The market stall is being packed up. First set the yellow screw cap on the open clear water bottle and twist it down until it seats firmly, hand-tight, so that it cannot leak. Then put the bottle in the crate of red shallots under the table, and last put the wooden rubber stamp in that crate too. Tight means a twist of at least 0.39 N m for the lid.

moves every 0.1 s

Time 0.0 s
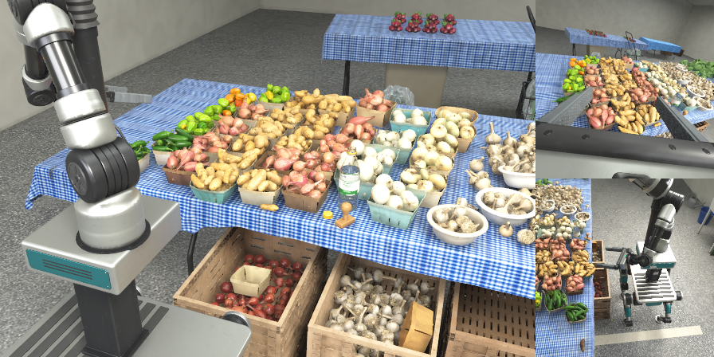C528 R412626620571529564568492428128e393541523

hold
R497501497497499500500
R491503493492497500497
R483506486485494501500
R475510480477491501497
R470512474472489502500
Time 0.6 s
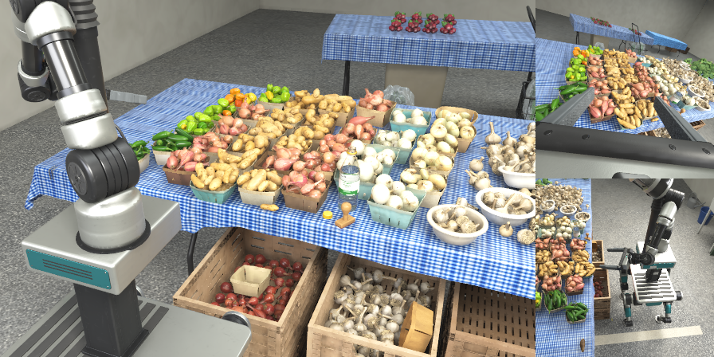C528 R408628617568538563572482433122e396539520

R466512471469488502497
R464511468469487502500
R461510466469486503497
R460508463470484504500
R458506460470483506496e520492487
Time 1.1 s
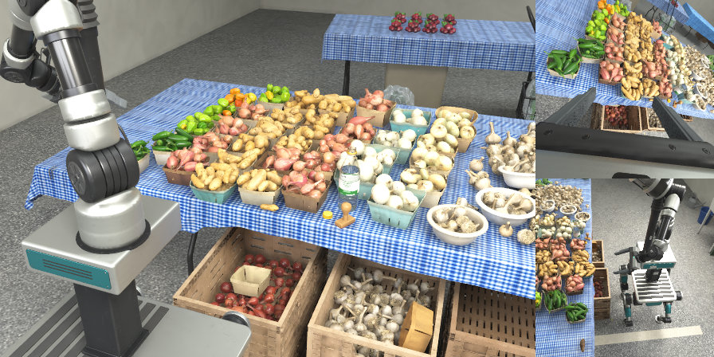C528 R394632604556565552583461459116e402535514

R456504456471482507500e522493489
R455502452471482508495
R455499446472482510500
R455496440472483511492
R457492432472486513500
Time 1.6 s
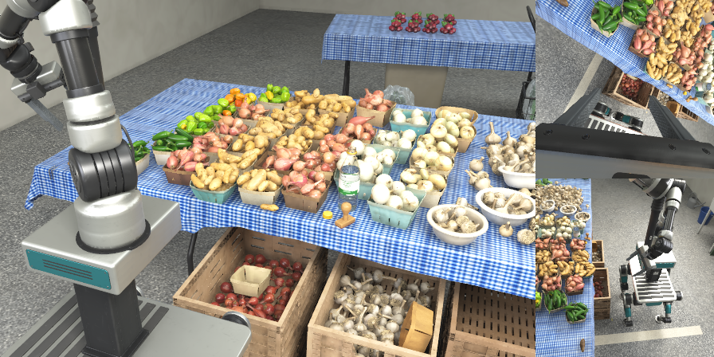C528 R376632584536587534593463497099e410533508

R461488424472490514491
R469481417473497514500
R478473411474505513490
R488464410478511511500
R497455412483515510491
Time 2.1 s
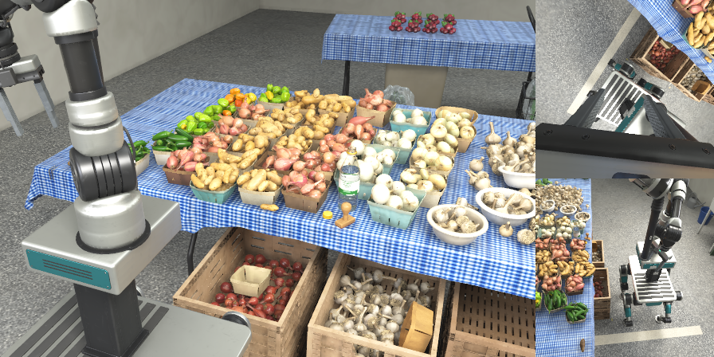C528 R364624552517598502598482510080e417530496

R505447419491515511500e539502436
R512442426499514512491e548509424
R519441435508512514500e557519415
R525443443515511515491e556533404
R530447452521512516500e552549397
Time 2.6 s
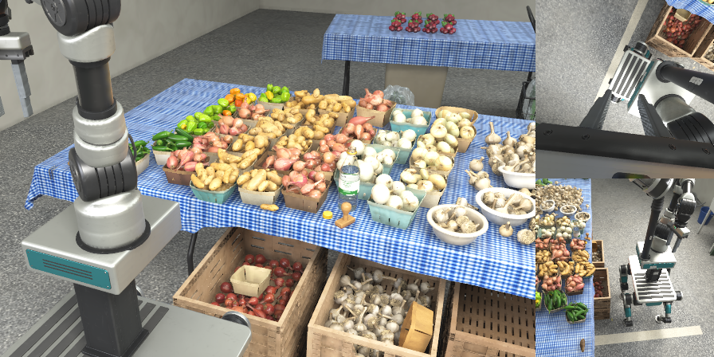C528 R368602523499600502600501493053e436535465

R535451459525513517491e548563398
R540456467528517518500
R545460473529521518495
R550466480528529518500
R554471486526536517500
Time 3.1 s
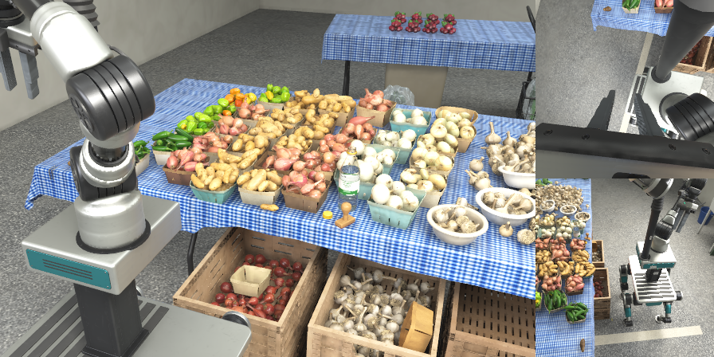C528 R384584510480589541592532476039e452564427

R557478491521544517500
R559484495516550516500
R557490498510554515500
R555495499505557515500
R553498500501558515500
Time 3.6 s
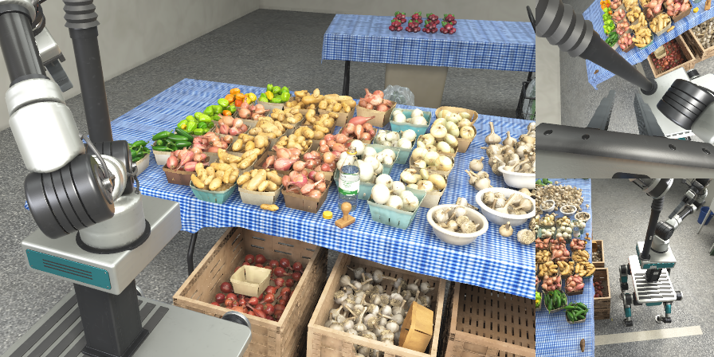C528 R406578508499574567551558436039e437589408

R551500500499558516500
R551502501498558516500
R551504503498558516500
R553507506498558516500
R556510509498557516500
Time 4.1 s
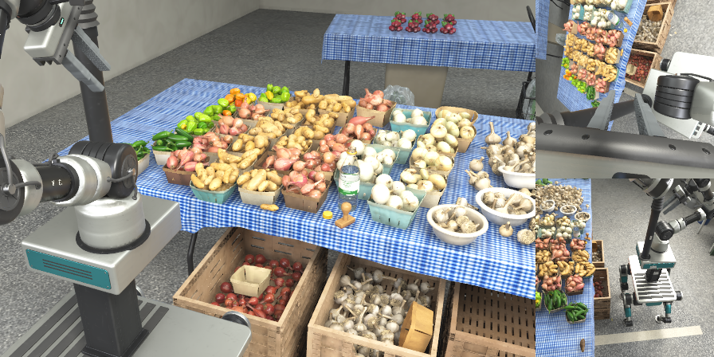C528 R426579509531579552477560423039e404586411

R561515512498555515500
R566521515498552515500
R571528516498549514500
R574534517498546513500
R575540517498542512500
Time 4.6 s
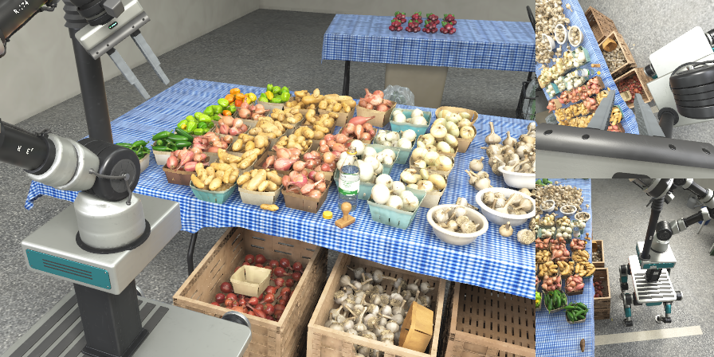C528 R453587514540589522421546460039e384565432

R574544518497538512500
R571547519496533512500
R568548520495530512500
R566547523494526512500
R564545525493523511500
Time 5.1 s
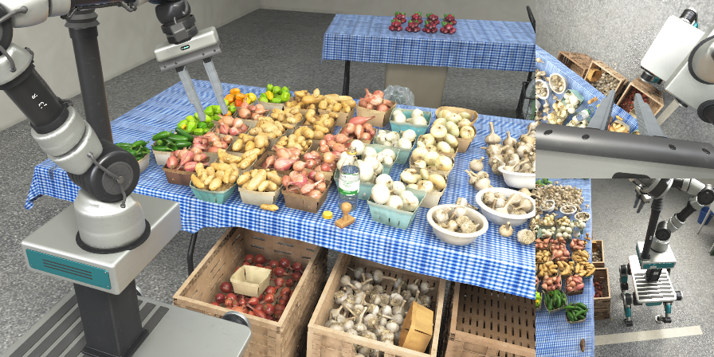C528 R481605522528596499404528500039e395539463

R562543529492519510500
R561542532492516509500
R561542536492511507500
R561542539492506506500
R561543542493500506500
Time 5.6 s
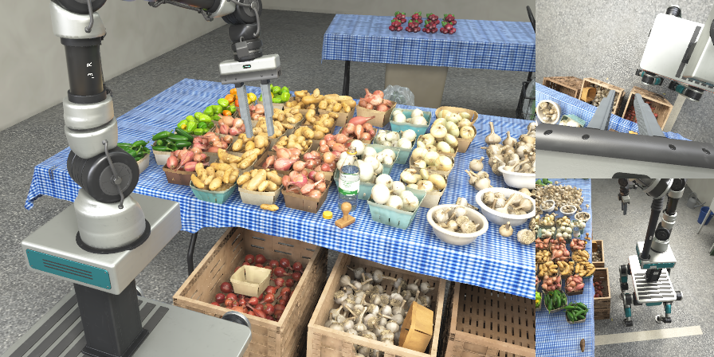C528 R505621534514598483403517519039e427530495

R561544544494495506500
R560546545497489507500
R558548545499484508500e567534554
R556550545503480509500
R553551545506477510500
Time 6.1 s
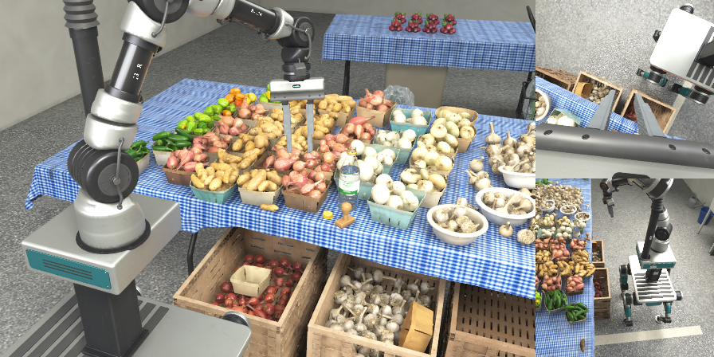C528 R529639550505598479400507506039e457541518

R550553546510475510500
R546554546514474510500
R542555548519475510500
R539556550523476511500
R536555551527479510500
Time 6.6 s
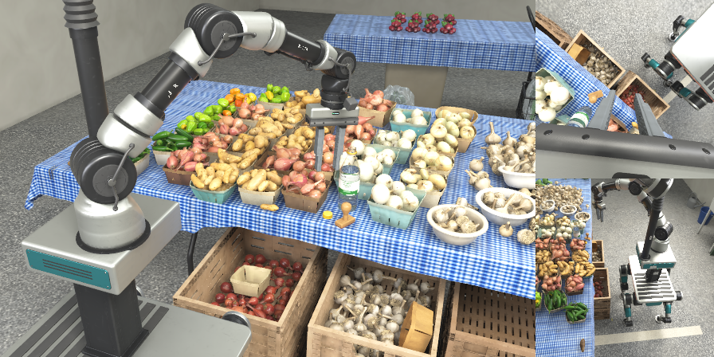C528 R548661567494600497404493474039e482561525

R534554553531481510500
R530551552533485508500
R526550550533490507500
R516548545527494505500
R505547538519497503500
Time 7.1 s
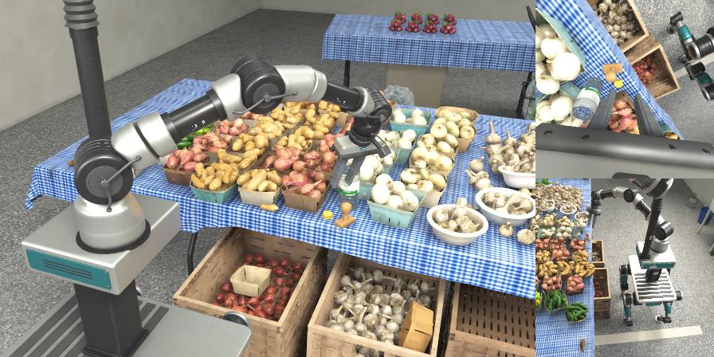C528 R560682585479592533411496455039e502588520

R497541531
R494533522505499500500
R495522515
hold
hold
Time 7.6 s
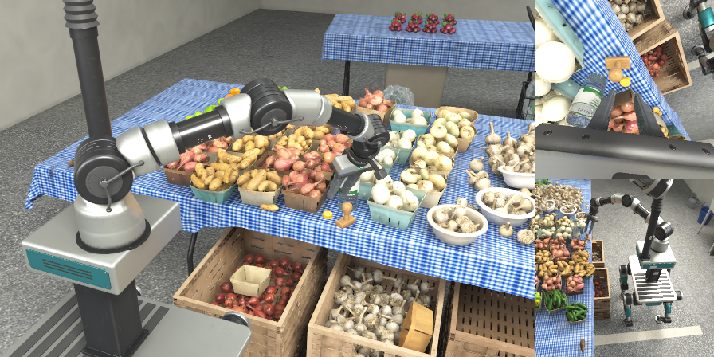C528 R558695594478588541412499453039e505598521

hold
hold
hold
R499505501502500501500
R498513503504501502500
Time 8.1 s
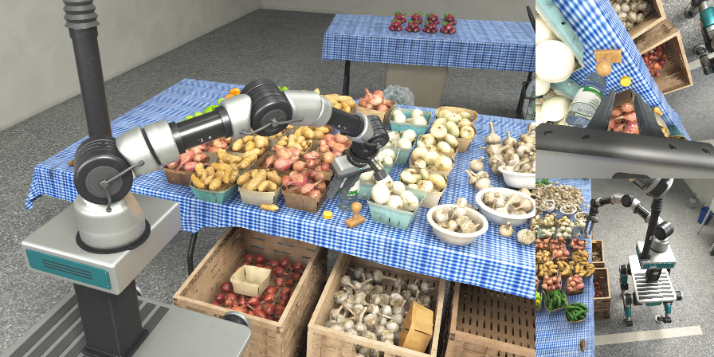C528 R558695595478588542412500453039e506598521

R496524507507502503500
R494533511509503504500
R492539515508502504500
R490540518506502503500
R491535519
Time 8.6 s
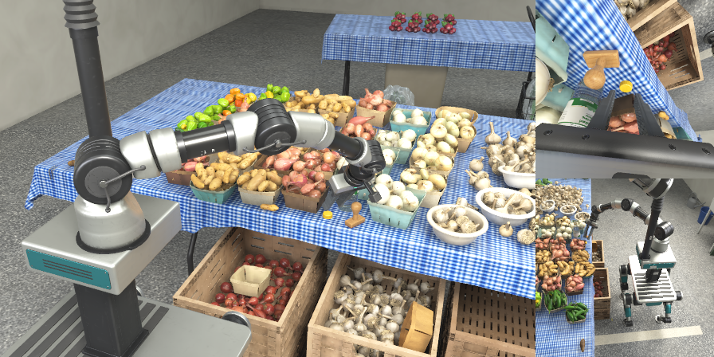C528 R555709600475582551410500456039e508609520

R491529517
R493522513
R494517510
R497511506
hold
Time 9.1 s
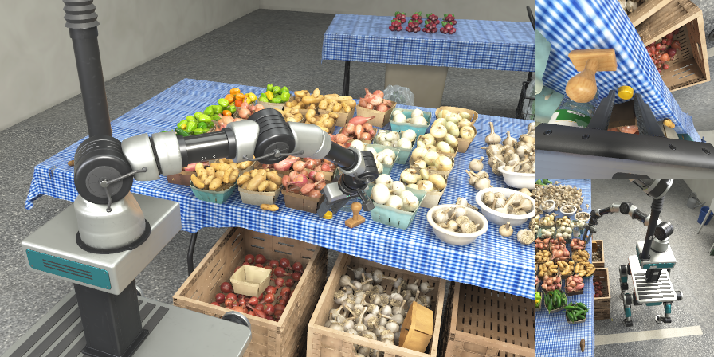C528 R553717604475582552410500456039e508616523

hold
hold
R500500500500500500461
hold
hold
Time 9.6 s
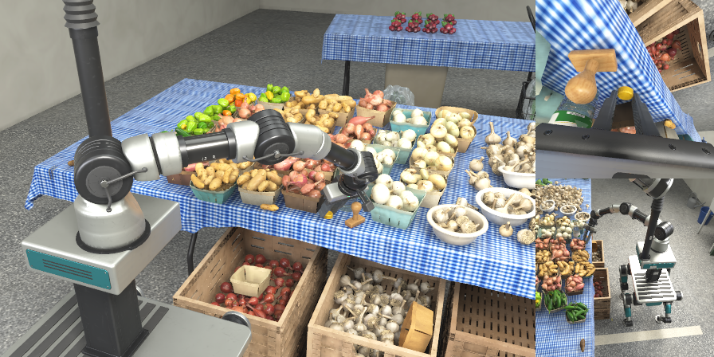C528 R553717604475582552410500456030e508617523

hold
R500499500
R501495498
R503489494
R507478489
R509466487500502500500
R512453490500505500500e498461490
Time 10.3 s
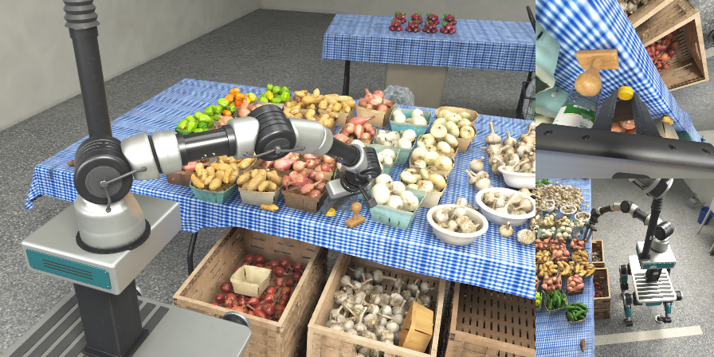C528 R555711602475582552410500457030e508612521

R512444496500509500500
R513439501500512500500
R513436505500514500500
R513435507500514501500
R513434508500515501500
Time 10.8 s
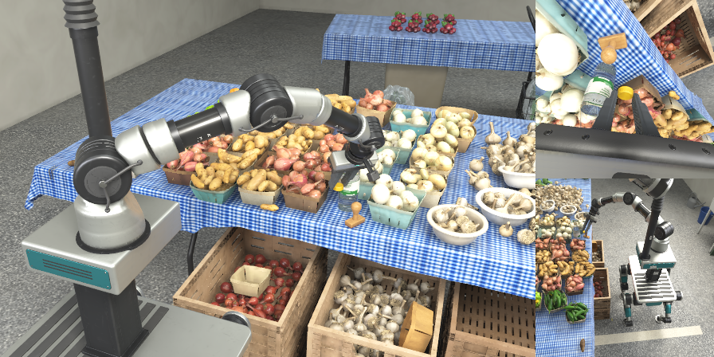C528 R560687602484582555404500471030e505593518

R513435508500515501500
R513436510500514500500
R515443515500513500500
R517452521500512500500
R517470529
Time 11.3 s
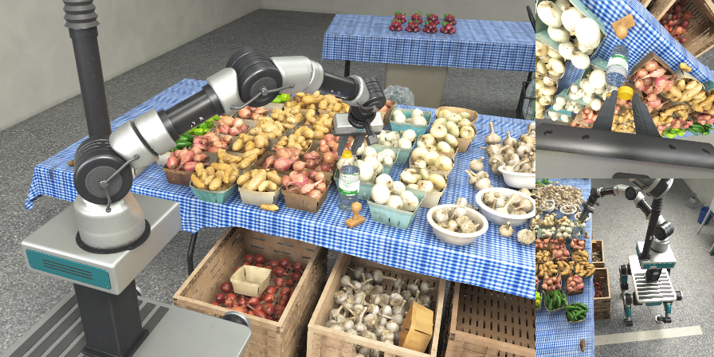C528 R566663607494582557400500490030e499581519

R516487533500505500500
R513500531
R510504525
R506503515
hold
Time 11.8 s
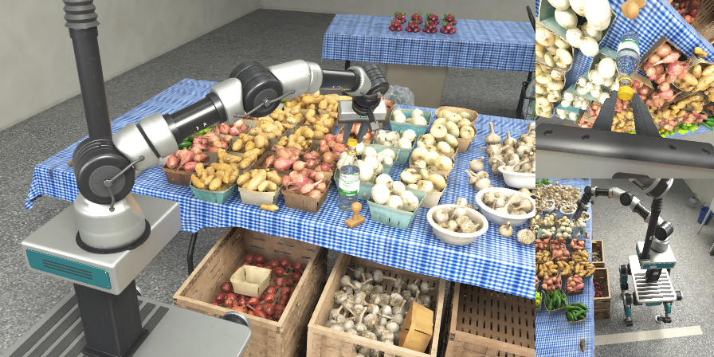C528 R570661617496582557400499495030e500591529

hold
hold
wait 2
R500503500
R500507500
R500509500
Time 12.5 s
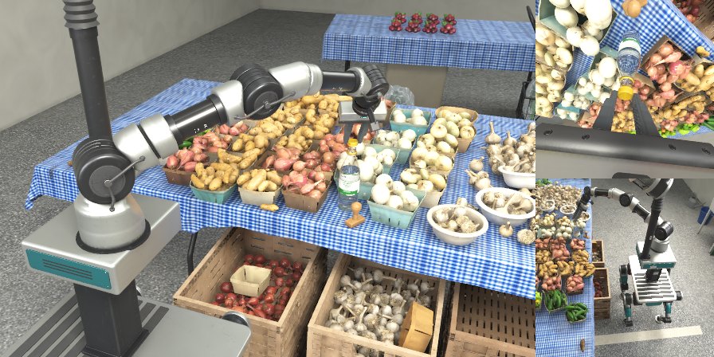C528 R571661618497582557400500495030e500592529

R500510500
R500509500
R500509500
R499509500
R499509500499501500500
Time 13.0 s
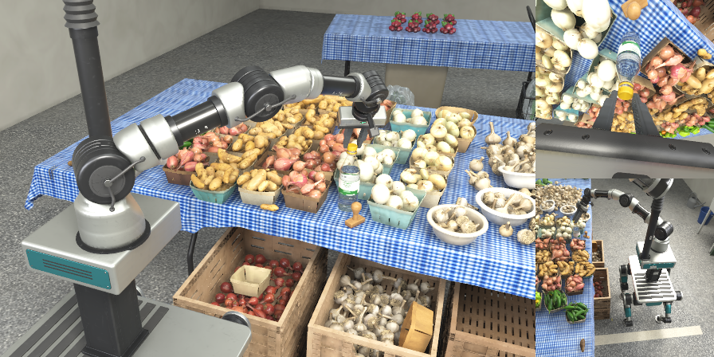C528 R571665618497582557400500495030e501593529

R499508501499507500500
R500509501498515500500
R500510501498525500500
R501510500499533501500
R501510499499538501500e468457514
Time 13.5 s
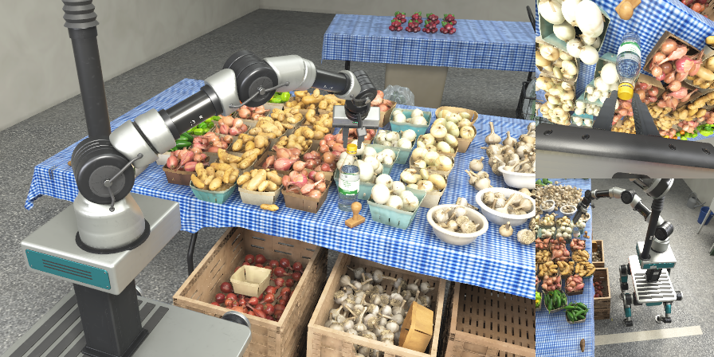C528 R571665618510582556401500517030e496583529

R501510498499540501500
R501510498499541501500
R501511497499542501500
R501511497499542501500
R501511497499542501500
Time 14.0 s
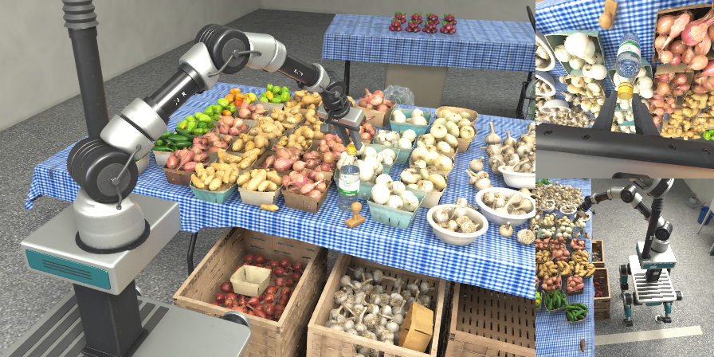C528 R572665618538582543425500567030e481571540

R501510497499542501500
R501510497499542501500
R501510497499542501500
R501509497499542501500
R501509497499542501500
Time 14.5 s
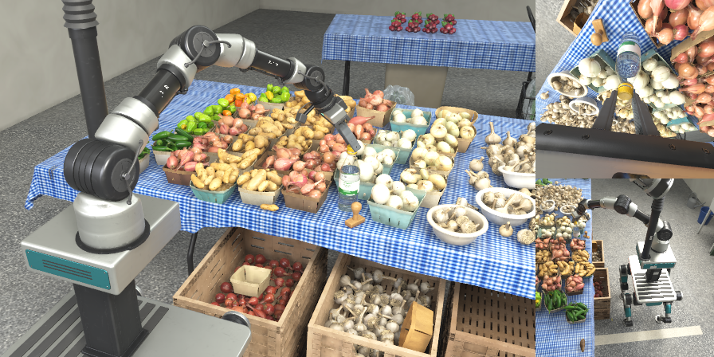C528 R573666616555582516473499596030e463579561

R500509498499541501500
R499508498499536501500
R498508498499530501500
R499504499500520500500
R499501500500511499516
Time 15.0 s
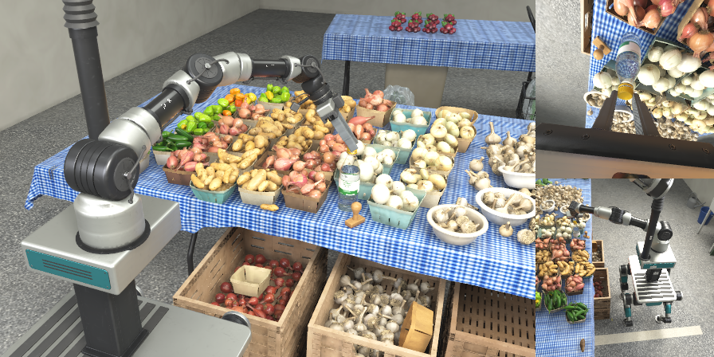C528 R573666616556582489519500598030e465598569

R500500500
hold
hold
R500499501500498500500
R500499501500491499500
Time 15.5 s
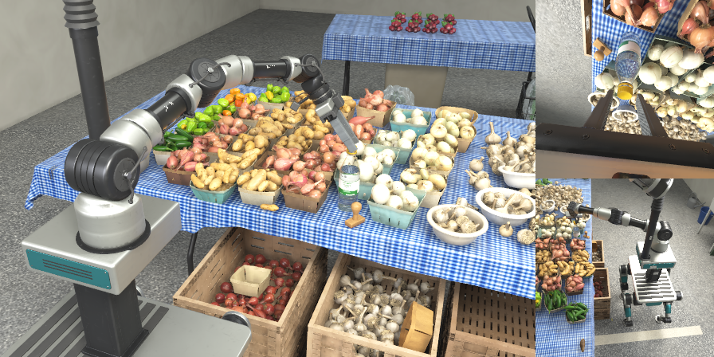C528 R573666616556582487522500597046e466600569

R501500501500482498500
R501500501500467497500
R500501502500454497500
R498501502500448497500
R496501503501448497500
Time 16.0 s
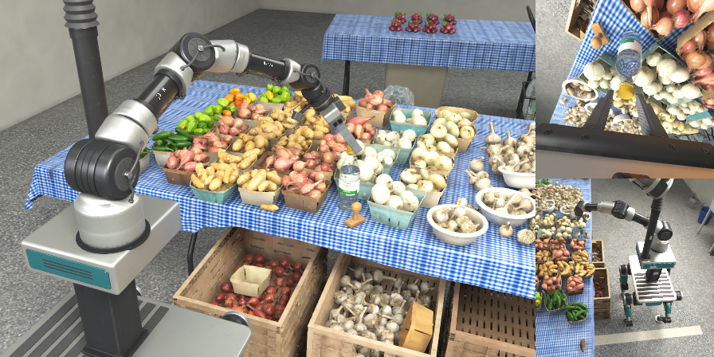C528 R574666616558580513478500598046e461581563

R495500504501450497500
R496498505502451497500e560470424
R497496505502451497500e564488422
R498495504503451498500e565506424
R498495504503449499500
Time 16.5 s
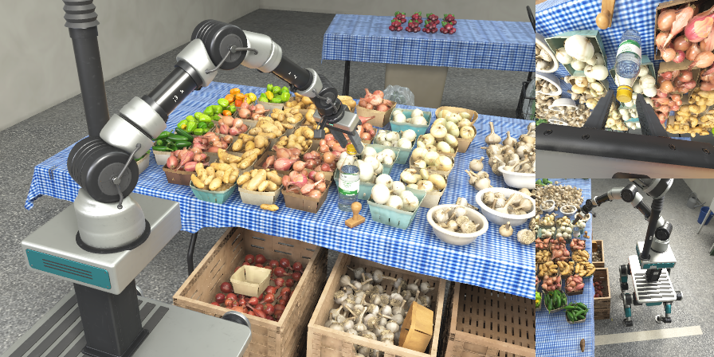C528 R572667618539578548421501562046e483569536

R499495503503445500500
R500495501503445500500
R501497497502453500500
R500500494502466500500
R499501495501480500500
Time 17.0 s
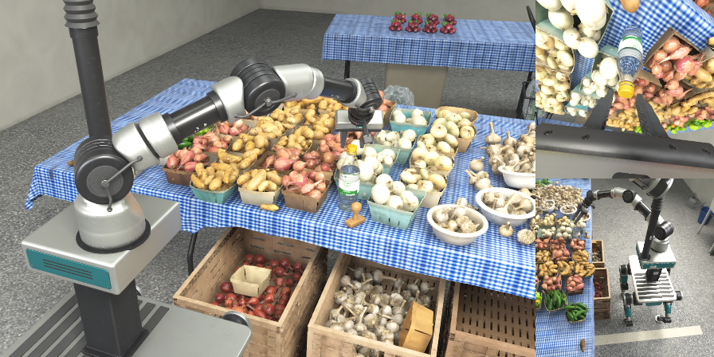C528 R571665619500577564400501499046e502589523

hold
hold
R500501500
hold
hold
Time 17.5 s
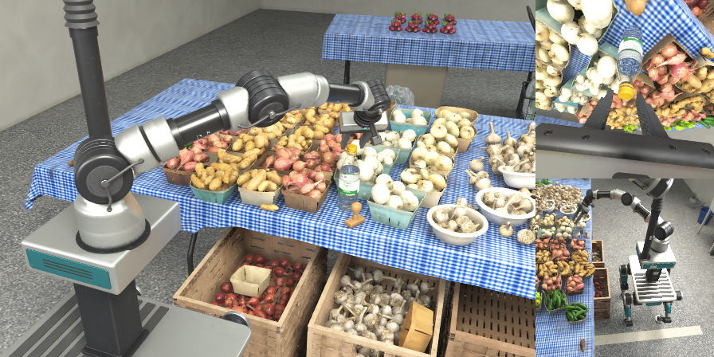C528 R571665618495577564400501491046e503594523

R500500501
R500500501500500501460
R500500501500500501460
R500501501500500501460
R500501500500500500490
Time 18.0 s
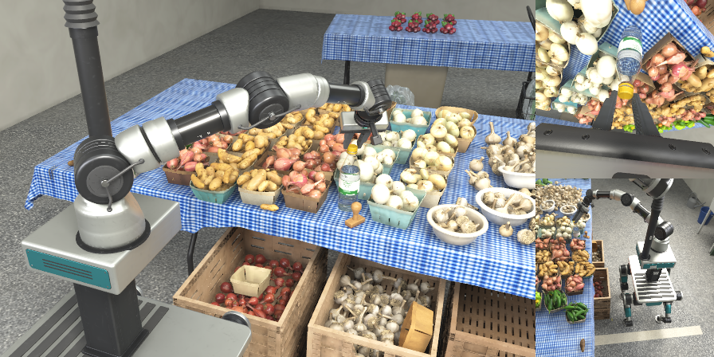C528 R571665618494576564400500491031e504595524

R500501500500500500490
R499504500499500500490
R499507500499501501500
R499508500499507501500
R500510500498516501500
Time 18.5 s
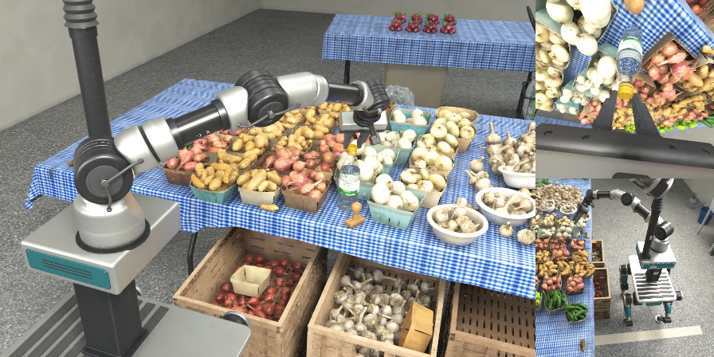C528 R571665618497577564400500495030e503594524

R500510501498528501500
R501511500498539501500
R501511499499546501500
R500512497499549501500
R500512496499550502500
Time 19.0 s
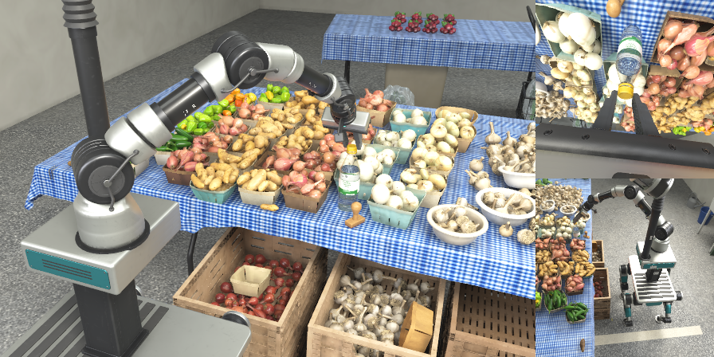C528 R572665618531577556412501547030e493574526

R501512496499550502500
R501512496499549502500
R501512496499549502500e430519584
R501512496499550502500e434539582
R501511496499551502500e444557574
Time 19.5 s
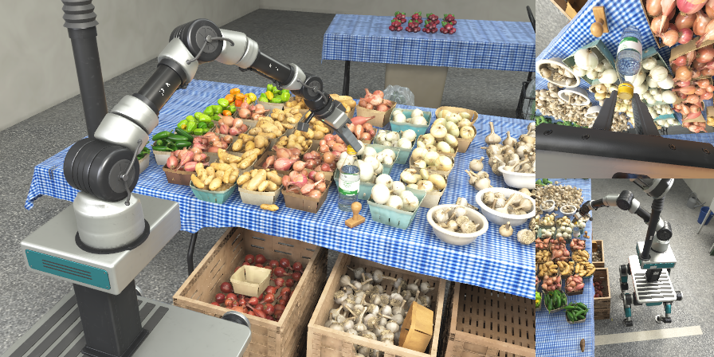C528 R573666617558577526460499592030e467572554

R500510497499551501500
R499509498499551501500
R497509499499545500500
R497508499499536500500
R497505500500523499500
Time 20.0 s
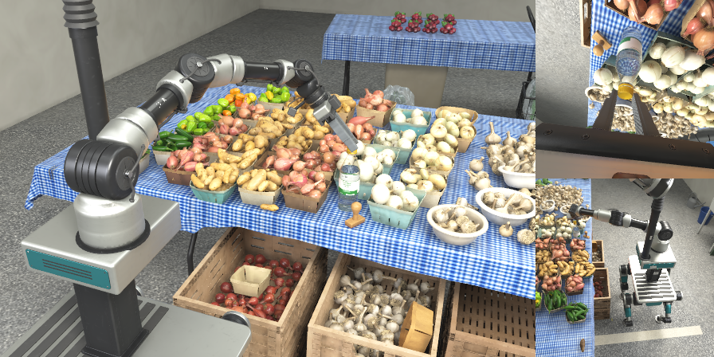C528 R573666616562577487520501598030e459598571

R499502500500513499515
R499500501
hold
hold
R500499500501499500500
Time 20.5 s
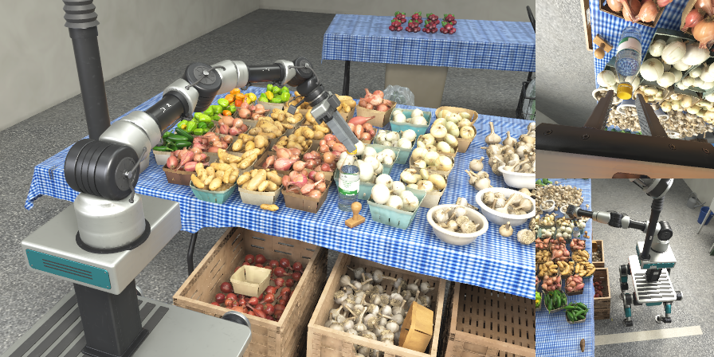C528 R573666616562577482528501596045e463604571

R501499501501494501500
R501497501501487502500
R501495502500473503500
R501495503500460503500
R500495503500450503500
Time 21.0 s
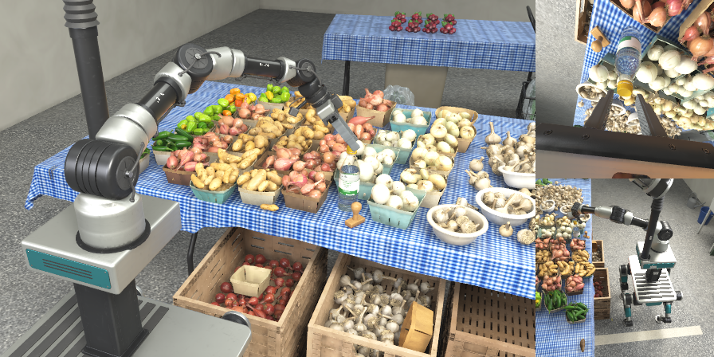C528 R574664617562579502497500600045e458591570

R498496503500445503500
R496496504499442503500
R495493506499441502500
R496490507499441501500
R497490507499440501500e568506429
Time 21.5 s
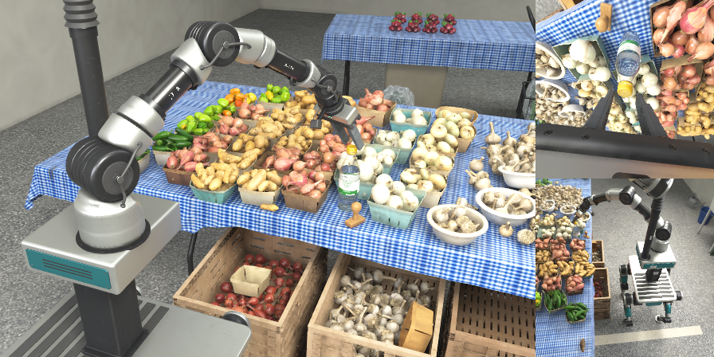C528 R572664618540582541427501569045e476570544

R498491505500442501477e562527444
R499494502500452501500
R500497499501465501500
R500499498501479501500
hold
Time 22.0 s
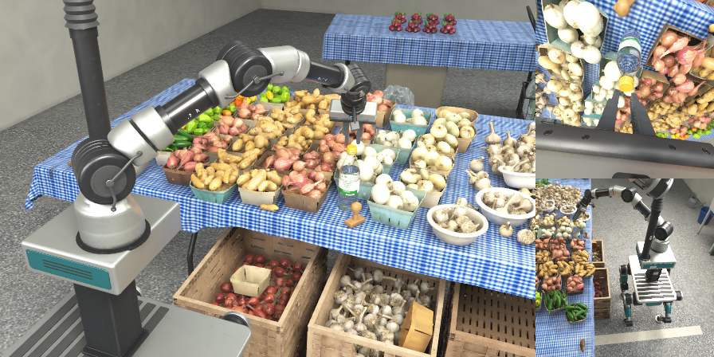C528 R571662619512582556402500521022e494579529

hold
hold
hold
hold
R500502500
R500505499
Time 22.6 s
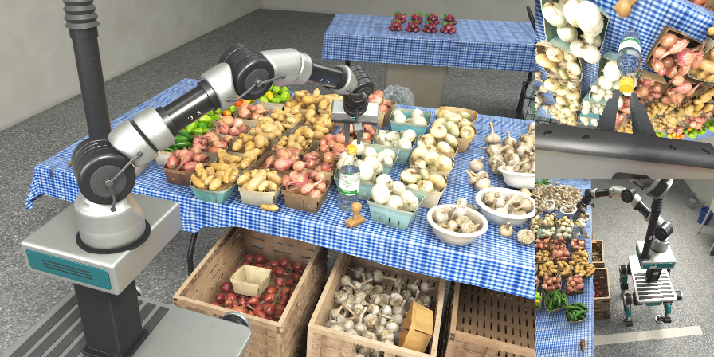C528 R572662619511582556402500519022e495581529

R499510499
R498514499499501501500
R498515500498507501500
R498518499498514502500
R498521499497523502500
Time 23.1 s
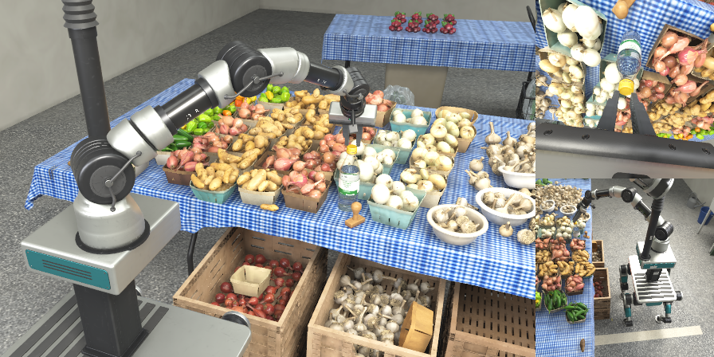C528 R572663619516582555404500528022e494580529

R498525498497530503500
R498528498496530503500
R497531497496526504500
R497532498497518504500
R496532498
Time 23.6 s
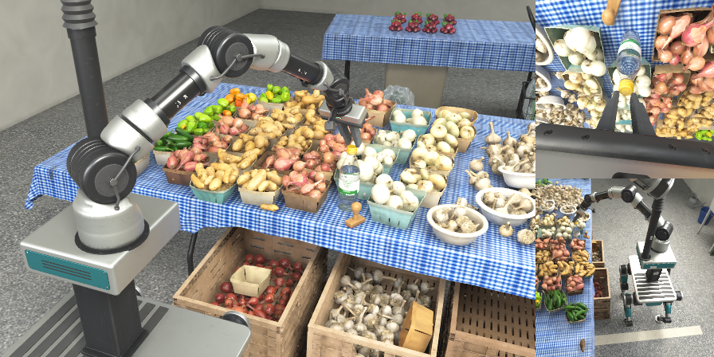C528 R572664618534582546419500559022e485572537

hold
hold
hold
hold
R495536498495503505500
R494540497495507506500
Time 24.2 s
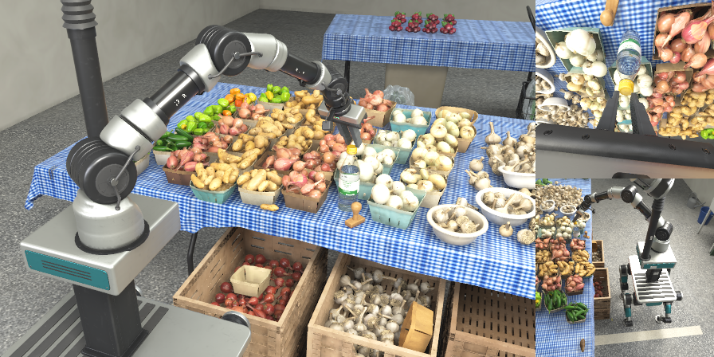C528 R573664618535582545421500562022e484572538

R494541496495511506500
R495541496495513506500
R495541496496513506500
R495541496496513506500
R495541495496513506500
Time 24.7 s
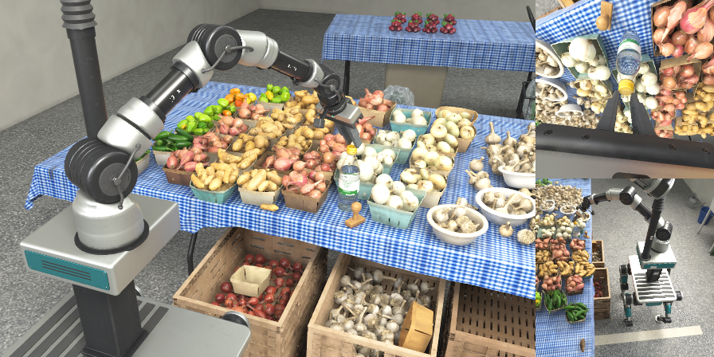C528 R573664618542582539432499574022e479571543

R495541495495513506500
R495541495495514506500
R495541495496514506500
R495541495496514506500
R495541495496515507500
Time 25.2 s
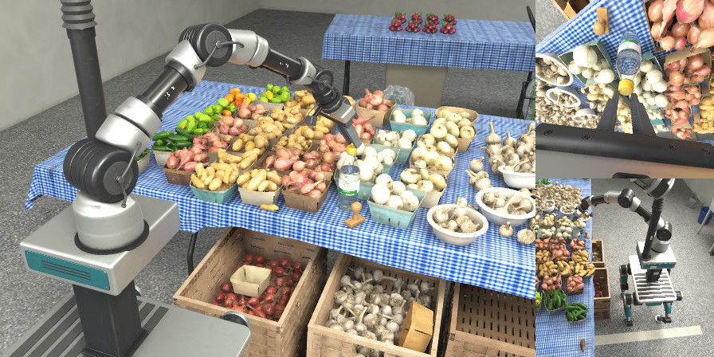C528 R573664618548582531446499584022e473572550

R495541495496515507500
R495541495496514507500
R495541494496514507500
R495540494497513507500
R495540495497511506500
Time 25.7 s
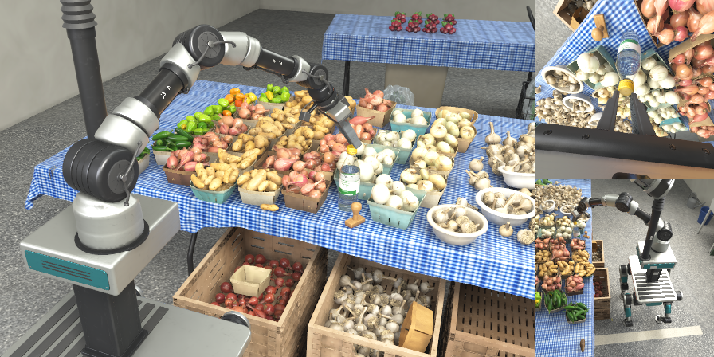C528 R574664617552582523461499592022e468576556

hold
hold
hold
hold
R496529497497502505500
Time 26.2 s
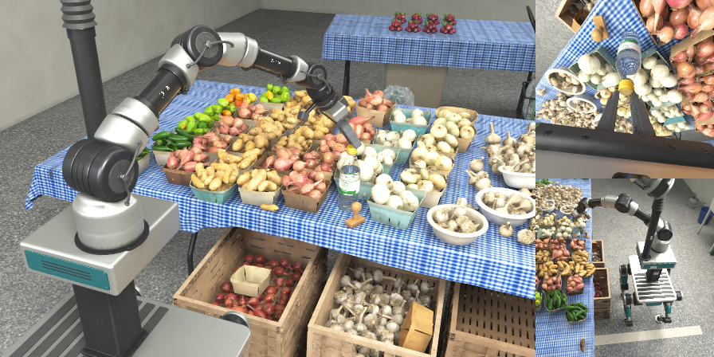C528 R574664617553582521464499593022e467577558

R497517498498502503500
R499508499499502502500
R499500500500502500512
R500496500
R500494500500501500523
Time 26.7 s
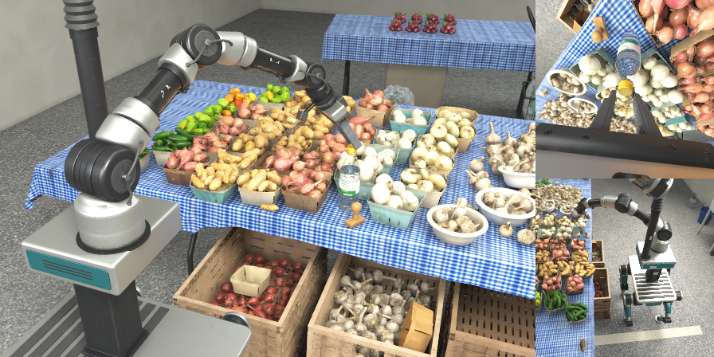C528 R573664617554582520465500594044e465576558

hold
hold
hold
hold
R499505500
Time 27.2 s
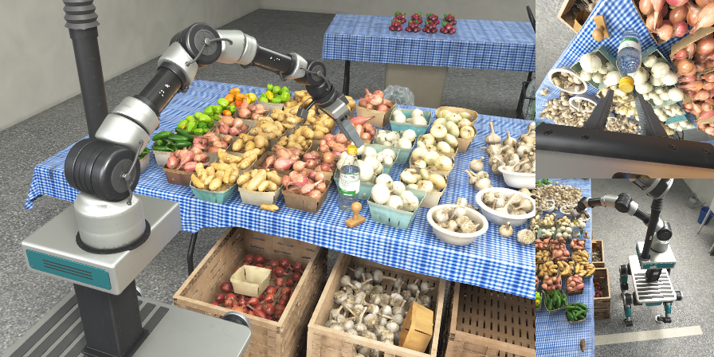C528 R574662617554582520466500594046e465575558

R499510500
R498513500
R499513500
hold
hold
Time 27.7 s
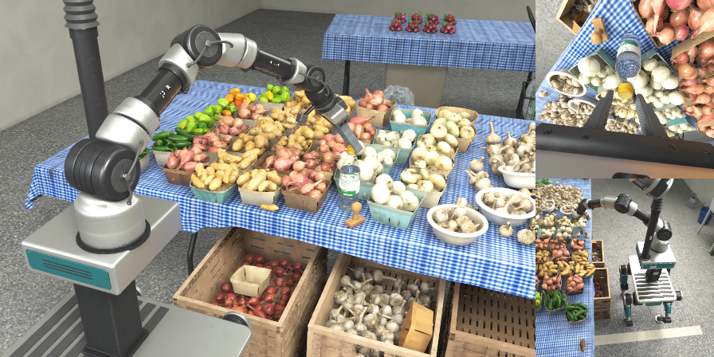C528 R573666617554582520466500594046e465576558

R500502500
R500501500500500501496
hold
hold
hold
hold
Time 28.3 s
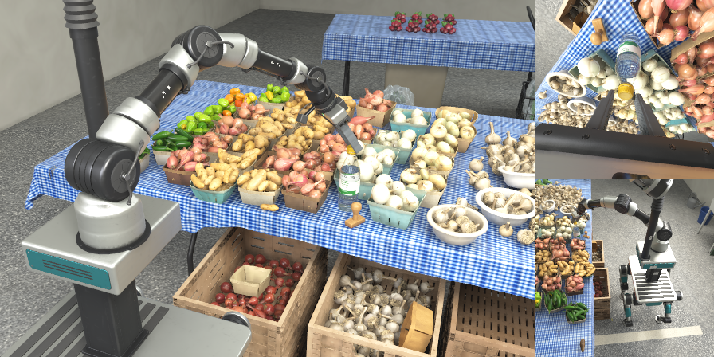C528 R573666617553582520466499594042e466577558

R500500500500500500460
R500500500500500500460
R500500500500500500490
R500500500500500500490
R500497500500499500490
R500490501500498500500
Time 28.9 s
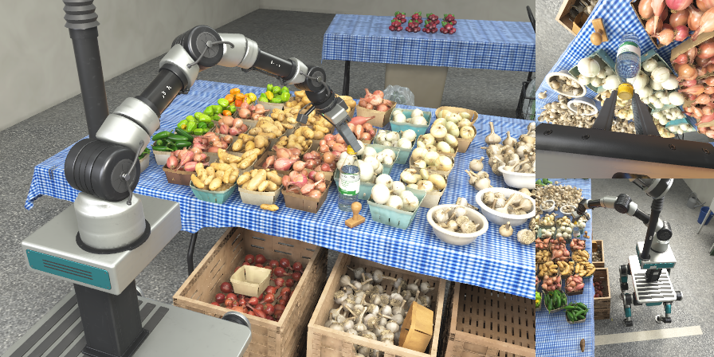C528 R573666617553582520466500594030e466577558

R500478501500496499500
R500461501500494499500e497482489
R499448500500492499500e497475484
R498440498500490500500e497472479
R493441489500489500500e494464473
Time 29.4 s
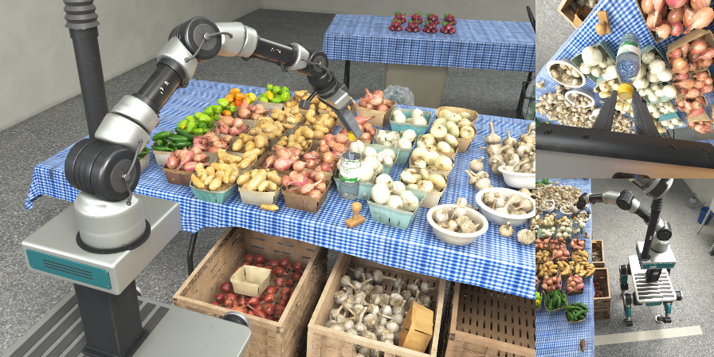C528 R573652617552582524458500591030e465570553

R486447475500490500500
R476461461500492500500
R469476448500494500500
R464490441500495500500
R462498438
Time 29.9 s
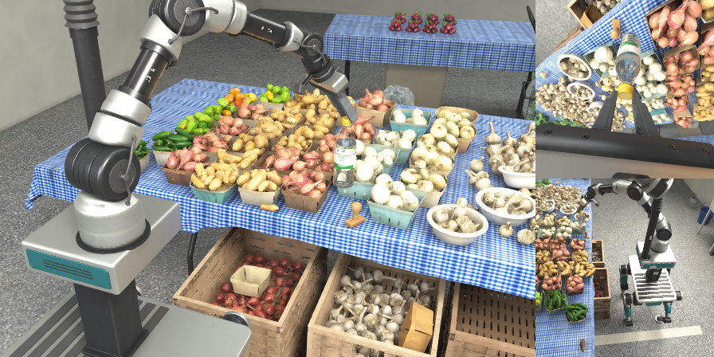C528 R564637602549582530448500585030e458551538

R460505439500496501500
R457513444499496501500
R455525452499495501500
R453538465499495500500
R454549479500494500500
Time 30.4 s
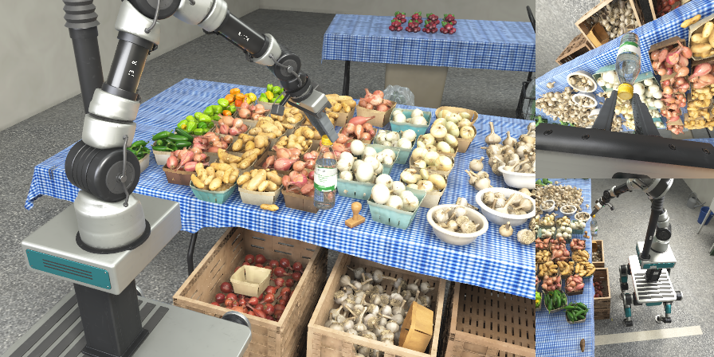C528 R547644581547582533443500582030e449539520

R457556491500494501500
R460560499500494501500
R461562503500494501500
R461562505500494500500
R461562506500493500500
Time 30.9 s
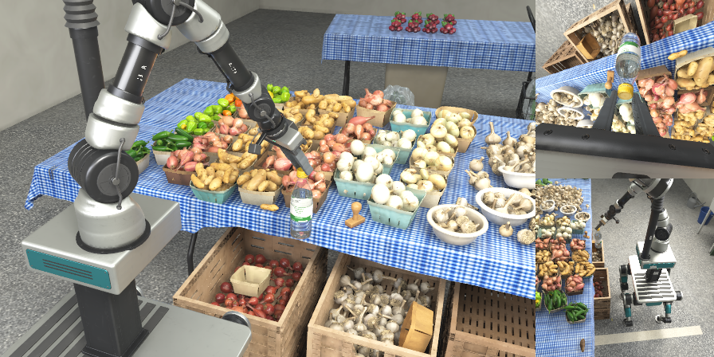C528 R531668579544582536436500577030e458541518

R461561507500493500500
R461561508500493501500
R459560509500493501500
R456559510500492501500e541539519
R452556511500490500500e537542522
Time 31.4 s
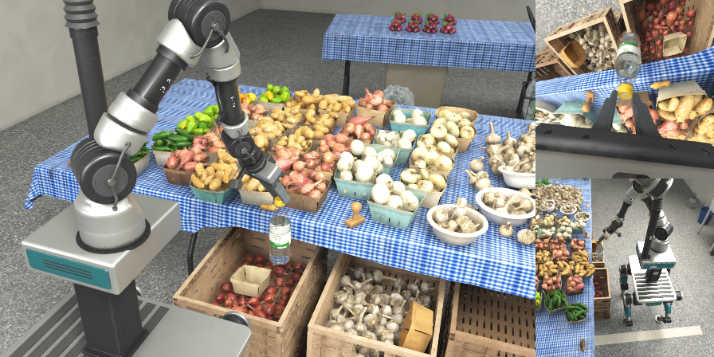C528 R516693583540582540429500571030e474553523

R449553512501489500500e532544525
R446549514501488500500e525544530
R443546517500487501500e518544533
R440541519500485501500e511541534
R437536521500484501500e504539535
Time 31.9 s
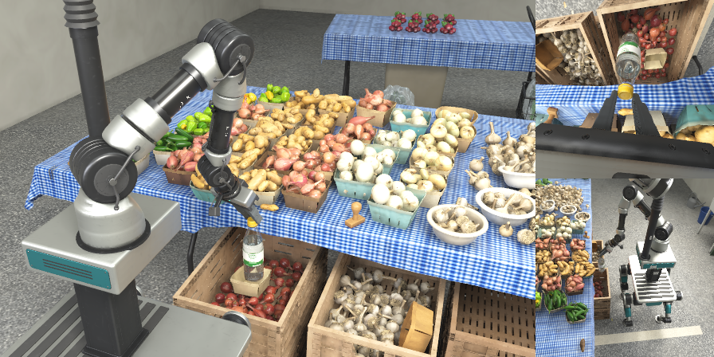C528 R494714589533582547418500558030e485571535

R434531522500482500500
R432526523500482500500
R431524524500481500500
R430522525500481500500
R434525523500482501500
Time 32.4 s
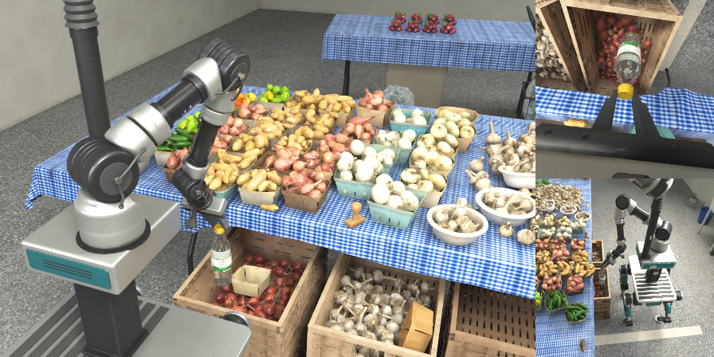C528 R467725598521582553407500536030e481584551

R440532520500484501500
R454543514500488500500
R469554507500492500500
R482561501
R490565498
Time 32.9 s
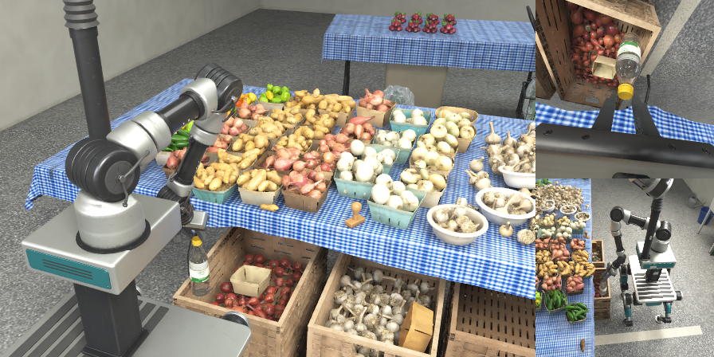C528 R450743604512582556402500520030e477604563

R493566497
R494566496
R494566496
R494566496
R494563496
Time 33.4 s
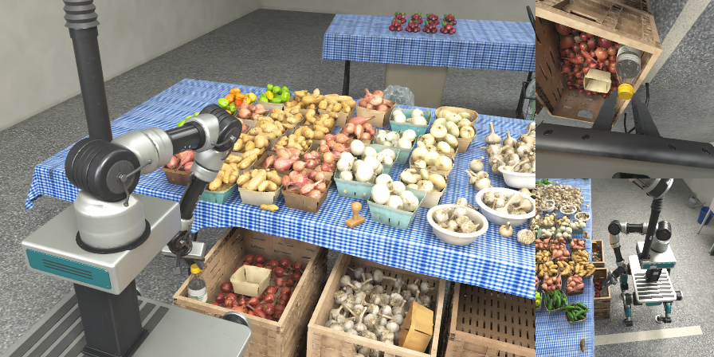C528 R447770603511582556402500520030e475631565

R494557497
R495546497
R497534498
R498523498
R499516499
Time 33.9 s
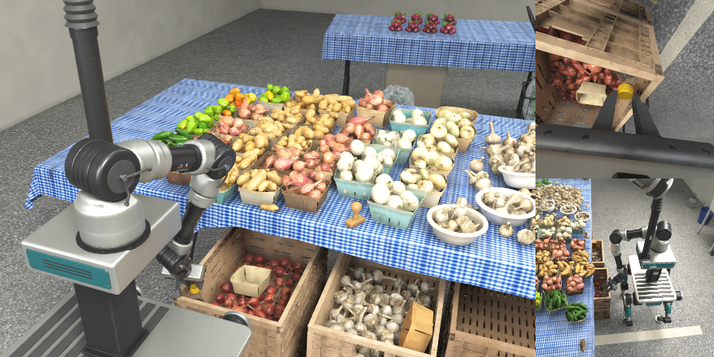C528 R445789602511582556402500520030e470649563

R500511500
R500506500
hold
hold
hold
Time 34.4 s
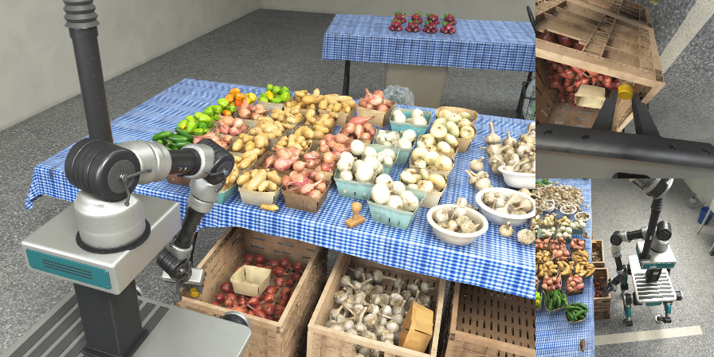C528 R445792602511582556402500520030e470651563

R500500500500500500513
hold
hold
hold
R500497499
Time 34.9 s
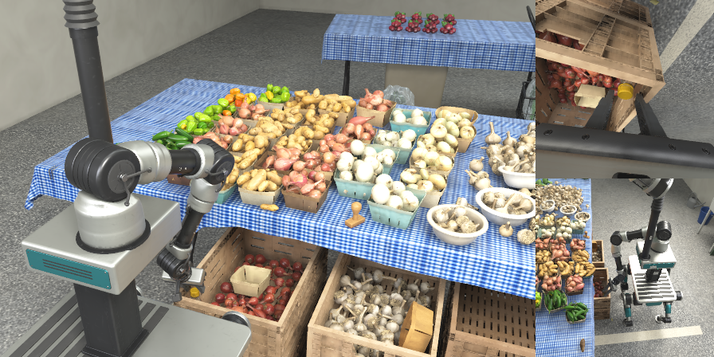C528 R445792602511582556402500520043e470651563

R500491498
R501479496
R502466493500501500500
R509456490499503501500
R522452487498506501500
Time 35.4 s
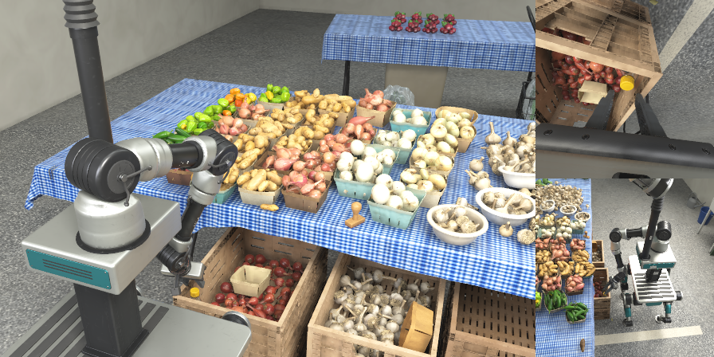C528 R446783600512582556402500521043e473643564

R537453485497509502500
R549457483496512502500
R557459483496514502500
R560461483495515502500
R561461483495515503500
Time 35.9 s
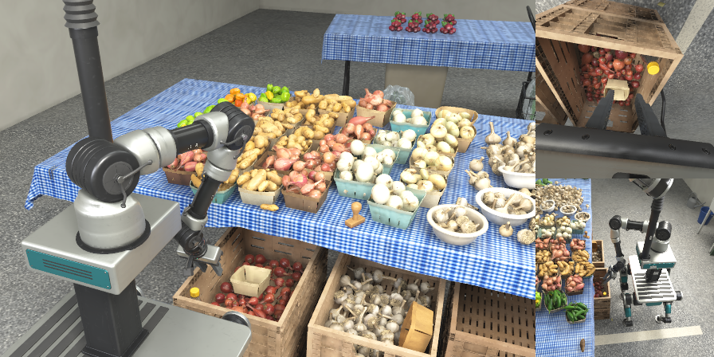C528 R464765594518585549407499536043e484622558

R561461483495515503500
R561461482495515503500
R562461483495515503500
R561460483495515503500
R560458485495516503500
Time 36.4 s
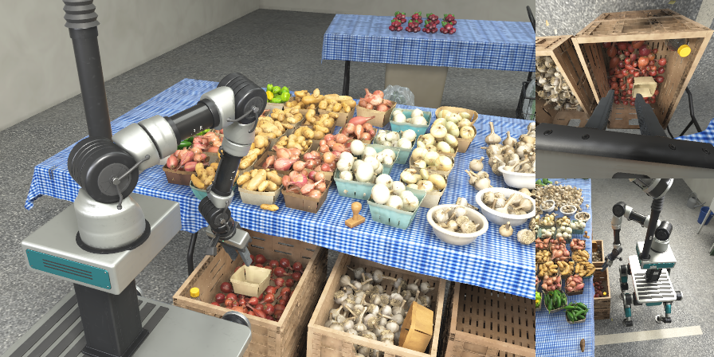C528 R489749587523589539416498555043e491601547

R558457487495516503500
R557455489495516503500
R556453491495516504500
R554451492495516504500
R552449495496516504500
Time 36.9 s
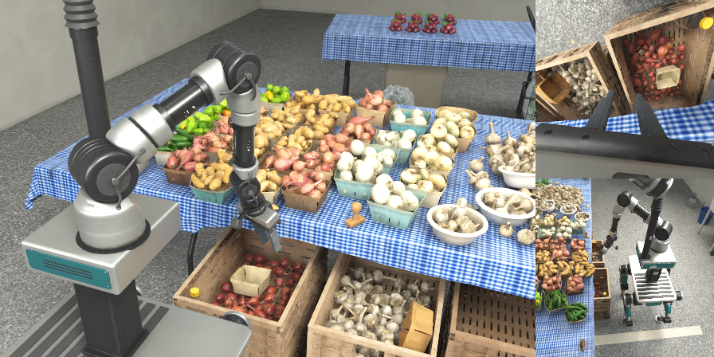C528 R512731583526593527431498572043e487580542

R550447497496516504500
R549445499497516505500
R547443502497516505500
R545442504497515505500
R543441505497515505500
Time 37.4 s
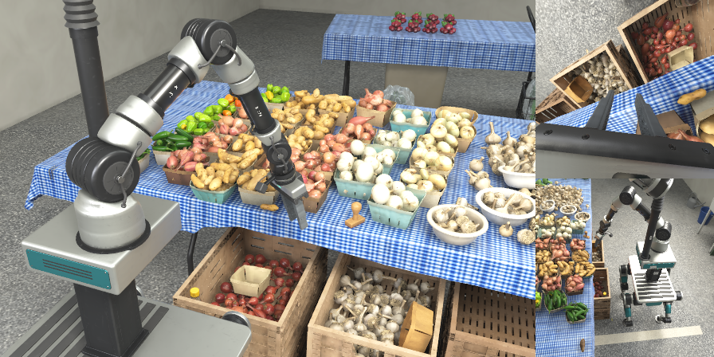C528 R532710582524595517448498585043e473568546

R541440506497515505500
R541440506497516505500
R540440506497516505500
R540441506496516505500e498509509
R541441506497515505500e507514507
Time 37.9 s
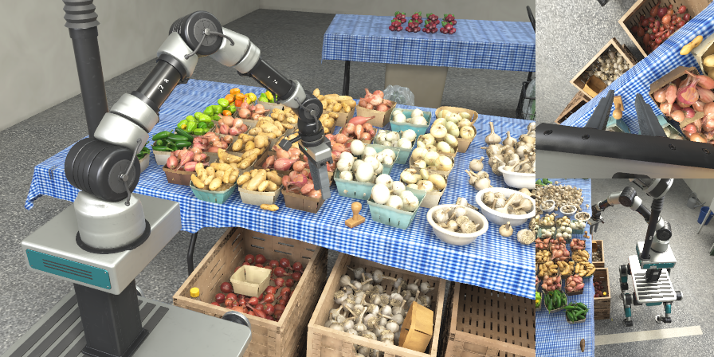C528 R548686585520598509468498595043e467567550

R543443509497515505500e517521505
R546453511497513505500
R549469516498510503500
R545486517499507502500
R535498515
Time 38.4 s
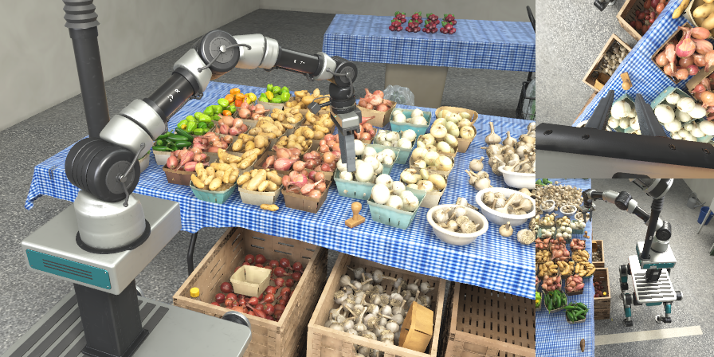C528 R567668590515599502485500599043e478580551

R523503511
hold
hold
hold
hold
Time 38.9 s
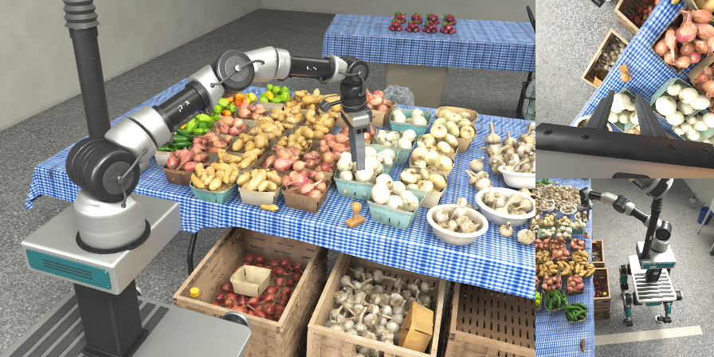C528 R572669592515599502486500599043e484589550

hold
R500500500
R500504500e500506501
R500511500e500513501
R500520500e500522500
R500528500e501528500
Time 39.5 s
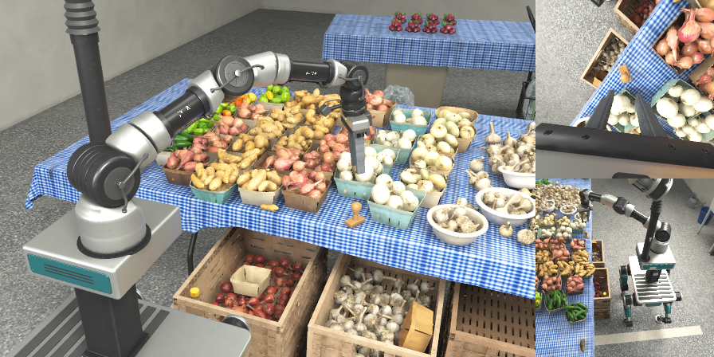C528 R572673592515599502486500599043e484592550

R500535500e501532501
R500537500e501533501
R500535500e500532501
R500533500e500531500
R500531500e500531500
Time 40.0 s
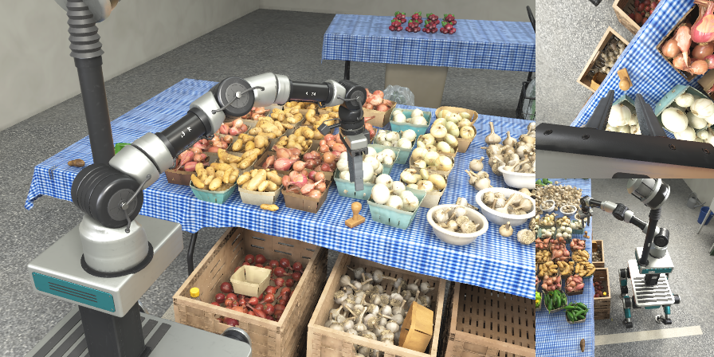C528 R572687592515599502486500599043e484605550

R500530500e500531500
R500528500e500530500
R500522500e500527499
R500514500
R500506500
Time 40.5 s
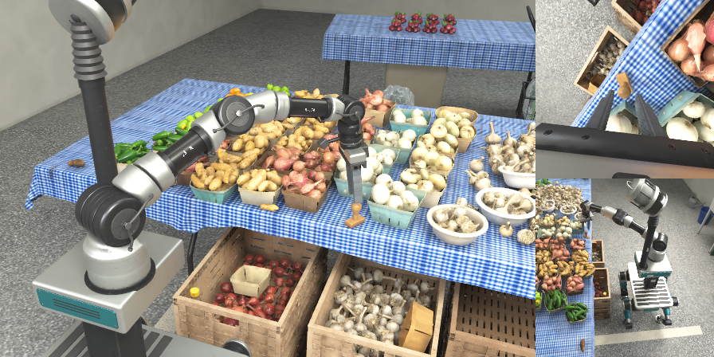C528 R572696592515599502486500599043e484616550

hold
hold
R501507500500500499500
R502513500500499498500
R503522500
R504526501500500498500
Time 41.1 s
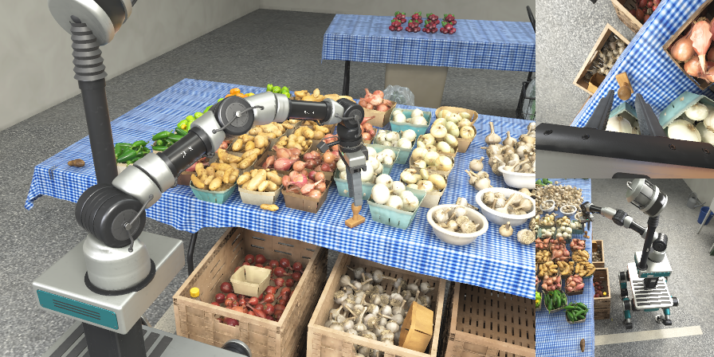C528 R573700592516599502485500599043e484617551

R504525501500500499500
R503521501
R502513500
hold
hold
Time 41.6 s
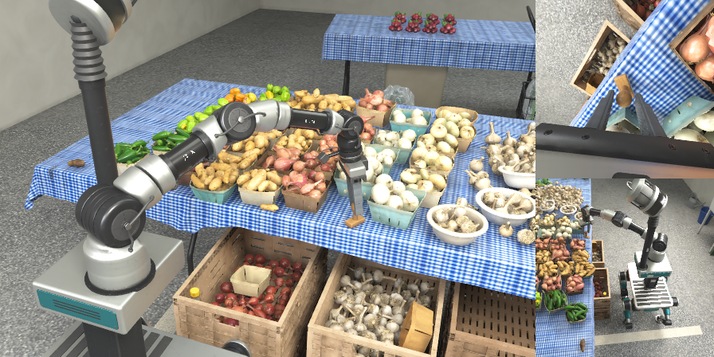C528 R574707593517598502485500599043e485620552

hold
R500501500500500500460
R500501500500500500460
R500500500500500500467
hold
R499497500
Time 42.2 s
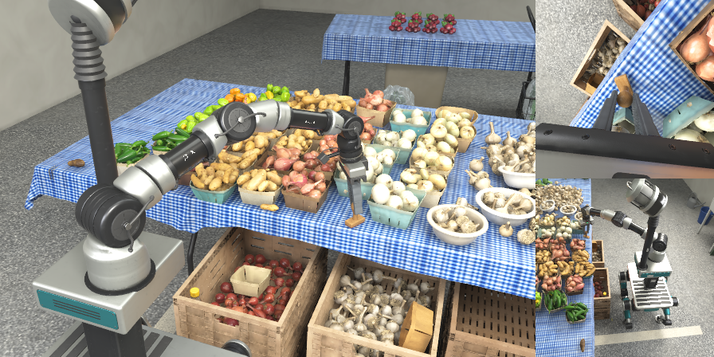C528 R574707593517598503485500599029e485620552

R497491499
R494480499
R489467498
R485457497
R481451494
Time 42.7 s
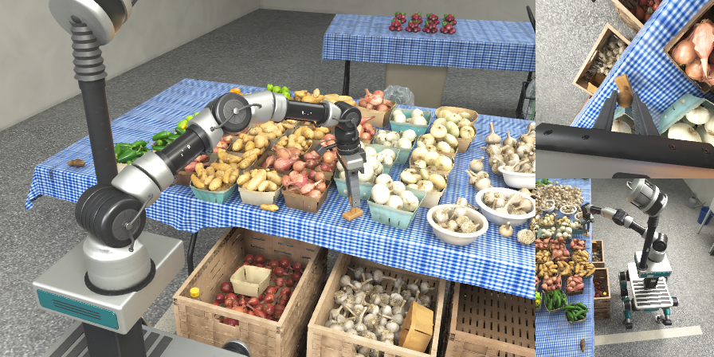C528 R571699592518598503485500599029e481613551

R476457485500498500500
R470470470500494500500e465446490
R463487457500491500500
R457500450500489499500
R452513453500487499500
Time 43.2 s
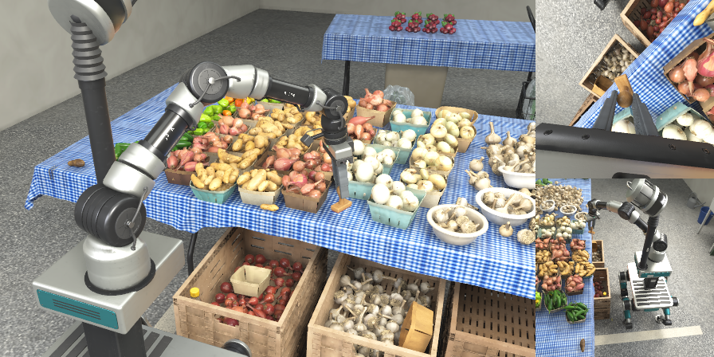C528 R561687583518598505479499598029e468592547

R447526462499486499500
R446538476499486500500
R446546491499486500500
R449551502500487499500
R450553510500488499500
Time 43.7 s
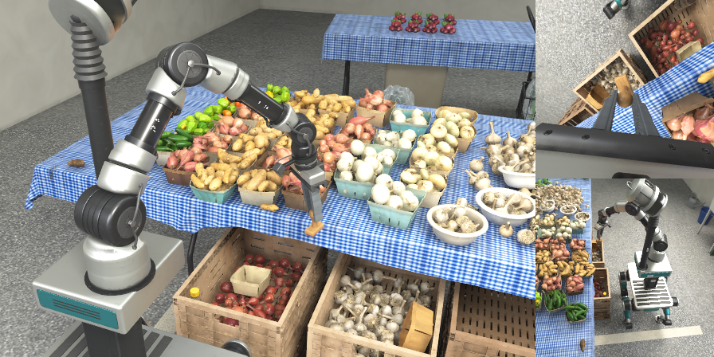C528 R539702572519598508459500591029e459581541

R451553513501488499500
R451553515501489500500
R450552516501489500500
R449550517500490500500
R448549518500490499500
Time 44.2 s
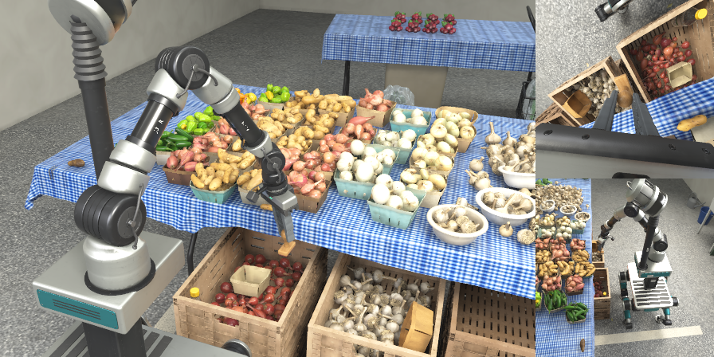C528 R519723578518598512445500584029e459584544

R448547520500491499500
R447546521501491500500
R446545522501492500500
R445543523501492500500
R444542524500493500500
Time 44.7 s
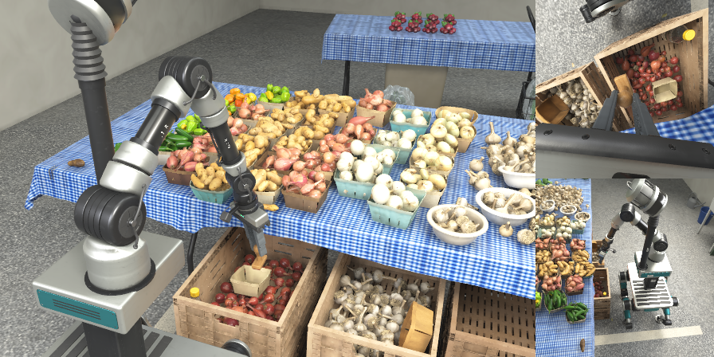C528 R498742586517597514436500577029e459592553

R444540524500494500500
R443540525500494500500
R443540525500494500500
R445541525500494501500
R449545523499495501500
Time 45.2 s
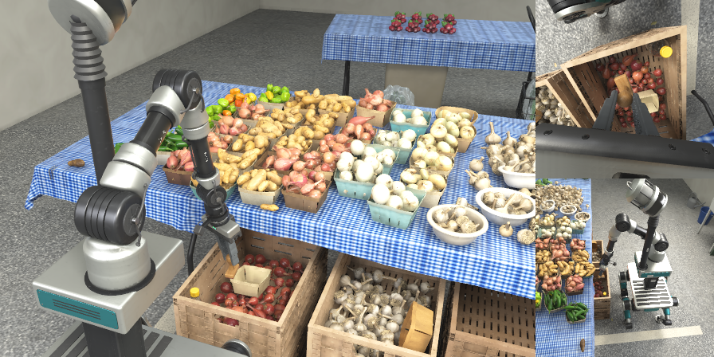C528 R475758596516597515429501571029e450604566

R456551521498496502500
R466557517497497503500
R477562512496498505500
R487564509495499506500
R493566506494499506500
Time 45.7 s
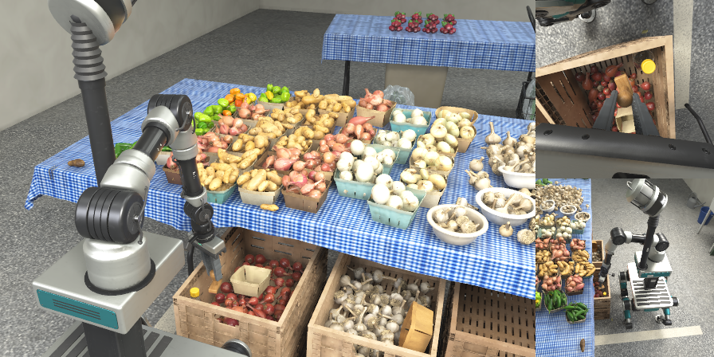C528 R462781603511599511427500568029e443625577

R497566505494499506500
R498567504494500506500e494571509
R499566504494500506500
R498564504495500505500
R499561503497500504500
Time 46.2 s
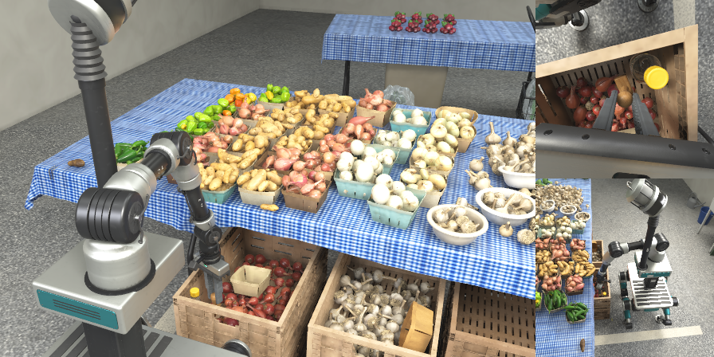C528 R461808605502600502426501568029e441654580

R499558501
R499552500
R500544500
R500534500
R500525500
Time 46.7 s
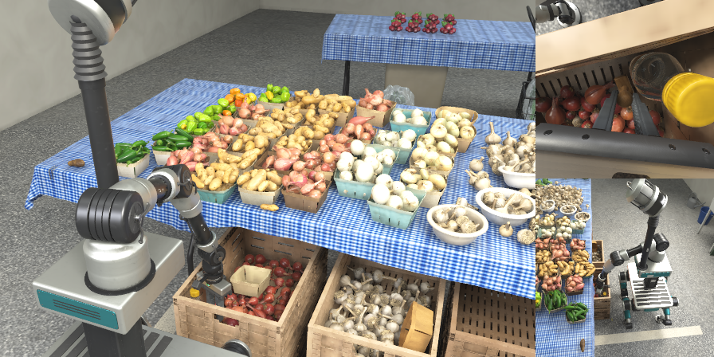C528 R461828605500600501426500568029e440676576

R500516500
hold
hold
hold
hold
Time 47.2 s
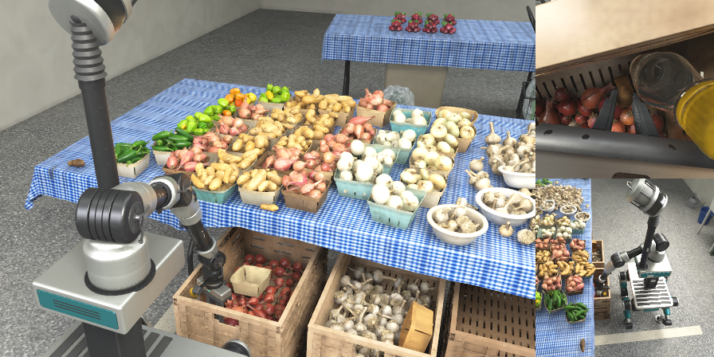C528 R461832605500600501426500568029e439681575

R500500500500500500515
hold
hold
hold
R500499500
R500494500
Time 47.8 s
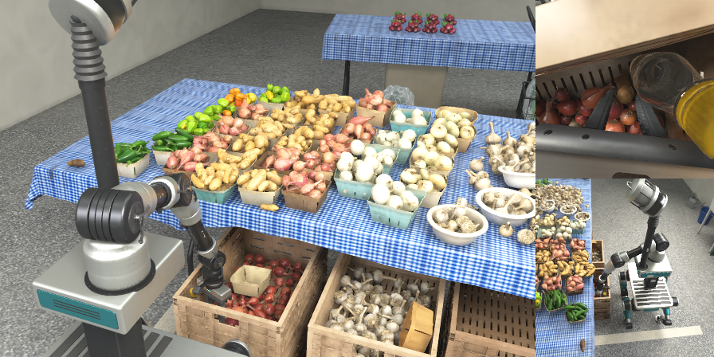C528 R461832605500600501426500568044e439681575

R500485500
R500472500
R500459500
R500449500500500499500
R500443500501500498500
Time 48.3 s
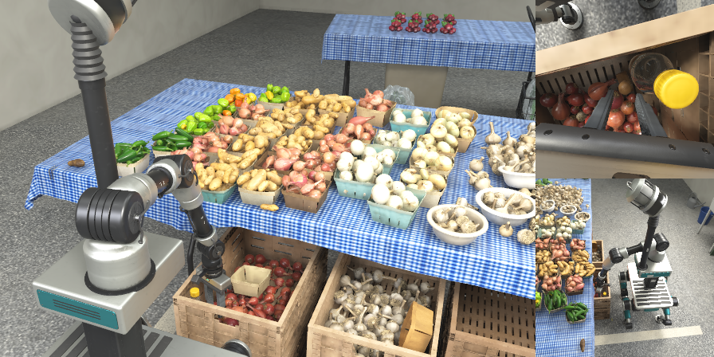C528 R461818605501600502426500568044e441667578

R500438498503500496500
R501433496506500494503
R502429494508499492500
R502427493510499491507
R502427490511498491500e523425482
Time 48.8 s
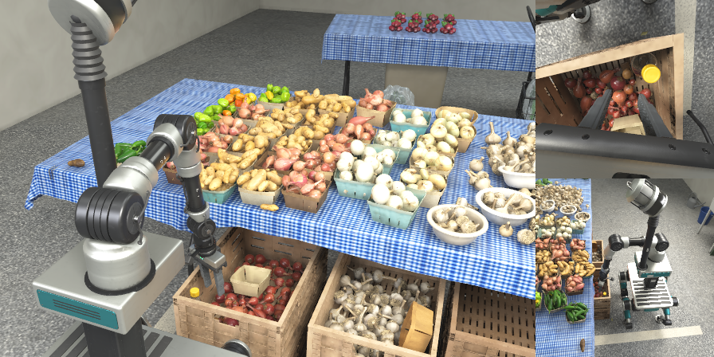C528 R462791603511599512426500567055e445637579

R504428487511497490512e526430476
R505431485511496490500e524437473
R505437485510495490503
R504450487509496492500
R503465491506497495500
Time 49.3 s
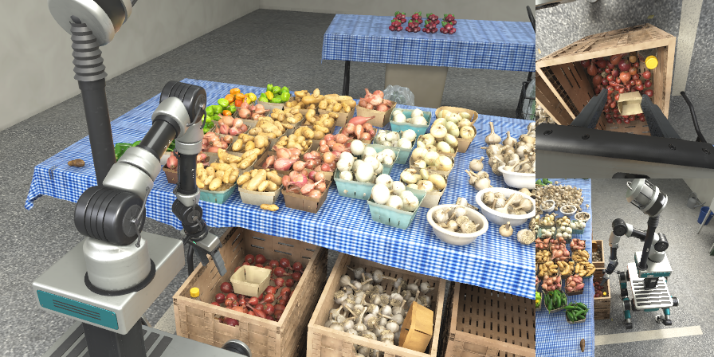C528 R463765598522594527422500563069e454613569

R502481494504498497500
hold
hold
hold
R500500500
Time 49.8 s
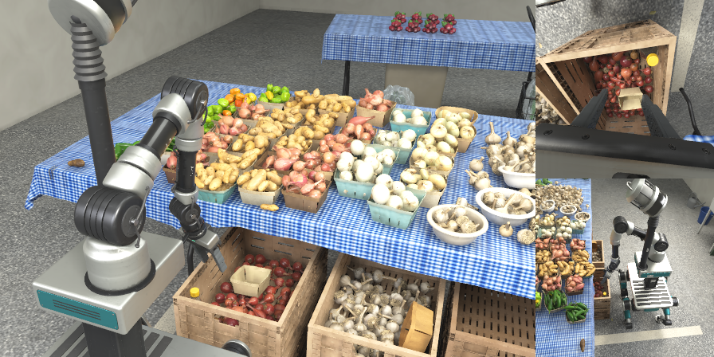C528 R464762597523593530422500562069e455609567

hold
hold
hold
hold
hold
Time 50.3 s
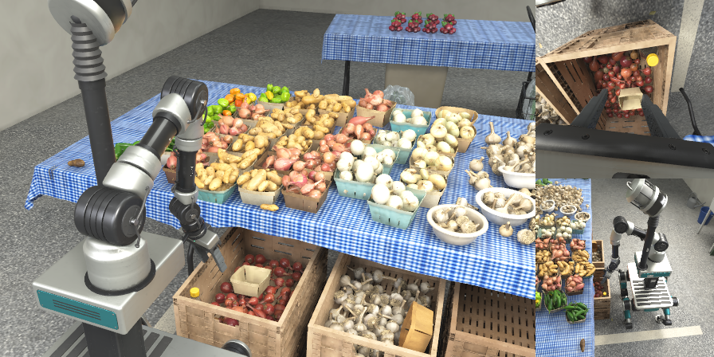C528 R464762597523593530422500562069e455609567

done
